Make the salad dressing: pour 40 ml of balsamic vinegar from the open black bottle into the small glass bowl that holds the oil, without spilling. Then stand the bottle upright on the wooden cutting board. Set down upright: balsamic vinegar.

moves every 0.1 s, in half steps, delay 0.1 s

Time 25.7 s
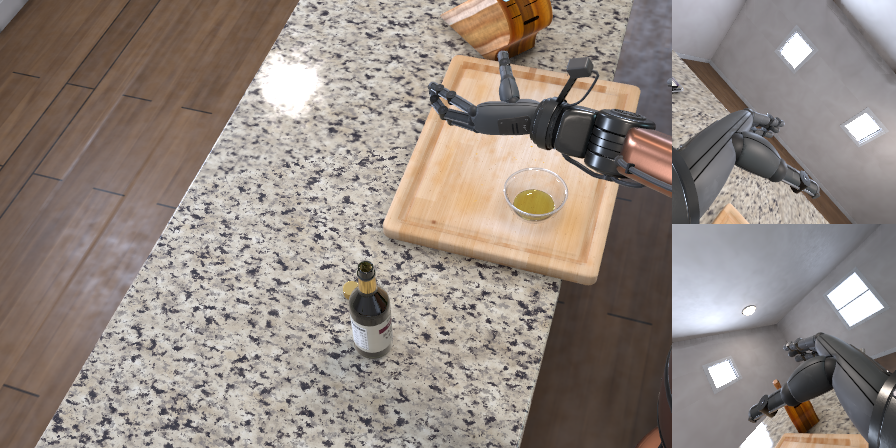C552 R621755530407487535537462585081t513490603i518589604m503590605r489590602e704720510 L527698468467496594593480532081t513510603i518411604m503411605r489410602e603675370

hold
L496506495
L491518487497500500500
L482534478496502501500
L473548470494502499500
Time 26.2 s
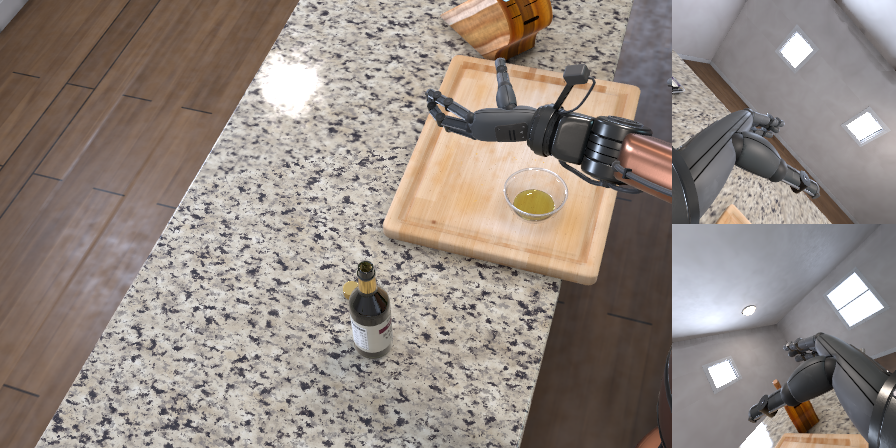C552 R621755530407487535537462585081t513490603i518589604m503590605r489590602e704720510 L525702465467498594593481532081t513510603i518411604m503411605r489410602e602675369

L467564462492502499500
L463576455488504501500
L462584454486504501500
L463588455484504499500
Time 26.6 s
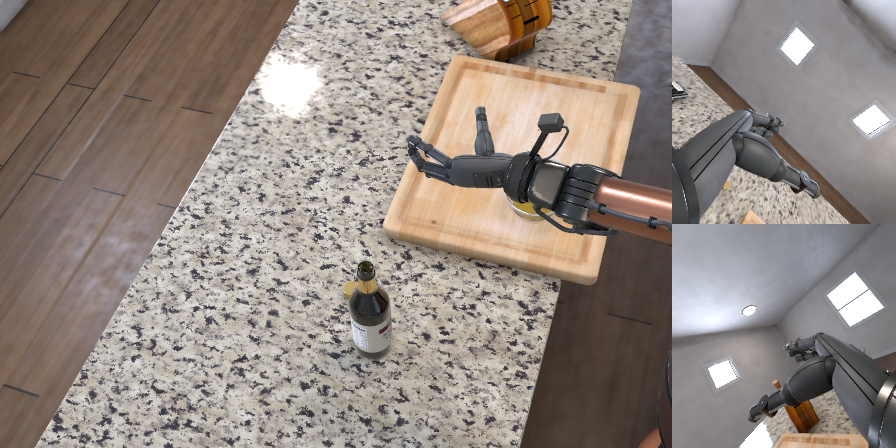C552 R621755530407487535537462585081t513490603i518589604m503590605r489590602e704720510 L518716458469504595593483531081t513510603i518411604m503411605r489410602e598676368

L464588457483506500500
L463590460481506501500
L465592461480506500500
L467592462480504500500
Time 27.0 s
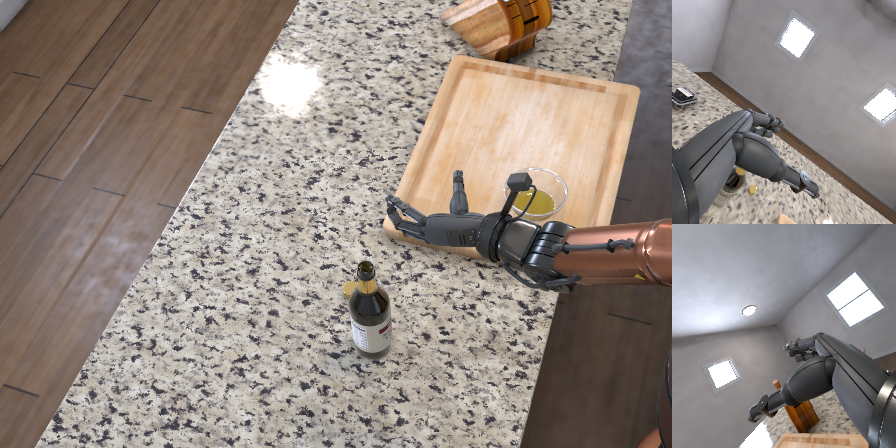C552 R621755530407487535537462585081t513490603i518589604m503590605r489590602e704720510 L509739448473519595595488529081t513510603i518411604m503411605r489410602e587677375

L467592462480504500500
L469592463478506501500
L468594466478506501500
L469596468481504501500e417546617
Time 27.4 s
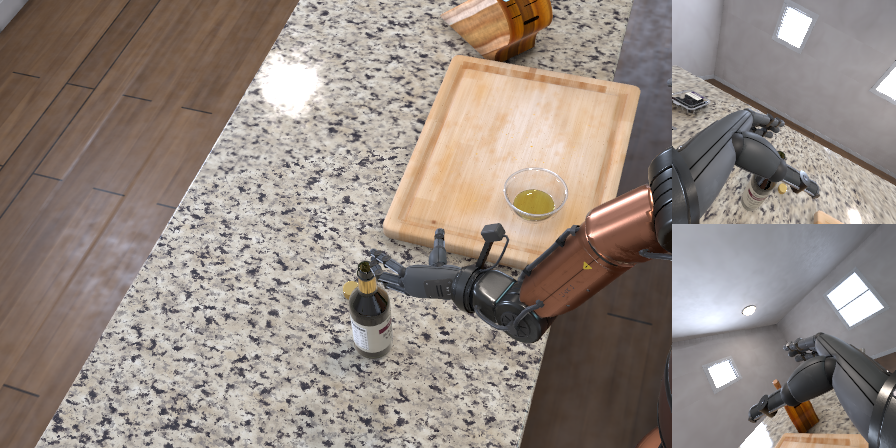C552 R621755530407487535537462585081t513490603i518589604m503590605r489590602e704720510 L502760440477533591596493527081t513510603i518411604m503411605r489410602e573679400

L472596468481504501500e416562593
L473596466481504501500e421574575
L473596470483504500500e426582561
L474598472483504500500e430588546
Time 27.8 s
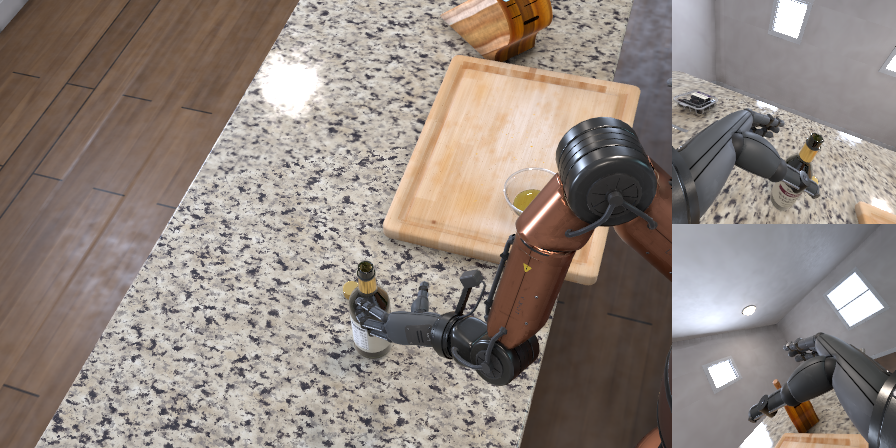C552 R621755530407487535537462585081t513490603i518589604m503590605r489590602e704720510 L496782433480545587597497524081t513510603i518411604m503411605r489410602e555695417

L474592472486504501500e439586532
L477586475487502499500e449582522
L481574477490502500500e461570514
L486560481491502501500
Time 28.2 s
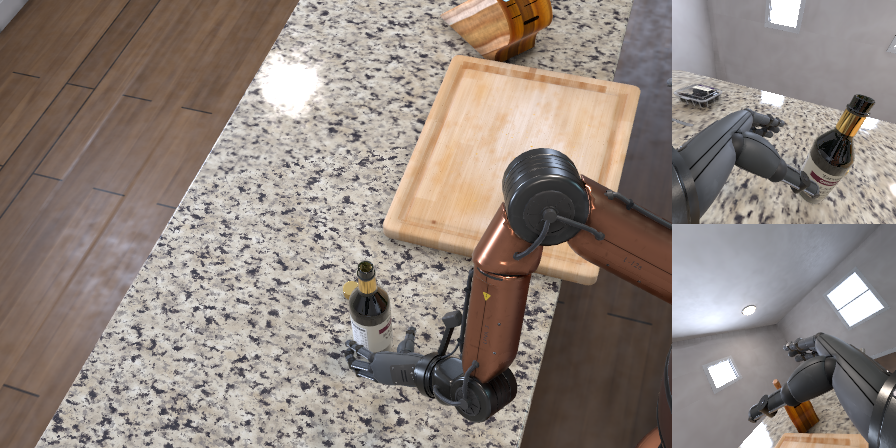C552 R621755530407487535537462585081t513490603i518589604m503590605r489590602e704720510 L491801427483553583598499521081t513510603i518411604m503411605r489410602e543712423

L489544485
L491530491497500500500
L496518495497500500500
hold
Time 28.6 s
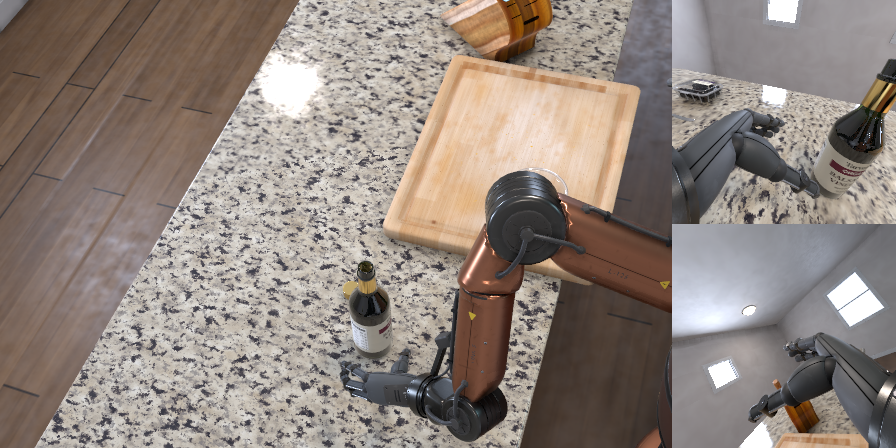C552 R621755530407487535537462585081t513490603i518589604m503590605r489590602e704720510 L489809425483555581598500521081t513510603i518411604m503411605r489410602e540720423

hold
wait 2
L500504507
L502510516
L504518529
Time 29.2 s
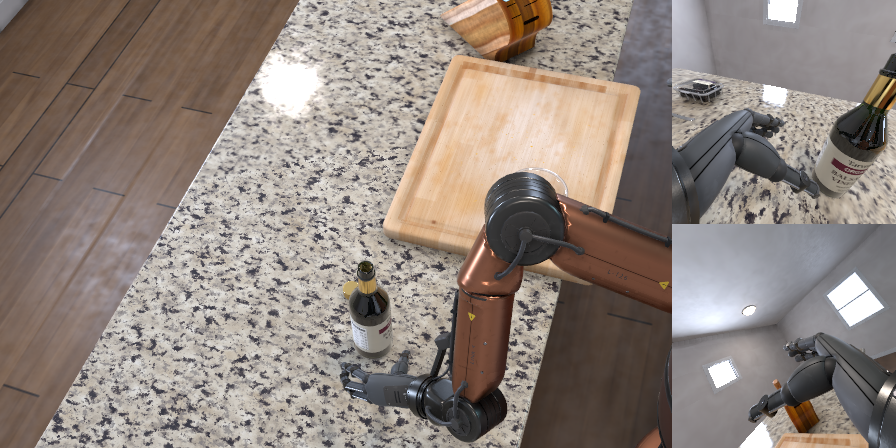C552 R621755530407487535537462585081t513490603i518589604m503590605r489590602e704720510 L489809426483556581598500521081t513510603i518411604m503411605r489410602e540720423

L505524541
L503524555
L500520564e511514539
L494512564e513508538
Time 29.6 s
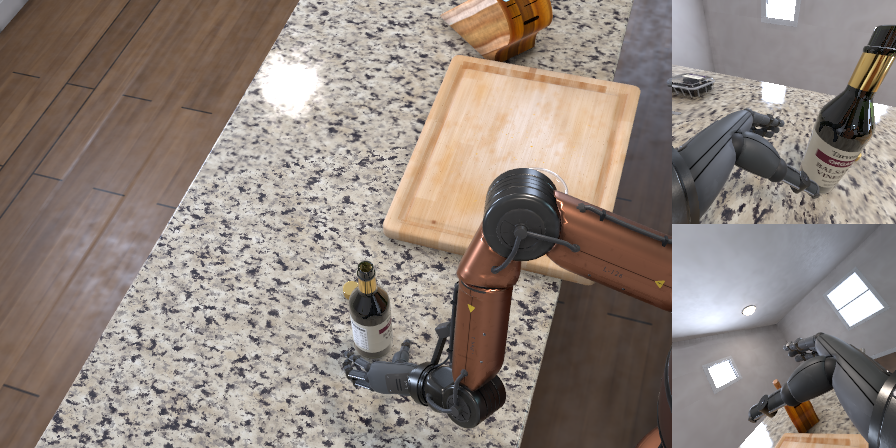C552 R621755530407487535537462585081t513490603i518589604m503590605r489590602e704720510 L490814434483556581598500521081t513510603i518411604m503411605r489410602e541723427

L491506559e512502531
L490500547
L493500537
L494500526
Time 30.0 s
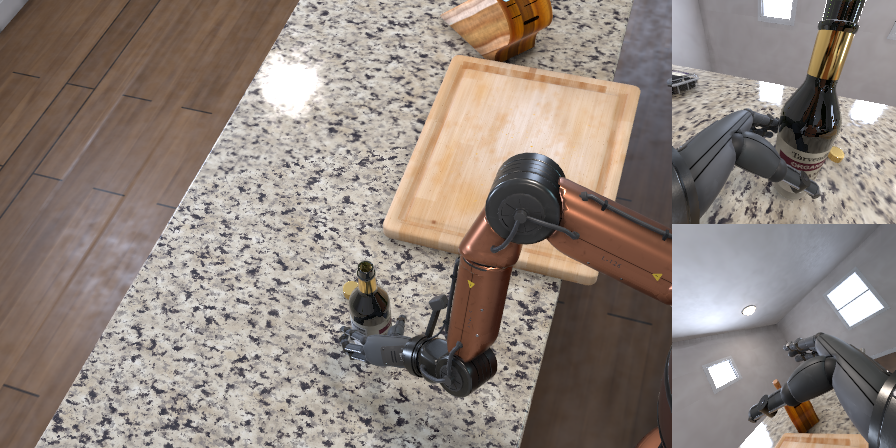C552 R621755530407487535537462585081t513490603i518589604m503590605r489590602e704720510 L488816448483556581598500521081t513510603i518411604m503411605r489410602e544723435

L496500518
hold
hold
hold
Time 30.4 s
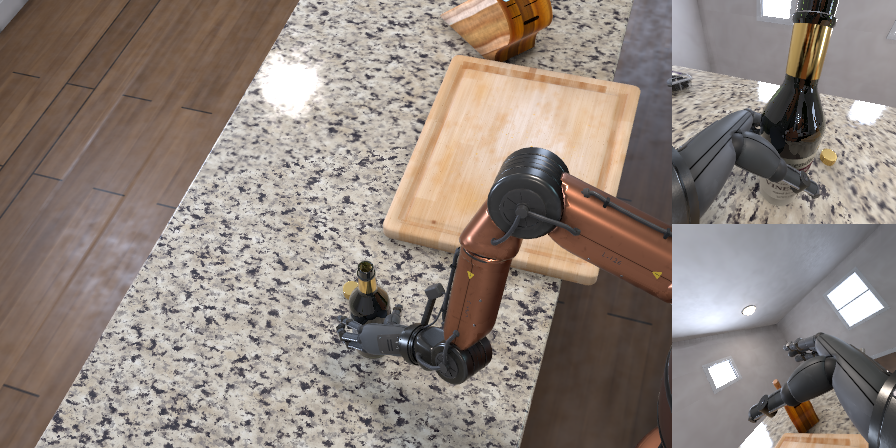C552 R621755530407487535537462585081t513490603i518589604m503590605r489590602e704720510 L487816451483556581598500521081t513510603i518411604m503411605r489410602e544723436

hold
Lt500496501i500505501m500505500r500505500
hold
Lt500496501i500506501m500505500r500505500
Lt500494500i500505500m500505500r500505500
Lt500494500i500505500m500505500r500505500
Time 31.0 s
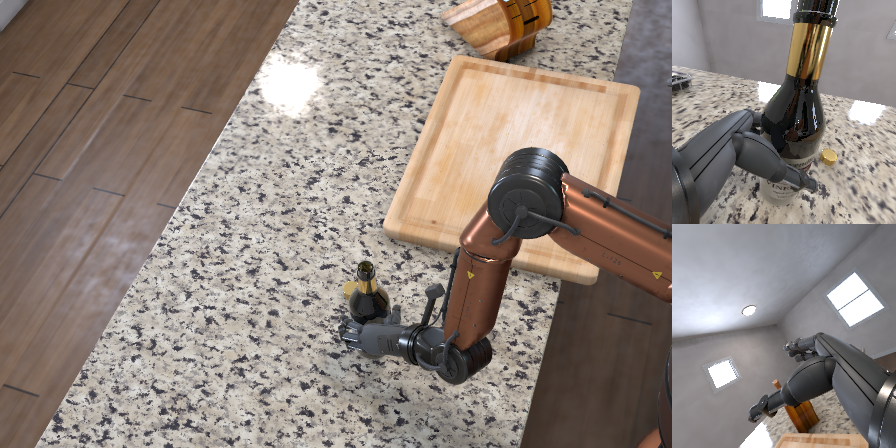C552 R621755530407487535537462585081t513490603i518589604m503590605r489590602e704720510 L487816451483556581598500521075t513505605i518419606m503417605r490417602e544723436

Li500504500m500505500r500505500
Lt500495500i500504500m500505500r500505500
Lt500495500i500504500m500505500r500505500
Lt500495500i500504500m500505500r500505500
Lt500494500i500502500m500502500r500505500
Lt500481500i500509501m500505500r500502500
Lt501468496i500516499m500509499r500504500
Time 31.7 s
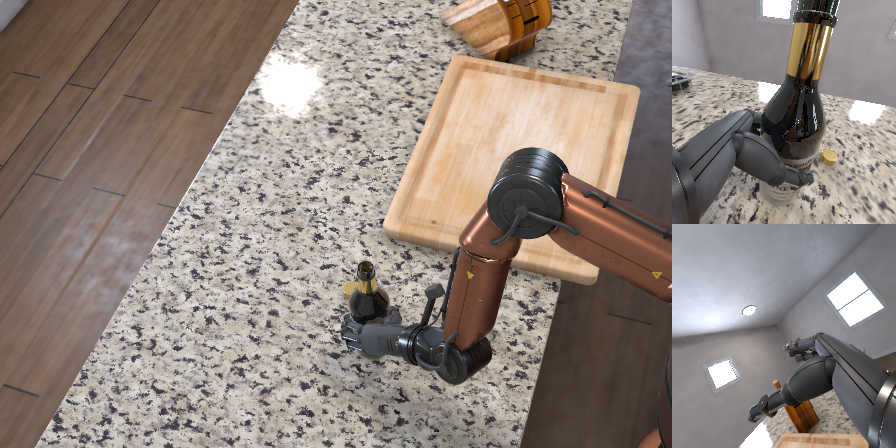C552 R621755530407487535537462585081t513490603i518589604m503590605r489590602e704720510 L487816451483556581598500521060t513496604i518425606m504423605r489424602e544723436

Lt502465495i500518499m500510499r500505500
L500498500t502465494i499519498m500512499
hold
Lr501506500
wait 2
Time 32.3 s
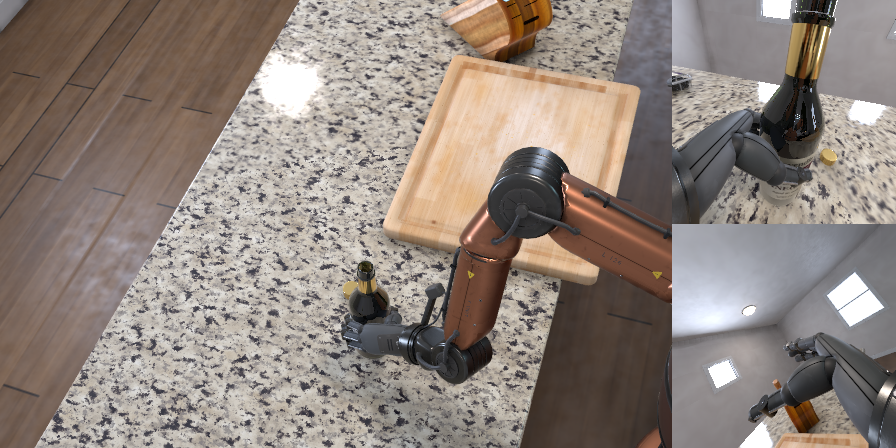C552 R621755530407487535537462585081t513490603i518589604m503590605r489590602e704720510 L487816451483556581598500521059t513496605i517426605m503423605r489424602e544723436

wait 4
L503488500
L507476503
R502498499 L512462506500504500500
L517452510498506501500
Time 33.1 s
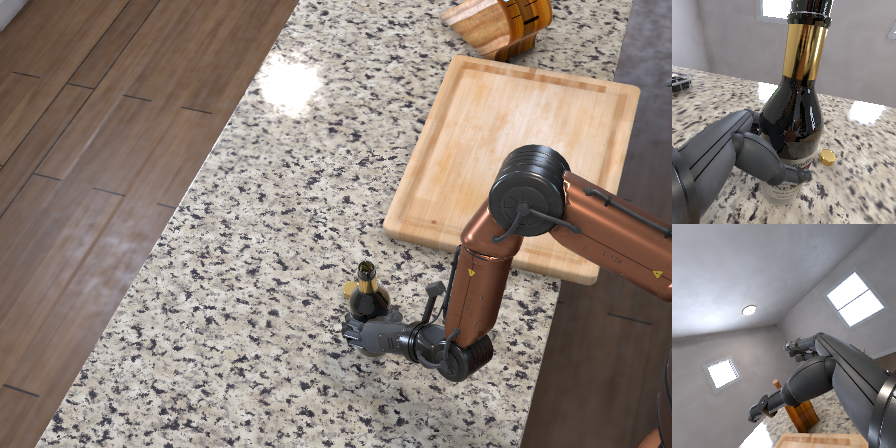C552 R621755530407487535537462585081t513490603i518589604m503590605r489590602e704720510 L488813452483556581598500521059t512496605i517425605m503423605r489424602e546719435

L527444517494512499500e530446501
L540446525489516498500e537440500
L548456532482520498500e541440502
L552468534476524498500
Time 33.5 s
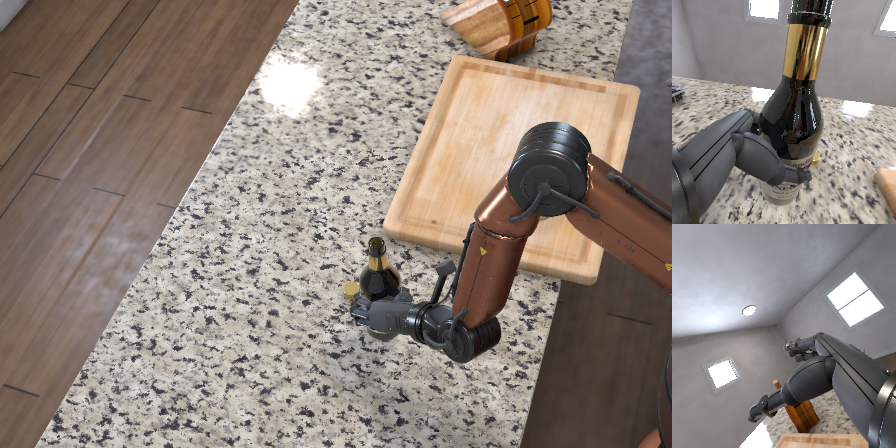C552 R621755530407487535537462585081t513490603i518589604m503590605r489590602e704720510 L495803456491561579599500511059t512496605i517425605m503423605r489424602e553706436

L551478537473524497500
L550482535473524500500
L549486534471524501500
L548492532470524502500e545472517
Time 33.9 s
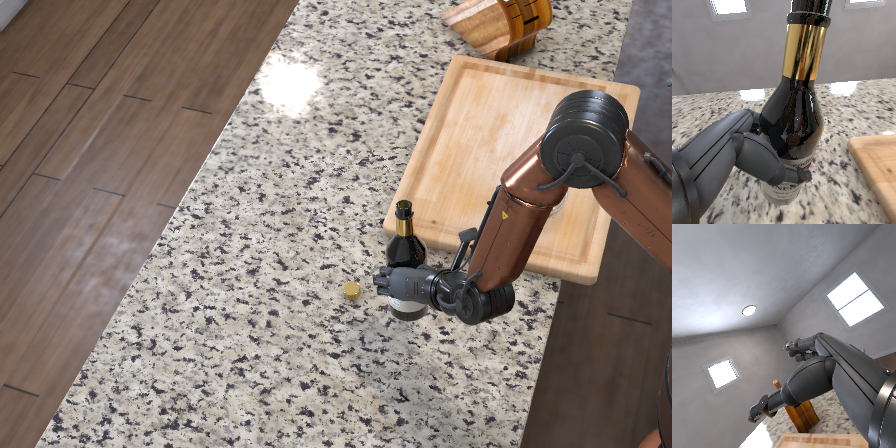C552 R621755530407487535537462585081t513490603i518589604m503590605r489590602e704720510 L507800464505576565600500493059t512496605i517425605m503423605r489424602e562697437

L546492533471524504500e545478522
L546494533472524506500e546480519
L545494532472524506500
L545494532471524508500
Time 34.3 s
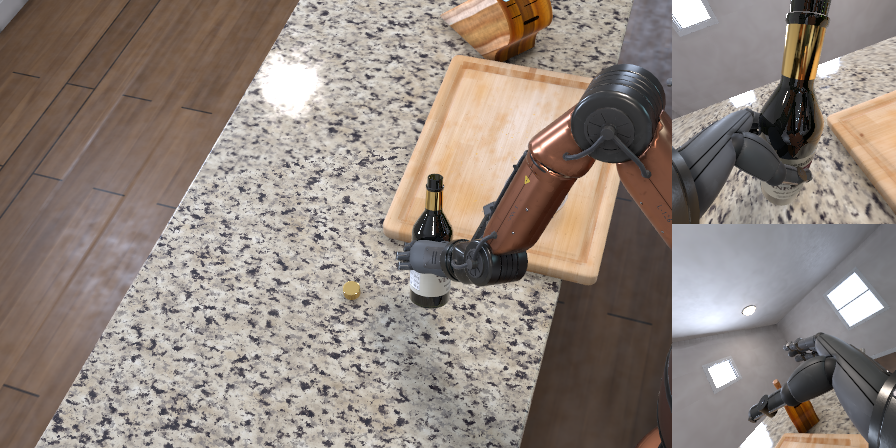C552 R621755530407487535537462585081t513490603i518589604m503590605r489590602e704720510 L517800470512588545597500475059t513496605i517425605m503423605r489424602e572692442

L546492533473524510500
L549496534473522510500
L549496534473522510500
L549498534474522512500
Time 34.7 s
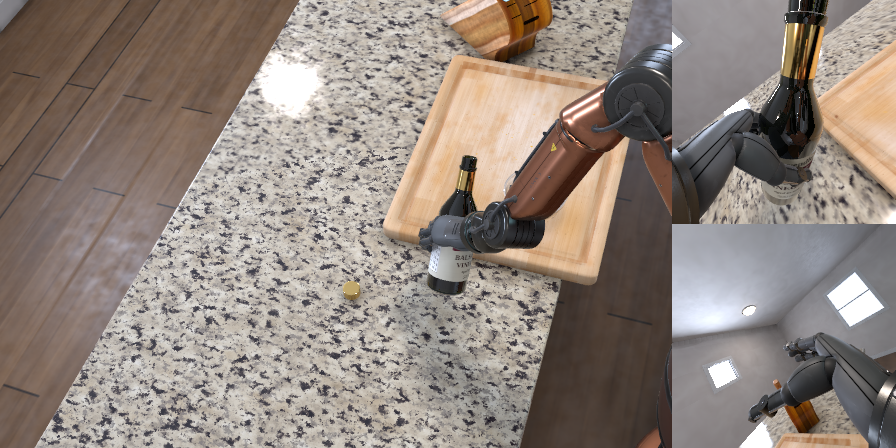C552 R621755530407487535537462585081t513490603i518589604m503590605r489590602e704720510 L527800477511596524591500458059t513496605i517425605m503423605r489424602e584690447

L546500533477520512500e570508543
L544500530479518512500e569514541
L543502528484516512500t500466494i501520499r500506500e561514533
L540506525487512509500e554514527
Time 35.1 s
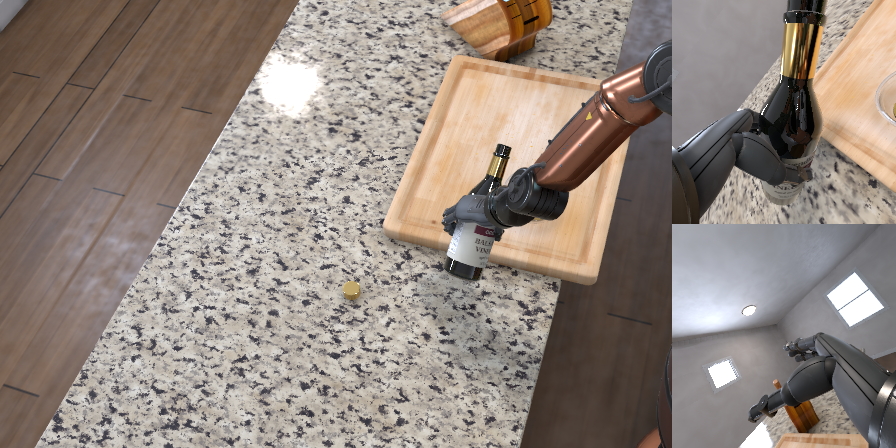C552 R621755531407487535537462585081t513490603i518589604m503590605r489590602e704720510 L537801484505600507584500445059t514496605i517425605m503423605r490424602e599692456

L534508520489510508500e548520525
L528508519490508507500e540518521
L521508515494506505500
L514506509495504504500
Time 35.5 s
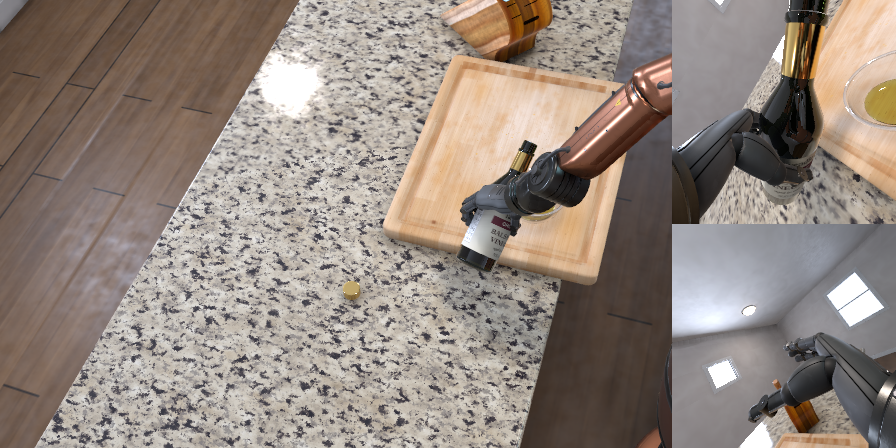C552 R621755530407487535537462585081t513490603i518589604m503590605r489590602e704720510 L544803488499600499580500440059t514496605i518425605m504423605r489424602e607696461

L508502504
hold
hold
hold
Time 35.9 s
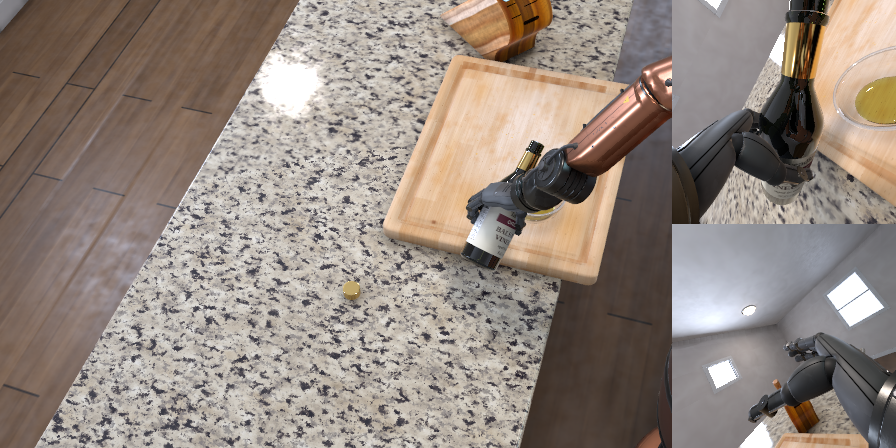C552 R621755530407487535537462585081t513490603i518589604m503590605r489590602e704720510 L545805489498600497579500439059t514496605i518425605m504423605r489424602e609697462

L500498497497500502500
L498500494492500506500
L497506492485500513500
L495514489478500518500
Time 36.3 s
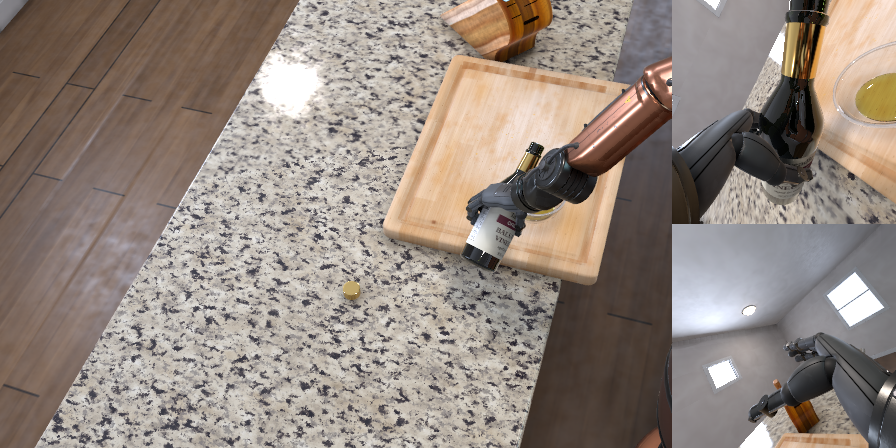C552 R621755530407487535537462585081t513490603i518589604m503590605r489590602e704720510 L545805488495600493579500439059t514496605i518425605m504423605r489424602e613700464

L496520488475500520500
L496520488474500519500t499466494
L499518491476500518500
L500514493480500517500
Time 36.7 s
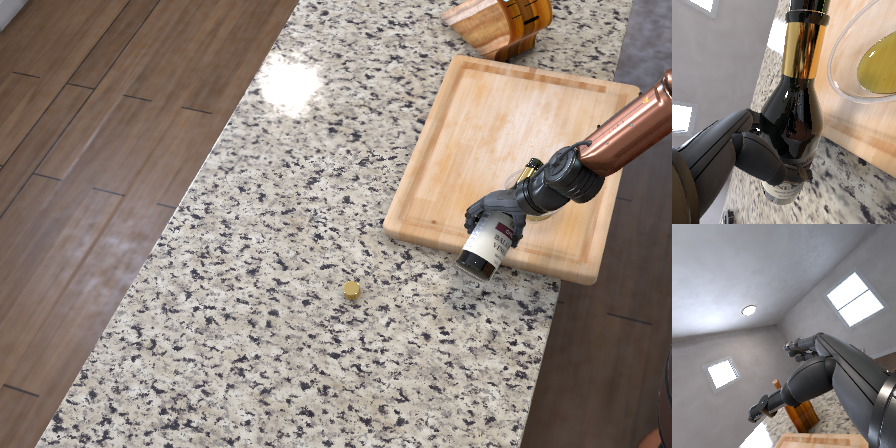C552 R621755531407487535537462585081t513490603i518589604m503590605r489590602e704720510 L544810486483596477579500439059t514496605i518425605m504423605r489424602e621709469

L500506497485500513500
L500500497487500509500
L500496497492500506500
L502496499495500504500
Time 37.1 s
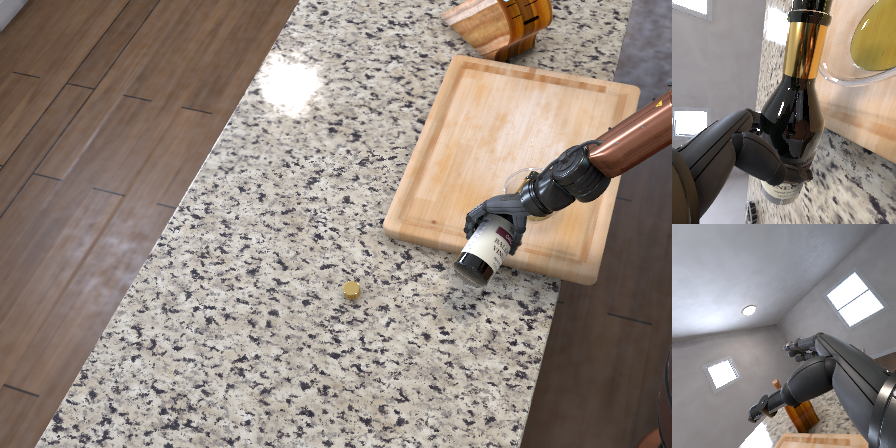C552 R621755530407487535537462585081t513490603i518589604m503590605r489590602e704720510 L543813484474590466579500439059t514496605i518425605m504423605r489424602e628717472

hold
Lt502464493i499520498m500513498r500505500
hold
hold
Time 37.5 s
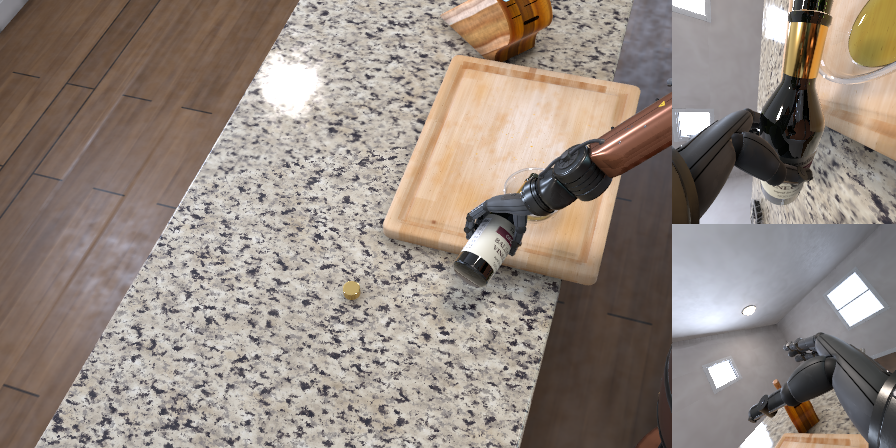C552 R621755530407487535537462585081t513490603i518589604m503590605r489590602e704720510 L543813484472589464579500439059t515496605i518425605m504423605r489424602e629718472

hold
hold
hold
hold
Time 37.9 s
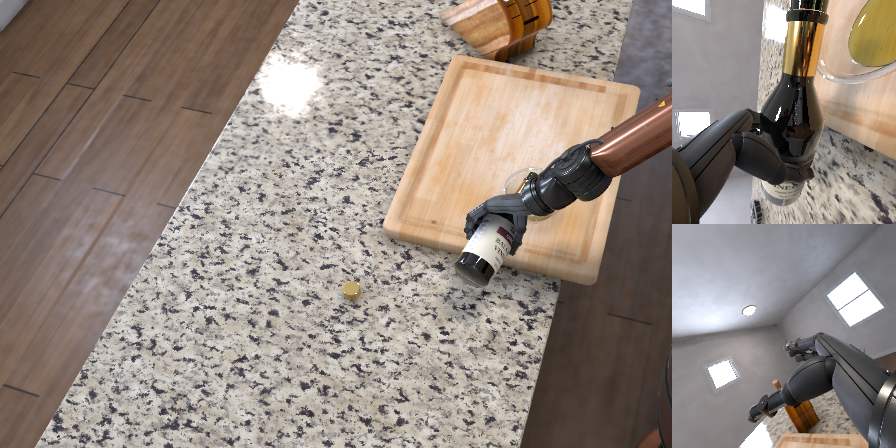C552 R621755530407487535537462585081t513490603i518589604m503590605r489590602e704720510 L543813484472589464579500439059t516495605i518425605m504423605r489424602e629718472

hold
L500494500498500501500
L500494500495500504500
L502492499495500506500
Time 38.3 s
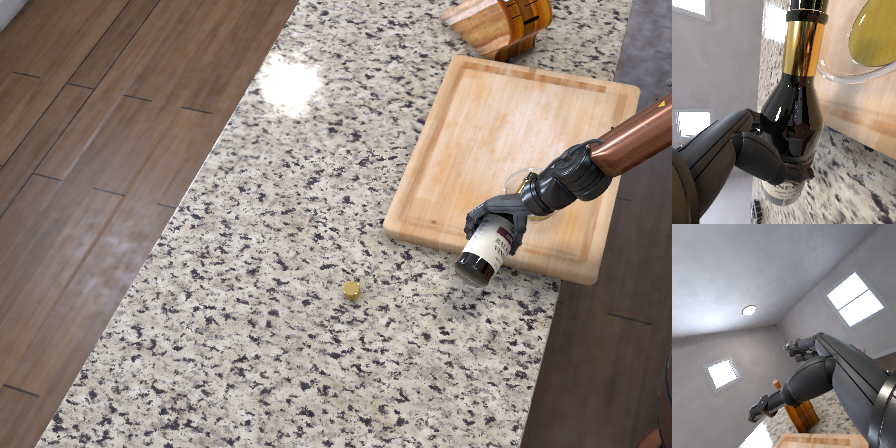C552 R621755530407487535537462585081t513490603i518589604m503590605r489590602e704720510 L543813484472589463579500439059t516495605i518425605m504423605r489424602e629718472

L502492499496500505500
L502492499495500504500
L500492500495500504500
L501492502
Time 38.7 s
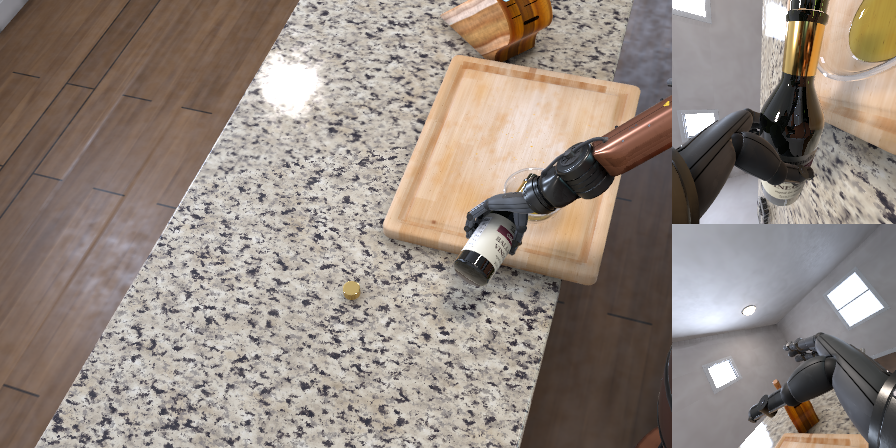C552 R621755530407487535537462585081t513490603i518589604m503590605r489590602e704720510 L543812484469586460579500439059t516495605i518425605m504423605r489424602e631719473

L503492500498500501500
L502494499
hold
hold
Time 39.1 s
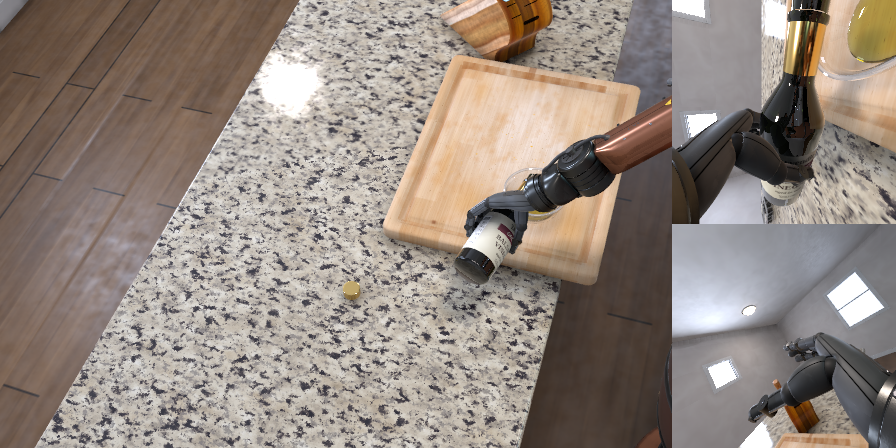C552 R621755530407487535537462585081t513490603i518589604m503590605r489590602e704720510 L543811484468585459579500439059t516495605i518425605m504423605r489424602e632719472

hold
hold
hold
hold
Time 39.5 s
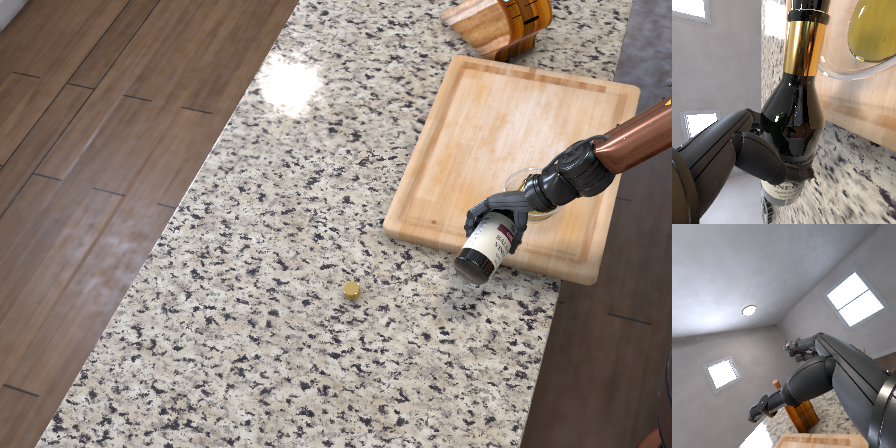C552 R621755530407487535537462585081t513490603i518589604m503590605r489590602e704720510 L543811484468585459579500439059t516495605i518425605m504423605r489424602e632719472

hold
L502494499498500501500
L503492500497500502500
L501492502
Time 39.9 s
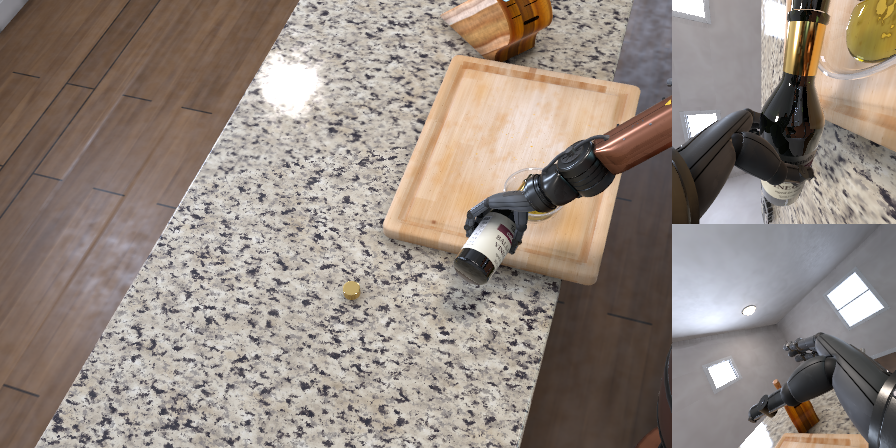C552 R621755530407487535537462585081t513490603i518589604m503590605r489590602e704720510 L543811484468585458579500439059t516495605i518425605m504423605r489424602e632719472

hold
L502496499498500501500
L502496499
hold
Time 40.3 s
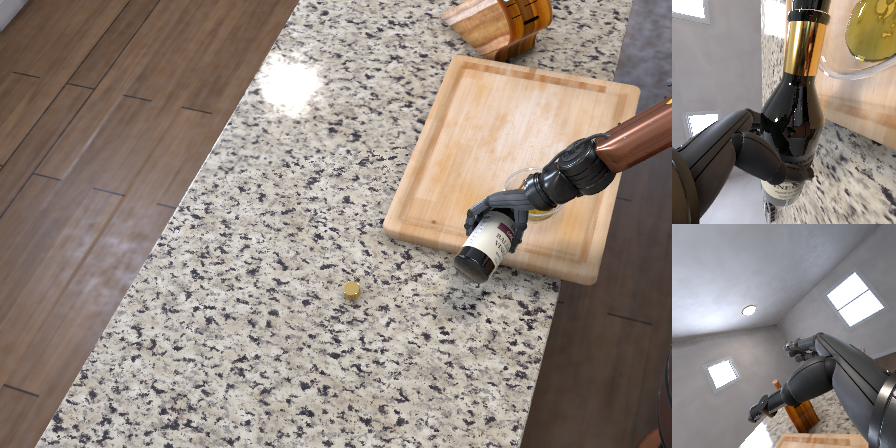C552 R621755530407487535537462585081t513490603i518589604m503590605r489590602e704720510 L543811484467584457579500439059t516495605i518425605m504423605r489424602e632719472

hold
hold
hold
hold
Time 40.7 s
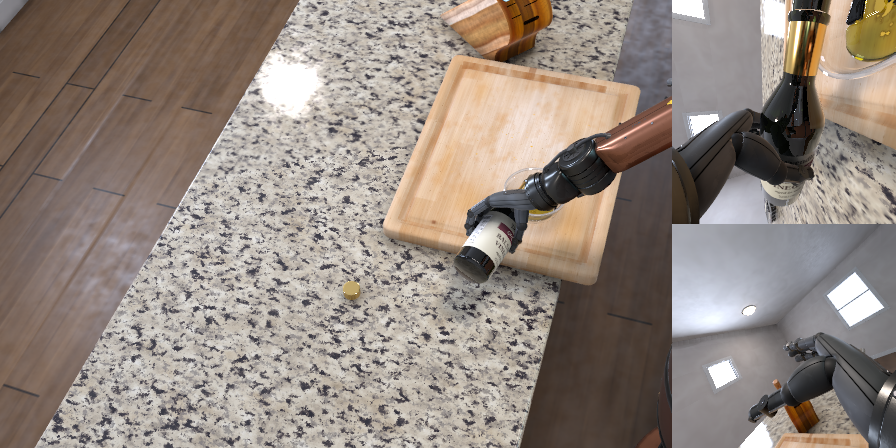C552 R621755530407487535537462585081t513490603i518589604m503590605r489590602e704720510 L543811484467584457579500439059t516495605i518425605m504423605r489424602e632720472

hold
hold
hold
hold
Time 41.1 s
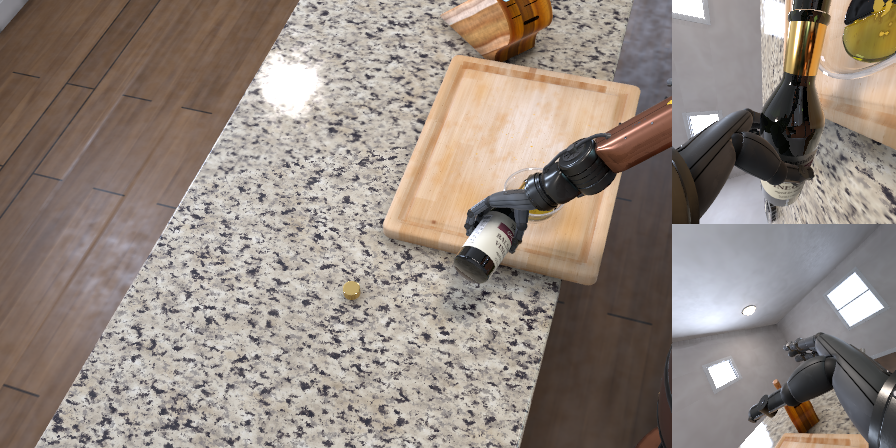C552 R621755530407487535537462585081t513490603i518589604m503590605r489590602e704720510 L543811484467584457579500439059t516495605i518425605m504423605r489424602e632720472

hold
hold
hold
hold
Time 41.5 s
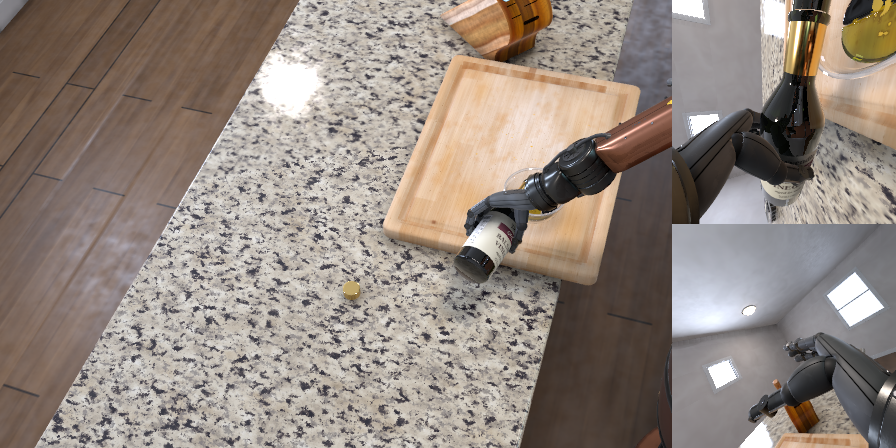C552 R621755530407487535537462585081t513490603i518589604m503590605r489590602e704720510 L543811484467584457579500439059t516495605i518425605m504423605r489424602e632720472

hold
hold
hold
hold
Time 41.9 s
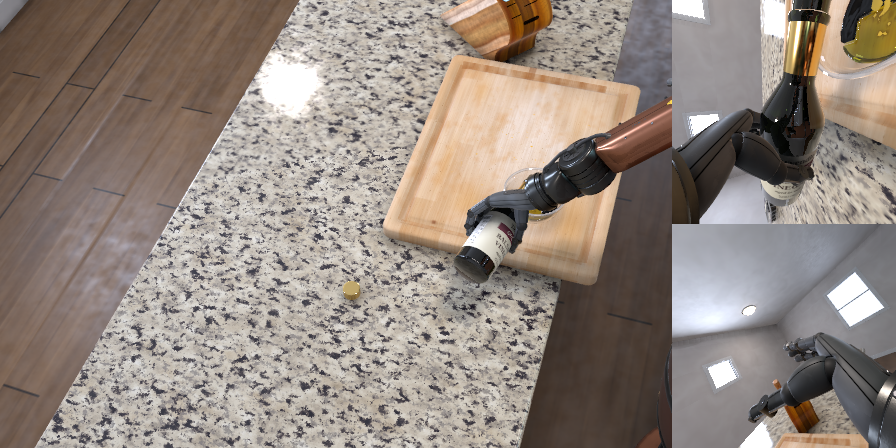C552 R621755530407487535537462585081t513490603i518589604m503590605r489590602e704720510 L543811484467584457579500439059t516495605i518425605m504423605r489424602e632720472

L502498499505500496500
L502502499508500494500
L500504500508500494500
L500502500506500495500
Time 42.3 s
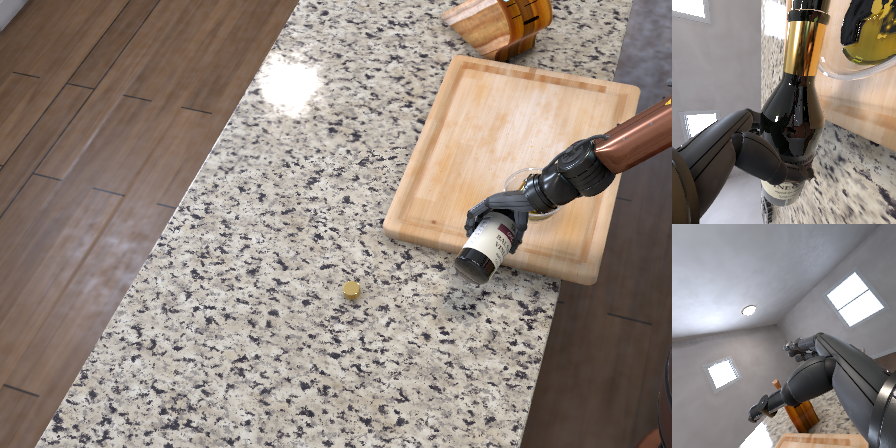C552 R621755530407487535537462585081t513490603i518589604m503590605r489590602e704720510 L543812484469586460579500439059t516495605i518425605m504423605r489424602e631719472

L502500499506500495500
L502498499
hold
hold
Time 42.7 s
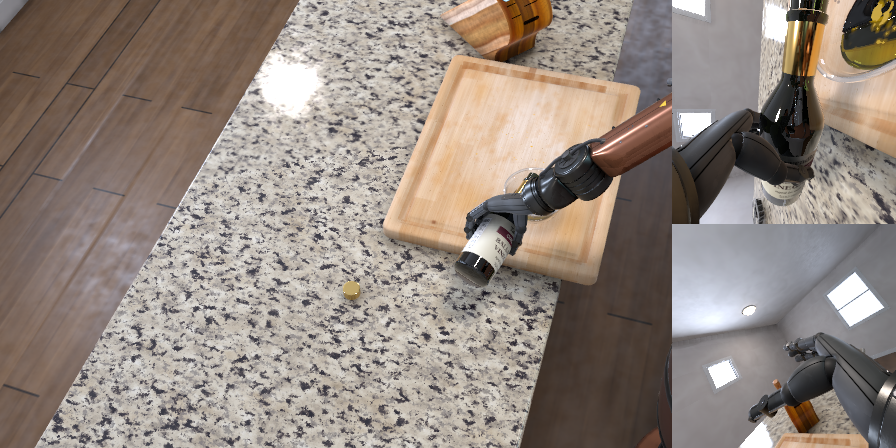C552 R621755530407487535537462585081t513490603i518589604m503590605r489590602e704720510 L543812484472588463579500439059t516495605i518425605m504423605r489424602e630718472

hold
hold
hold
hold
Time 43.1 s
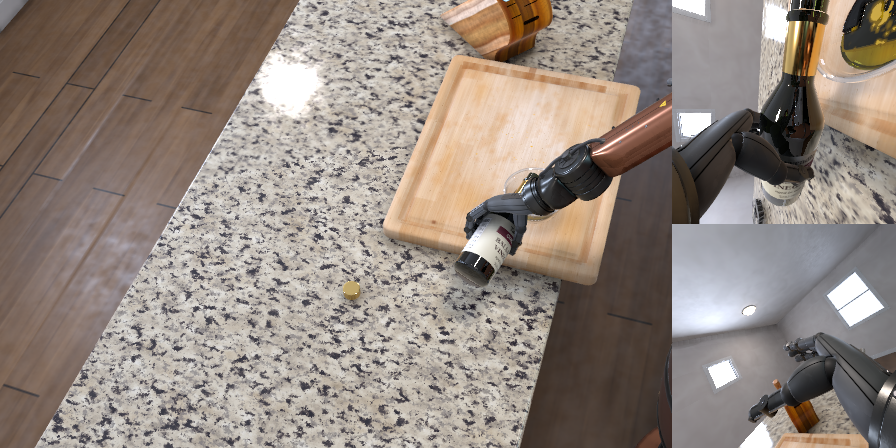C552 R621755530407487535537462585081t513490603i518589604m503590605r489590602e704720510 L543812484472588463579500439059t516495605i518425605m504423605r489424602e629718472

hold
hold
hold
hold
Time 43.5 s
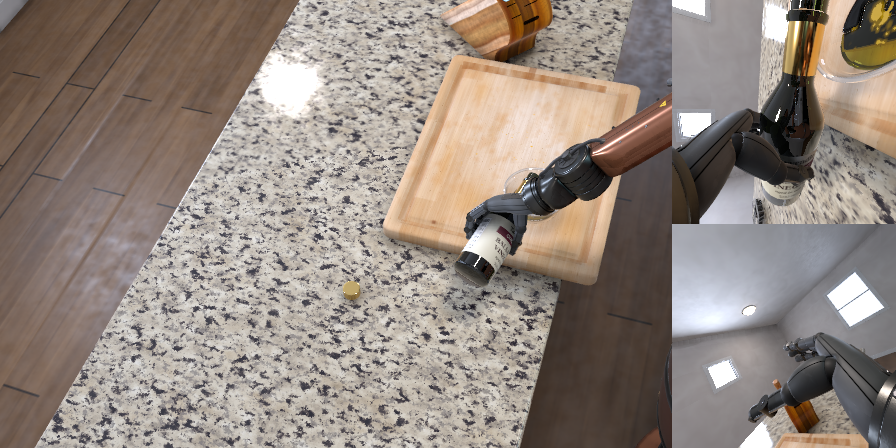C552 R621755530407487535537462585081t513490603i518589604m503590605r489590602e704720510 L543812484472588463579500439059t516495605i518425605m504423605r489424602e629718472

hold
hold
hold
hold
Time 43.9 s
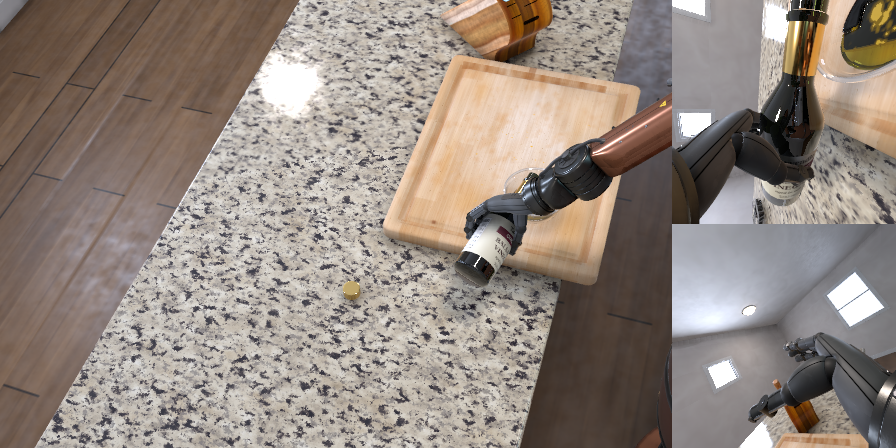C552 R621755530407487535537462585081t513490603i518589604m503590605r489590602e704720510 L543812484472588463579500439059t516495605i518425605m504423605r489424602e629718472

L502496499506500495500
L503492500513500491500
L503482500518500487500
L502472503523500484500
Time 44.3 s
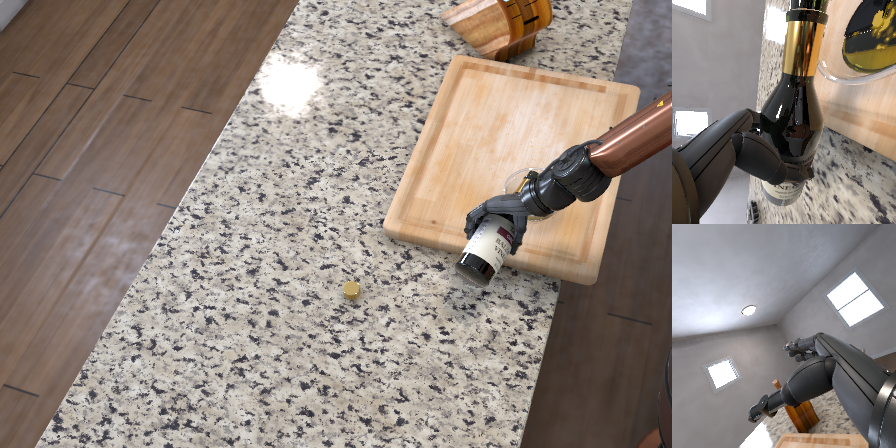C552 R621755530407487535537462585081t513490603i518589604m503590605r489590602e704720510 L543812484476592469579500439059t516495605i518425605m504423605r489424602e626713471

L500456507527496483500
L497446512530494483500
L493446515531490485500
L490452517532488487500
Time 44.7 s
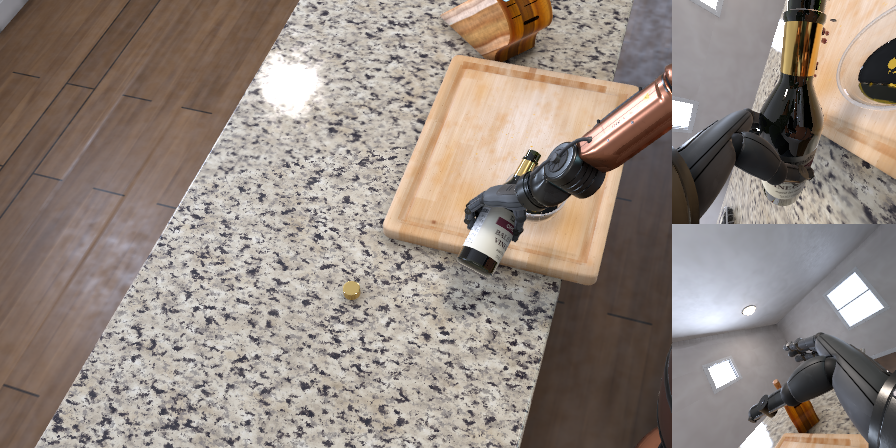C552 R621755530407487535537462585081t513490603i518589604m503590605r489590602e704720510 L543803487489599488581502441059t516495605i518425605m504423605r489424602e615698463

L491460521532488487500
L490468524531488488500e467478475
L487474527531488488500e468490483
L487480527531488488500e465490486
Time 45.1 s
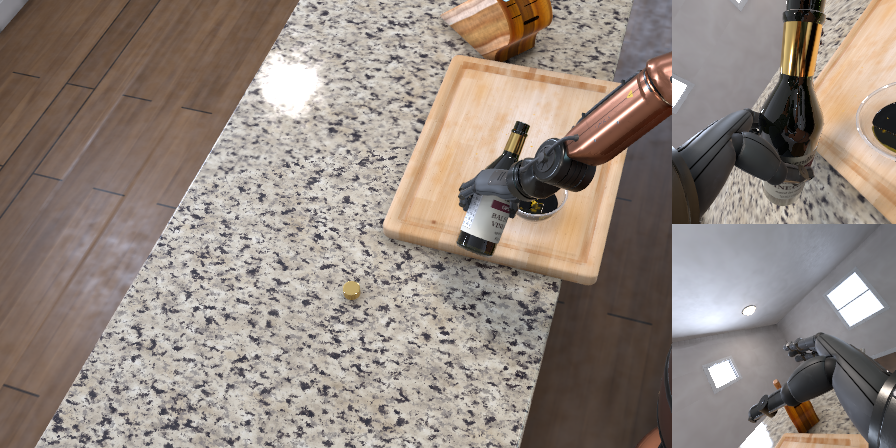C552 R621755530407487535537462585081t513490603i518589604m503590605r489590602e704720510 L541796493499599511587506450059t516495605i517425605m504424605r489424602e607692457

L487484527532486489500e462494488
L486488528533486488500e463500493
L486490528532488487500
L486492528531488488500
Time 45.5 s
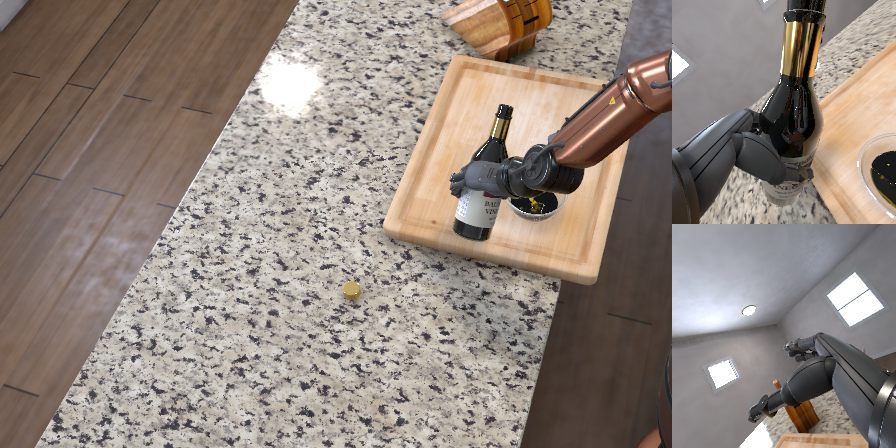C552 R621755530407487535537462585081t513490603i518589604m503590605r489590602e704720510 L539794499505595532591509460059t515495605i517425605m503423605r489424602e601692456

L486496528531488488500
L487500529531488488500
L488502531531488488500
L488504531532488489500
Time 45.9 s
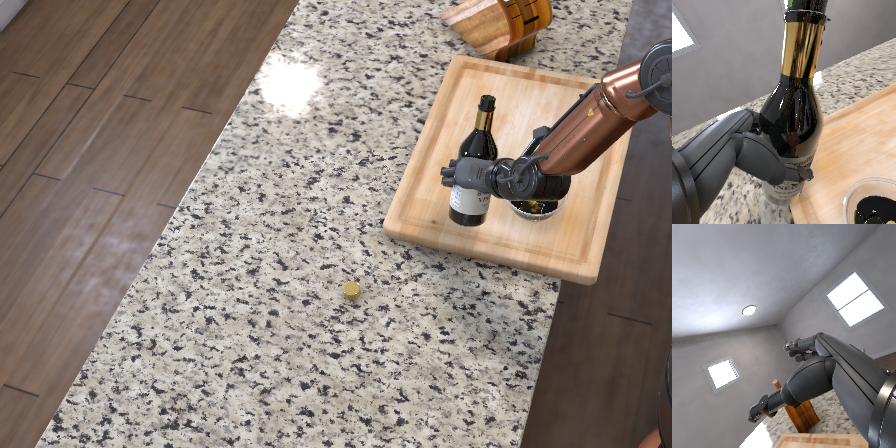C552 R621755530407487535537462585081t513490603i518589604m503590605r489590602e704720510 L535793507511582556596507472059t514495605i517425605m503423605r489424602e591695457

L486508532532488489500
L486512532529488489500
L488516531526490488500e479540522
L488520528523492491500
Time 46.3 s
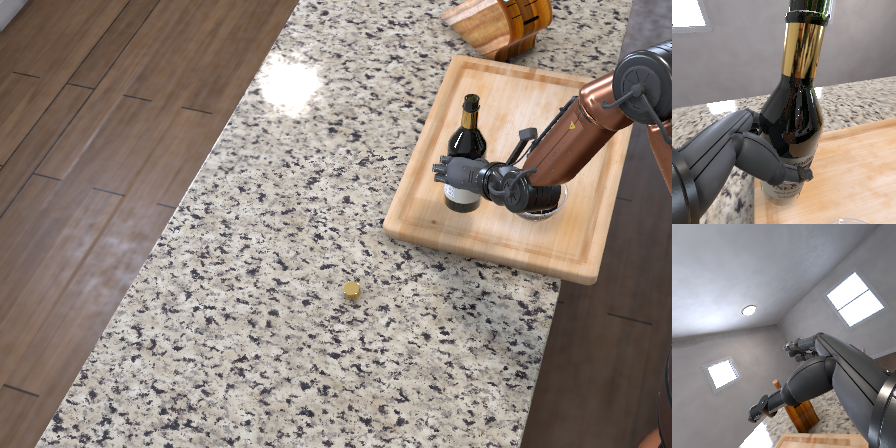C552 R621755530407487535537462585081t513490603i518589604m503590605r489590602e704720510 L532796516512566574598503482059t514495605i517425605m503423605r489424602e586703461

L488524528517494493500
L490528527511496495500
L491528521
L495526516501498502500
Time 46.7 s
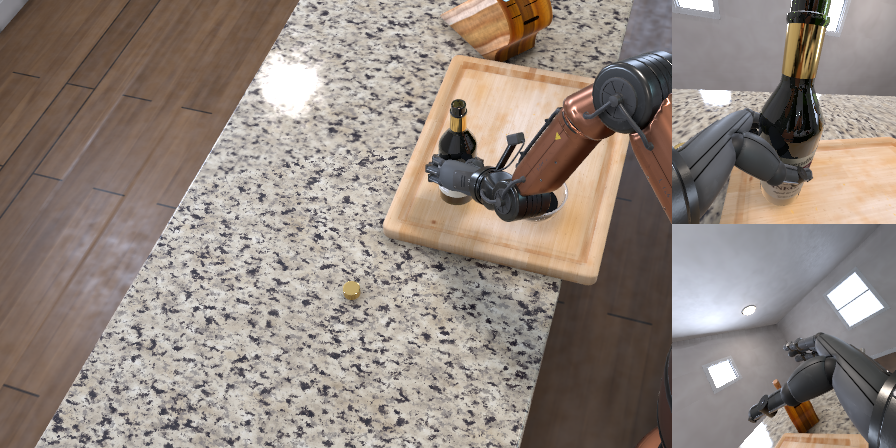C552 R621755530407487535537462585081t513490603i518589604m503590605r489590602e704720510 L530802522512556582599500486059t513495605i517425605m503423605r489424602e582712465

L495520511
L497512507
L498504501500500500500
hold
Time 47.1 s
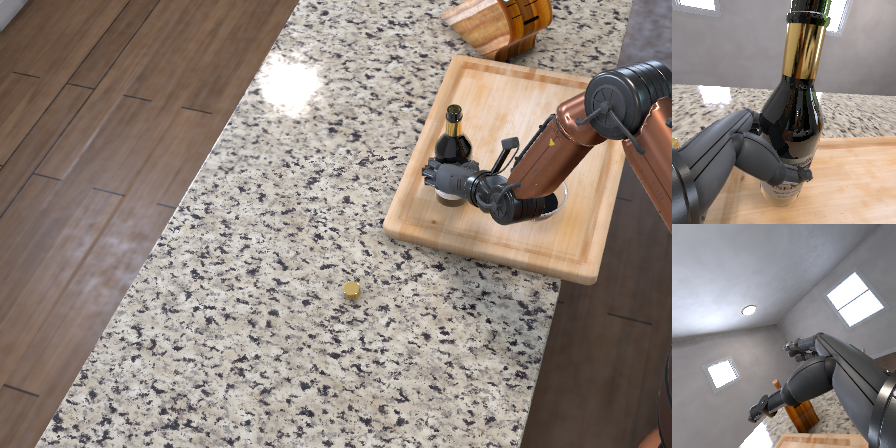C552 R621755531407487535537462585081t513490603i518589604m503590605r489590602e704720510 L529806525511556582599501486059t513495605i517425605m503423605r489424602e582716467

hold
hold
Lt504464492i500521498
hold
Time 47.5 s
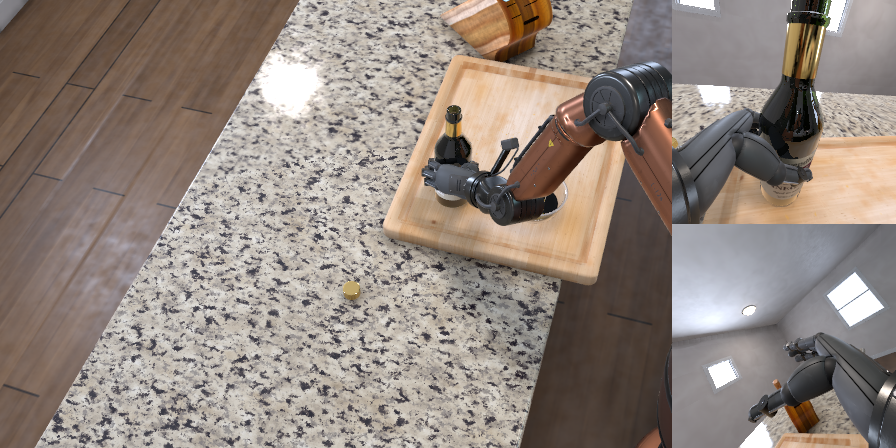C552 R621755530407487535537462585081t513490603i518589604m503590605r489590602e704720510 L529807525511556582599500486059t513495605i517425605m503423605r489424602e582716467

hold
hold
L502500499
L502504499
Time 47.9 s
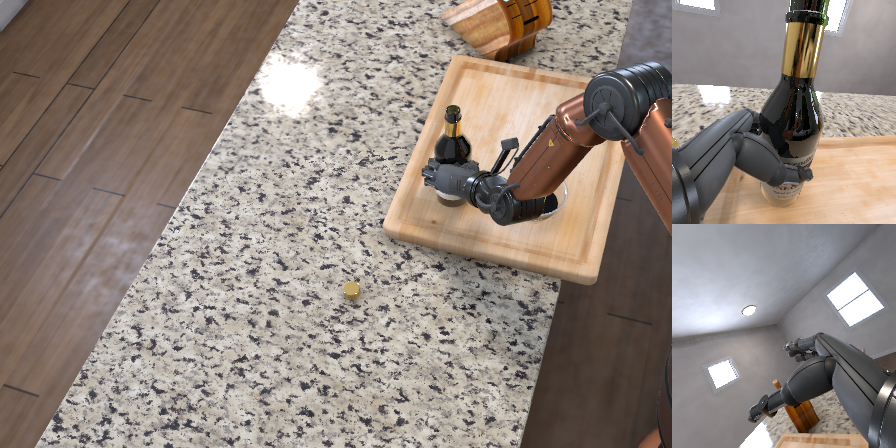C552 R621755530407487535537462585081t513490603i518589604m503590605r489590602e704720510 L529807525511556582599500486059t514495604i517425605m503423605r489424602e582716467

L500506497
L499506498
L499506498
L500508497
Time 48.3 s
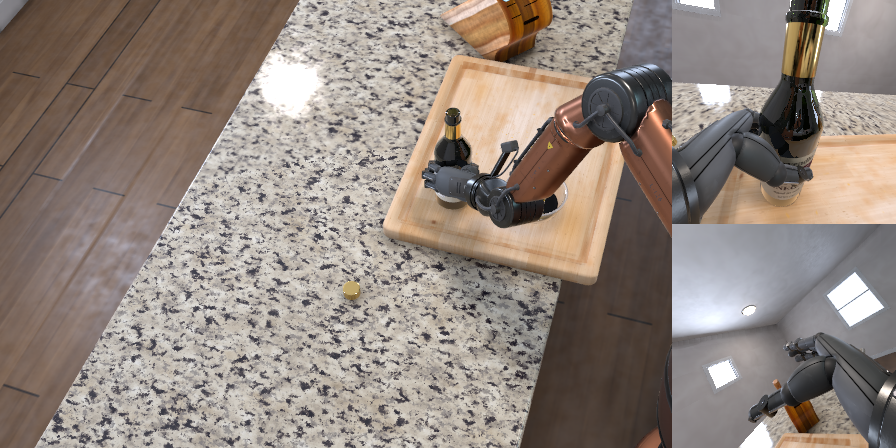C552 R621755530407487535537462585081t513490603i518589604m503590605r489590602e704720510 L529808525511556582599500486059t515495604i517425605m503424605r489424602e581718468

L502496499
hold
hold
L500496497
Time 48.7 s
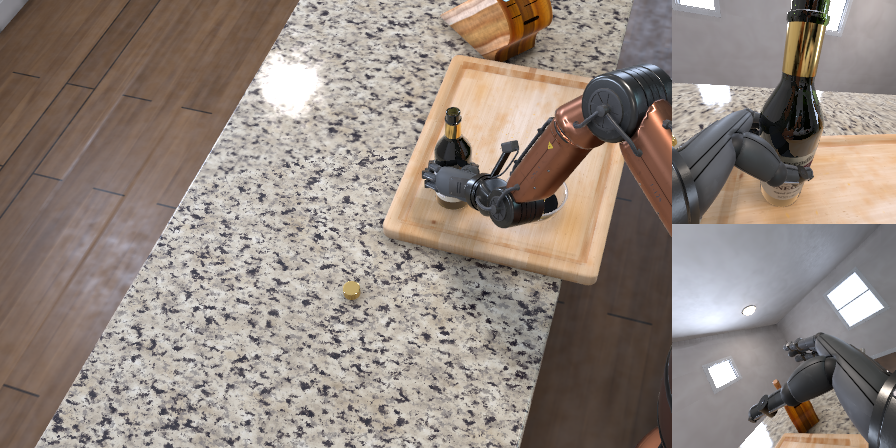C552 R621755530407487535537462585081t513490603i518589604m503590605r489590602e704720510 L529809525511556582599501486059t515495604i517425605m503424605r489424602e581718468

hold
hold
L500498500t501478498i500513500m500508500r500503500
Lt500496500i500502500m500501500r500501500
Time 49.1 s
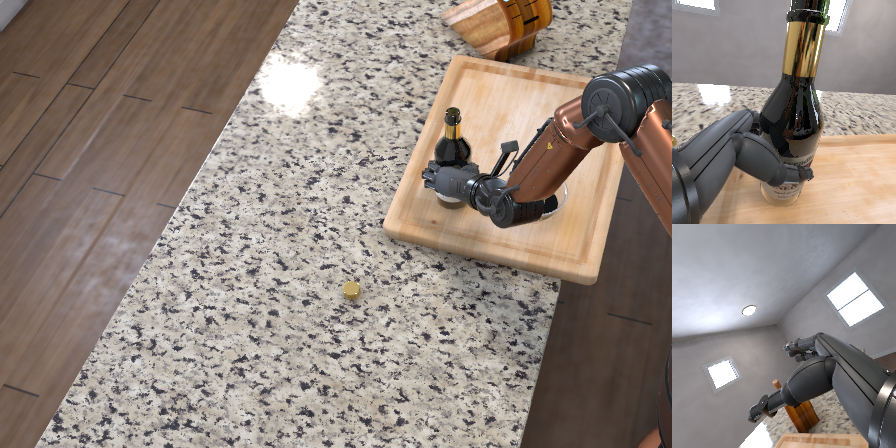C552 R621755530407487535537462585081t513490603i518589604m503590605r489590602e704720510 L529808525511556582599500486059t515496604i517425605m503424605r489424602e581718468

Lt500502500i500498500m500498500r500498500
L500498497t500503500i500496500m500496500r500496500
Lt500509499i500492500m500492500r500494500
Lt500515498i500489500m500489500r500490500
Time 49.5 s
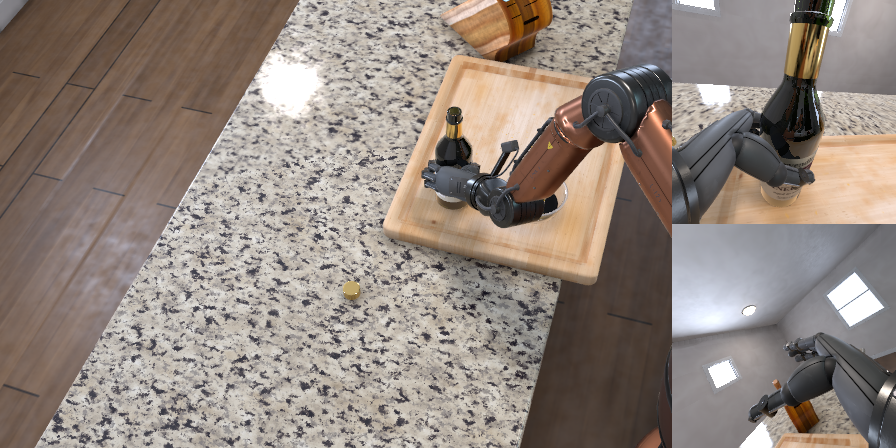C552 R621755530407487535537462585081t513490603i518589604m503590605r489590602e704720510 L529808525511556582599501486067t514500604i517422605m503420605r489421602e581718468

Lt499512499
Lt499505499i500495499r501495500
Lt499499501r501496500
hold
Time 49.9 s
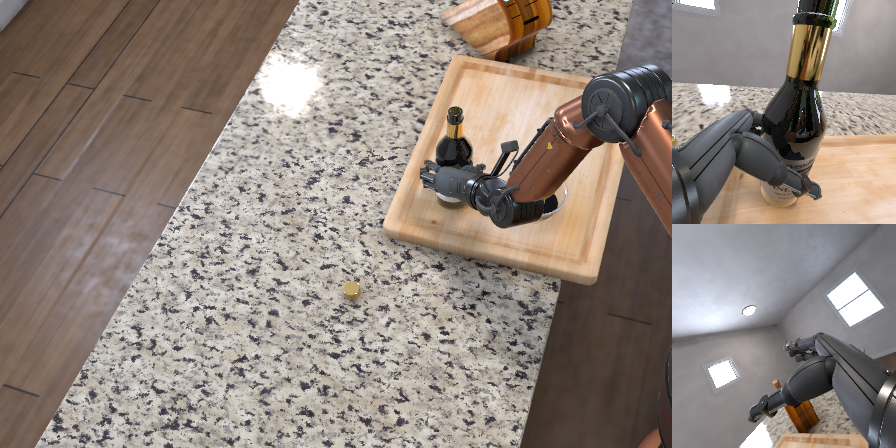C552 R621755530407487535537462585081t513490603i518589604m503590605r489590602e704720510 L529808525511556582599500486081t514512603i518411604m503411605r489412602e581717468

hold
hold
L500500497
L499498488
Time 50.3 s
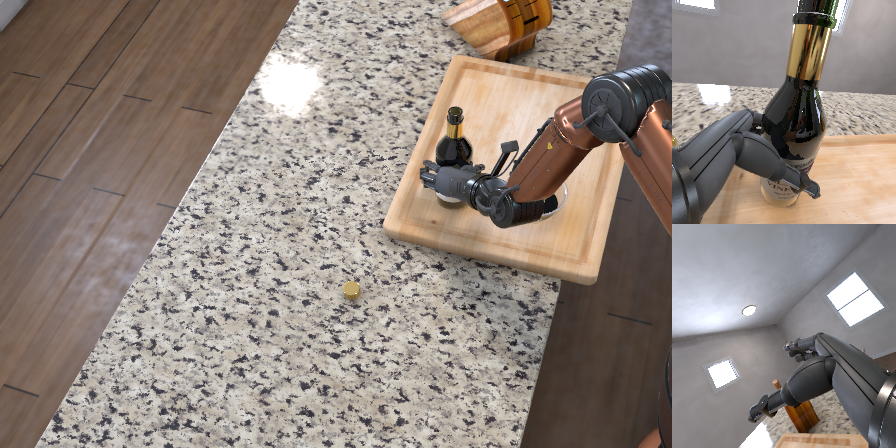C552 R621755530407487535537462585081t513490603i518589604m503590605r489590602e704720510 L529808525511556582599500486081t513511603i518411604m503411605r490410602e581717468

L497494475
L496490464
L496484454
L495476445
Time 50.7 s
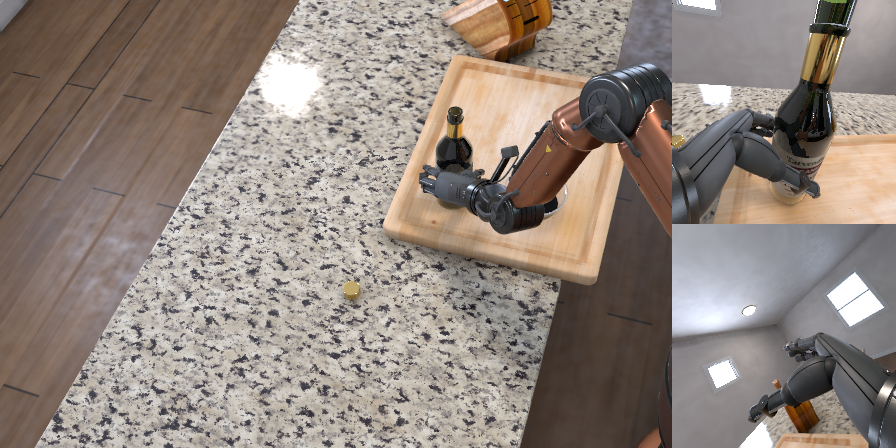C552 R621755530407487535537462585081t513490603i518589604m503590605r489590602e704720510 L528807519511556582599501486081t513510603i518411604m503411605r490410602e579714465

L493468439e487464472
L493462436e489460468
L494460440e489458464
L494462450e491462464
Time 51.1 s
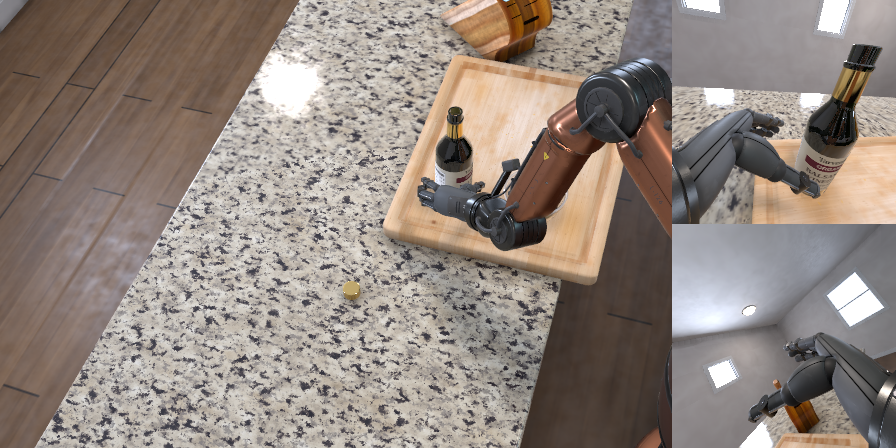C552 R621755530407487535537462585081t513490603i518589604m503590605r489590602e704720510 L527800506511556582599501486081t513510603i518411604m503411605r490410602e576706458

L495470462e493470470
L497478472e496478478
L498486484
L500492493
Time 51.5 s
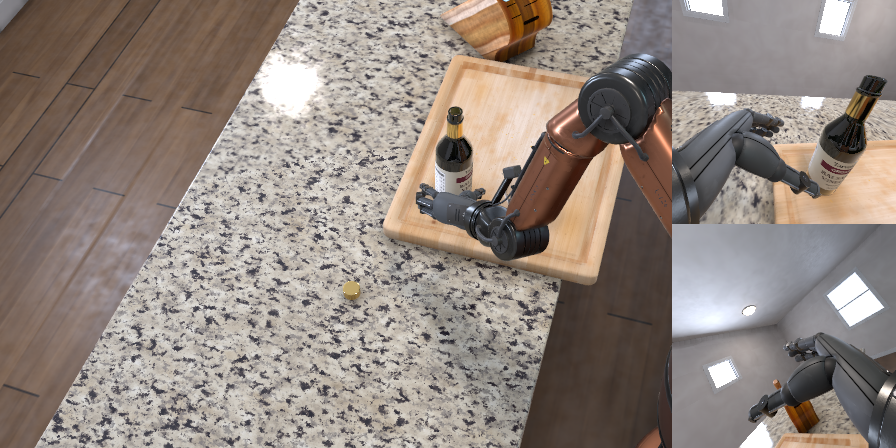C552 R621755530407487535537462585081t513490603i518589604m503590605r489590602e704720510 L525794498511556582599501486081t513510603i518411604m503411605r490410602e575701453

hold
hold
hold
hold
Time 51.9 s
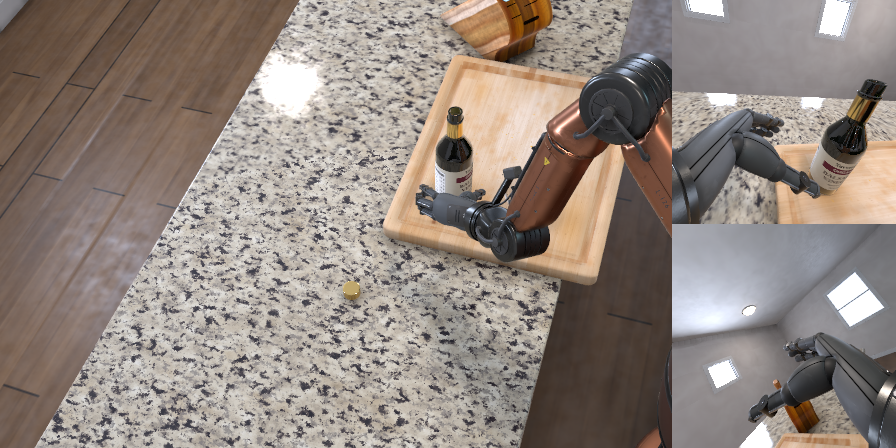C552 R621755530407487535537462585081t513490603i518589604m503590605r489590602e704720510 L525793497511556582599501486081t513510603i518411604m503411605r490410602e575700453

hold
hold
hold
hold
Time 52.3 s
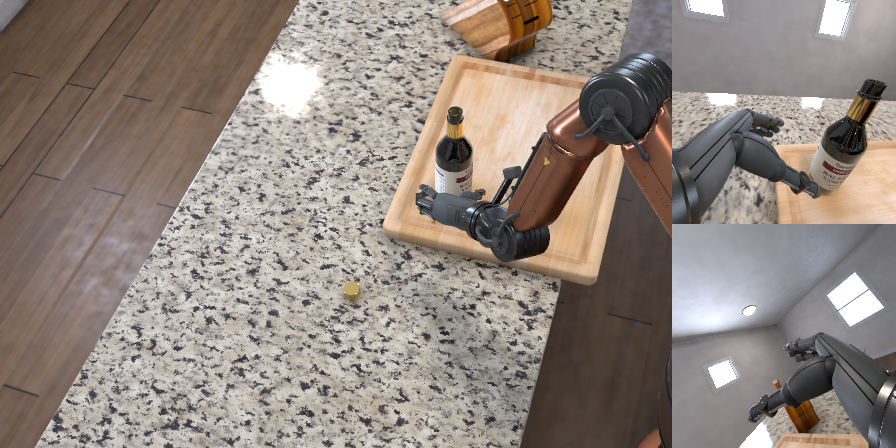C552 R621755530407487535537462585081t513490603i518589604m503590605r489590602e704720510 L525793497511556582599501486081t513510603i518411604m503411605r490410602e575700453

hold
hold
hold
hold
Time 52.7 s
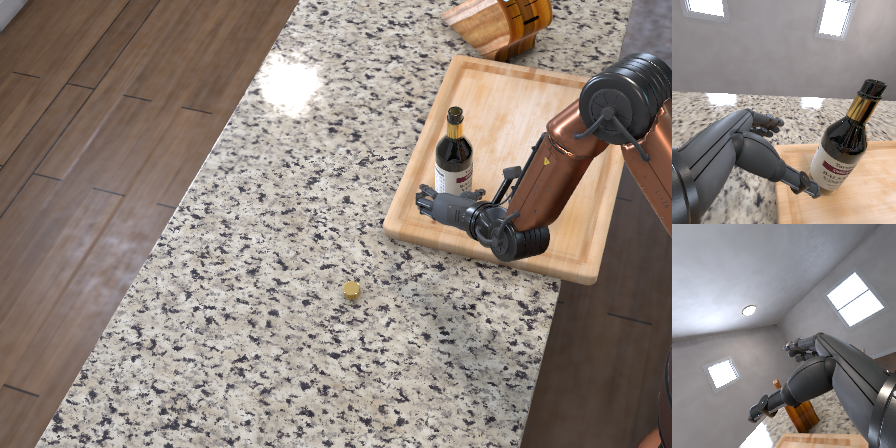C552 R621755530407487535537462585081t513490603i518589604m503590605r489590602e704720510 L525793497511556582599501486081t513510603i518411604m503411605r490410602e575700453

hold
hold
hold
hold
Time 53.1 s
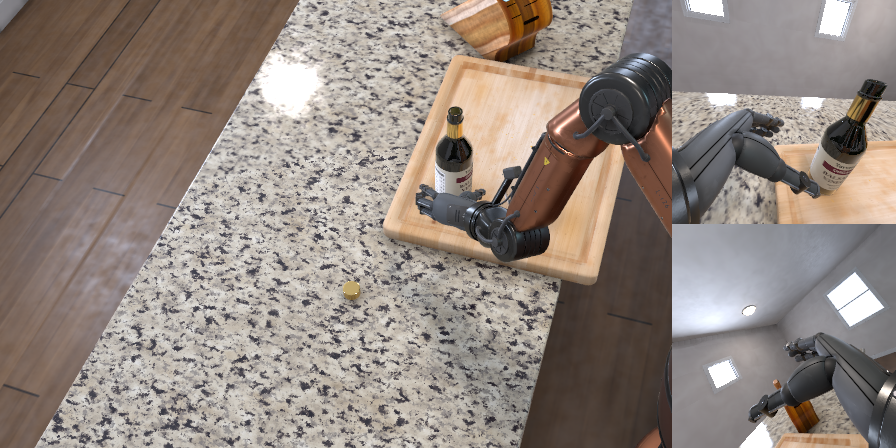C552 R621755530407487535537462585081t513490603i518589604m503590605r489590602e704720510 L525793497511556582599501486081t513510603i518411604m503411605r490410602e575700453

done
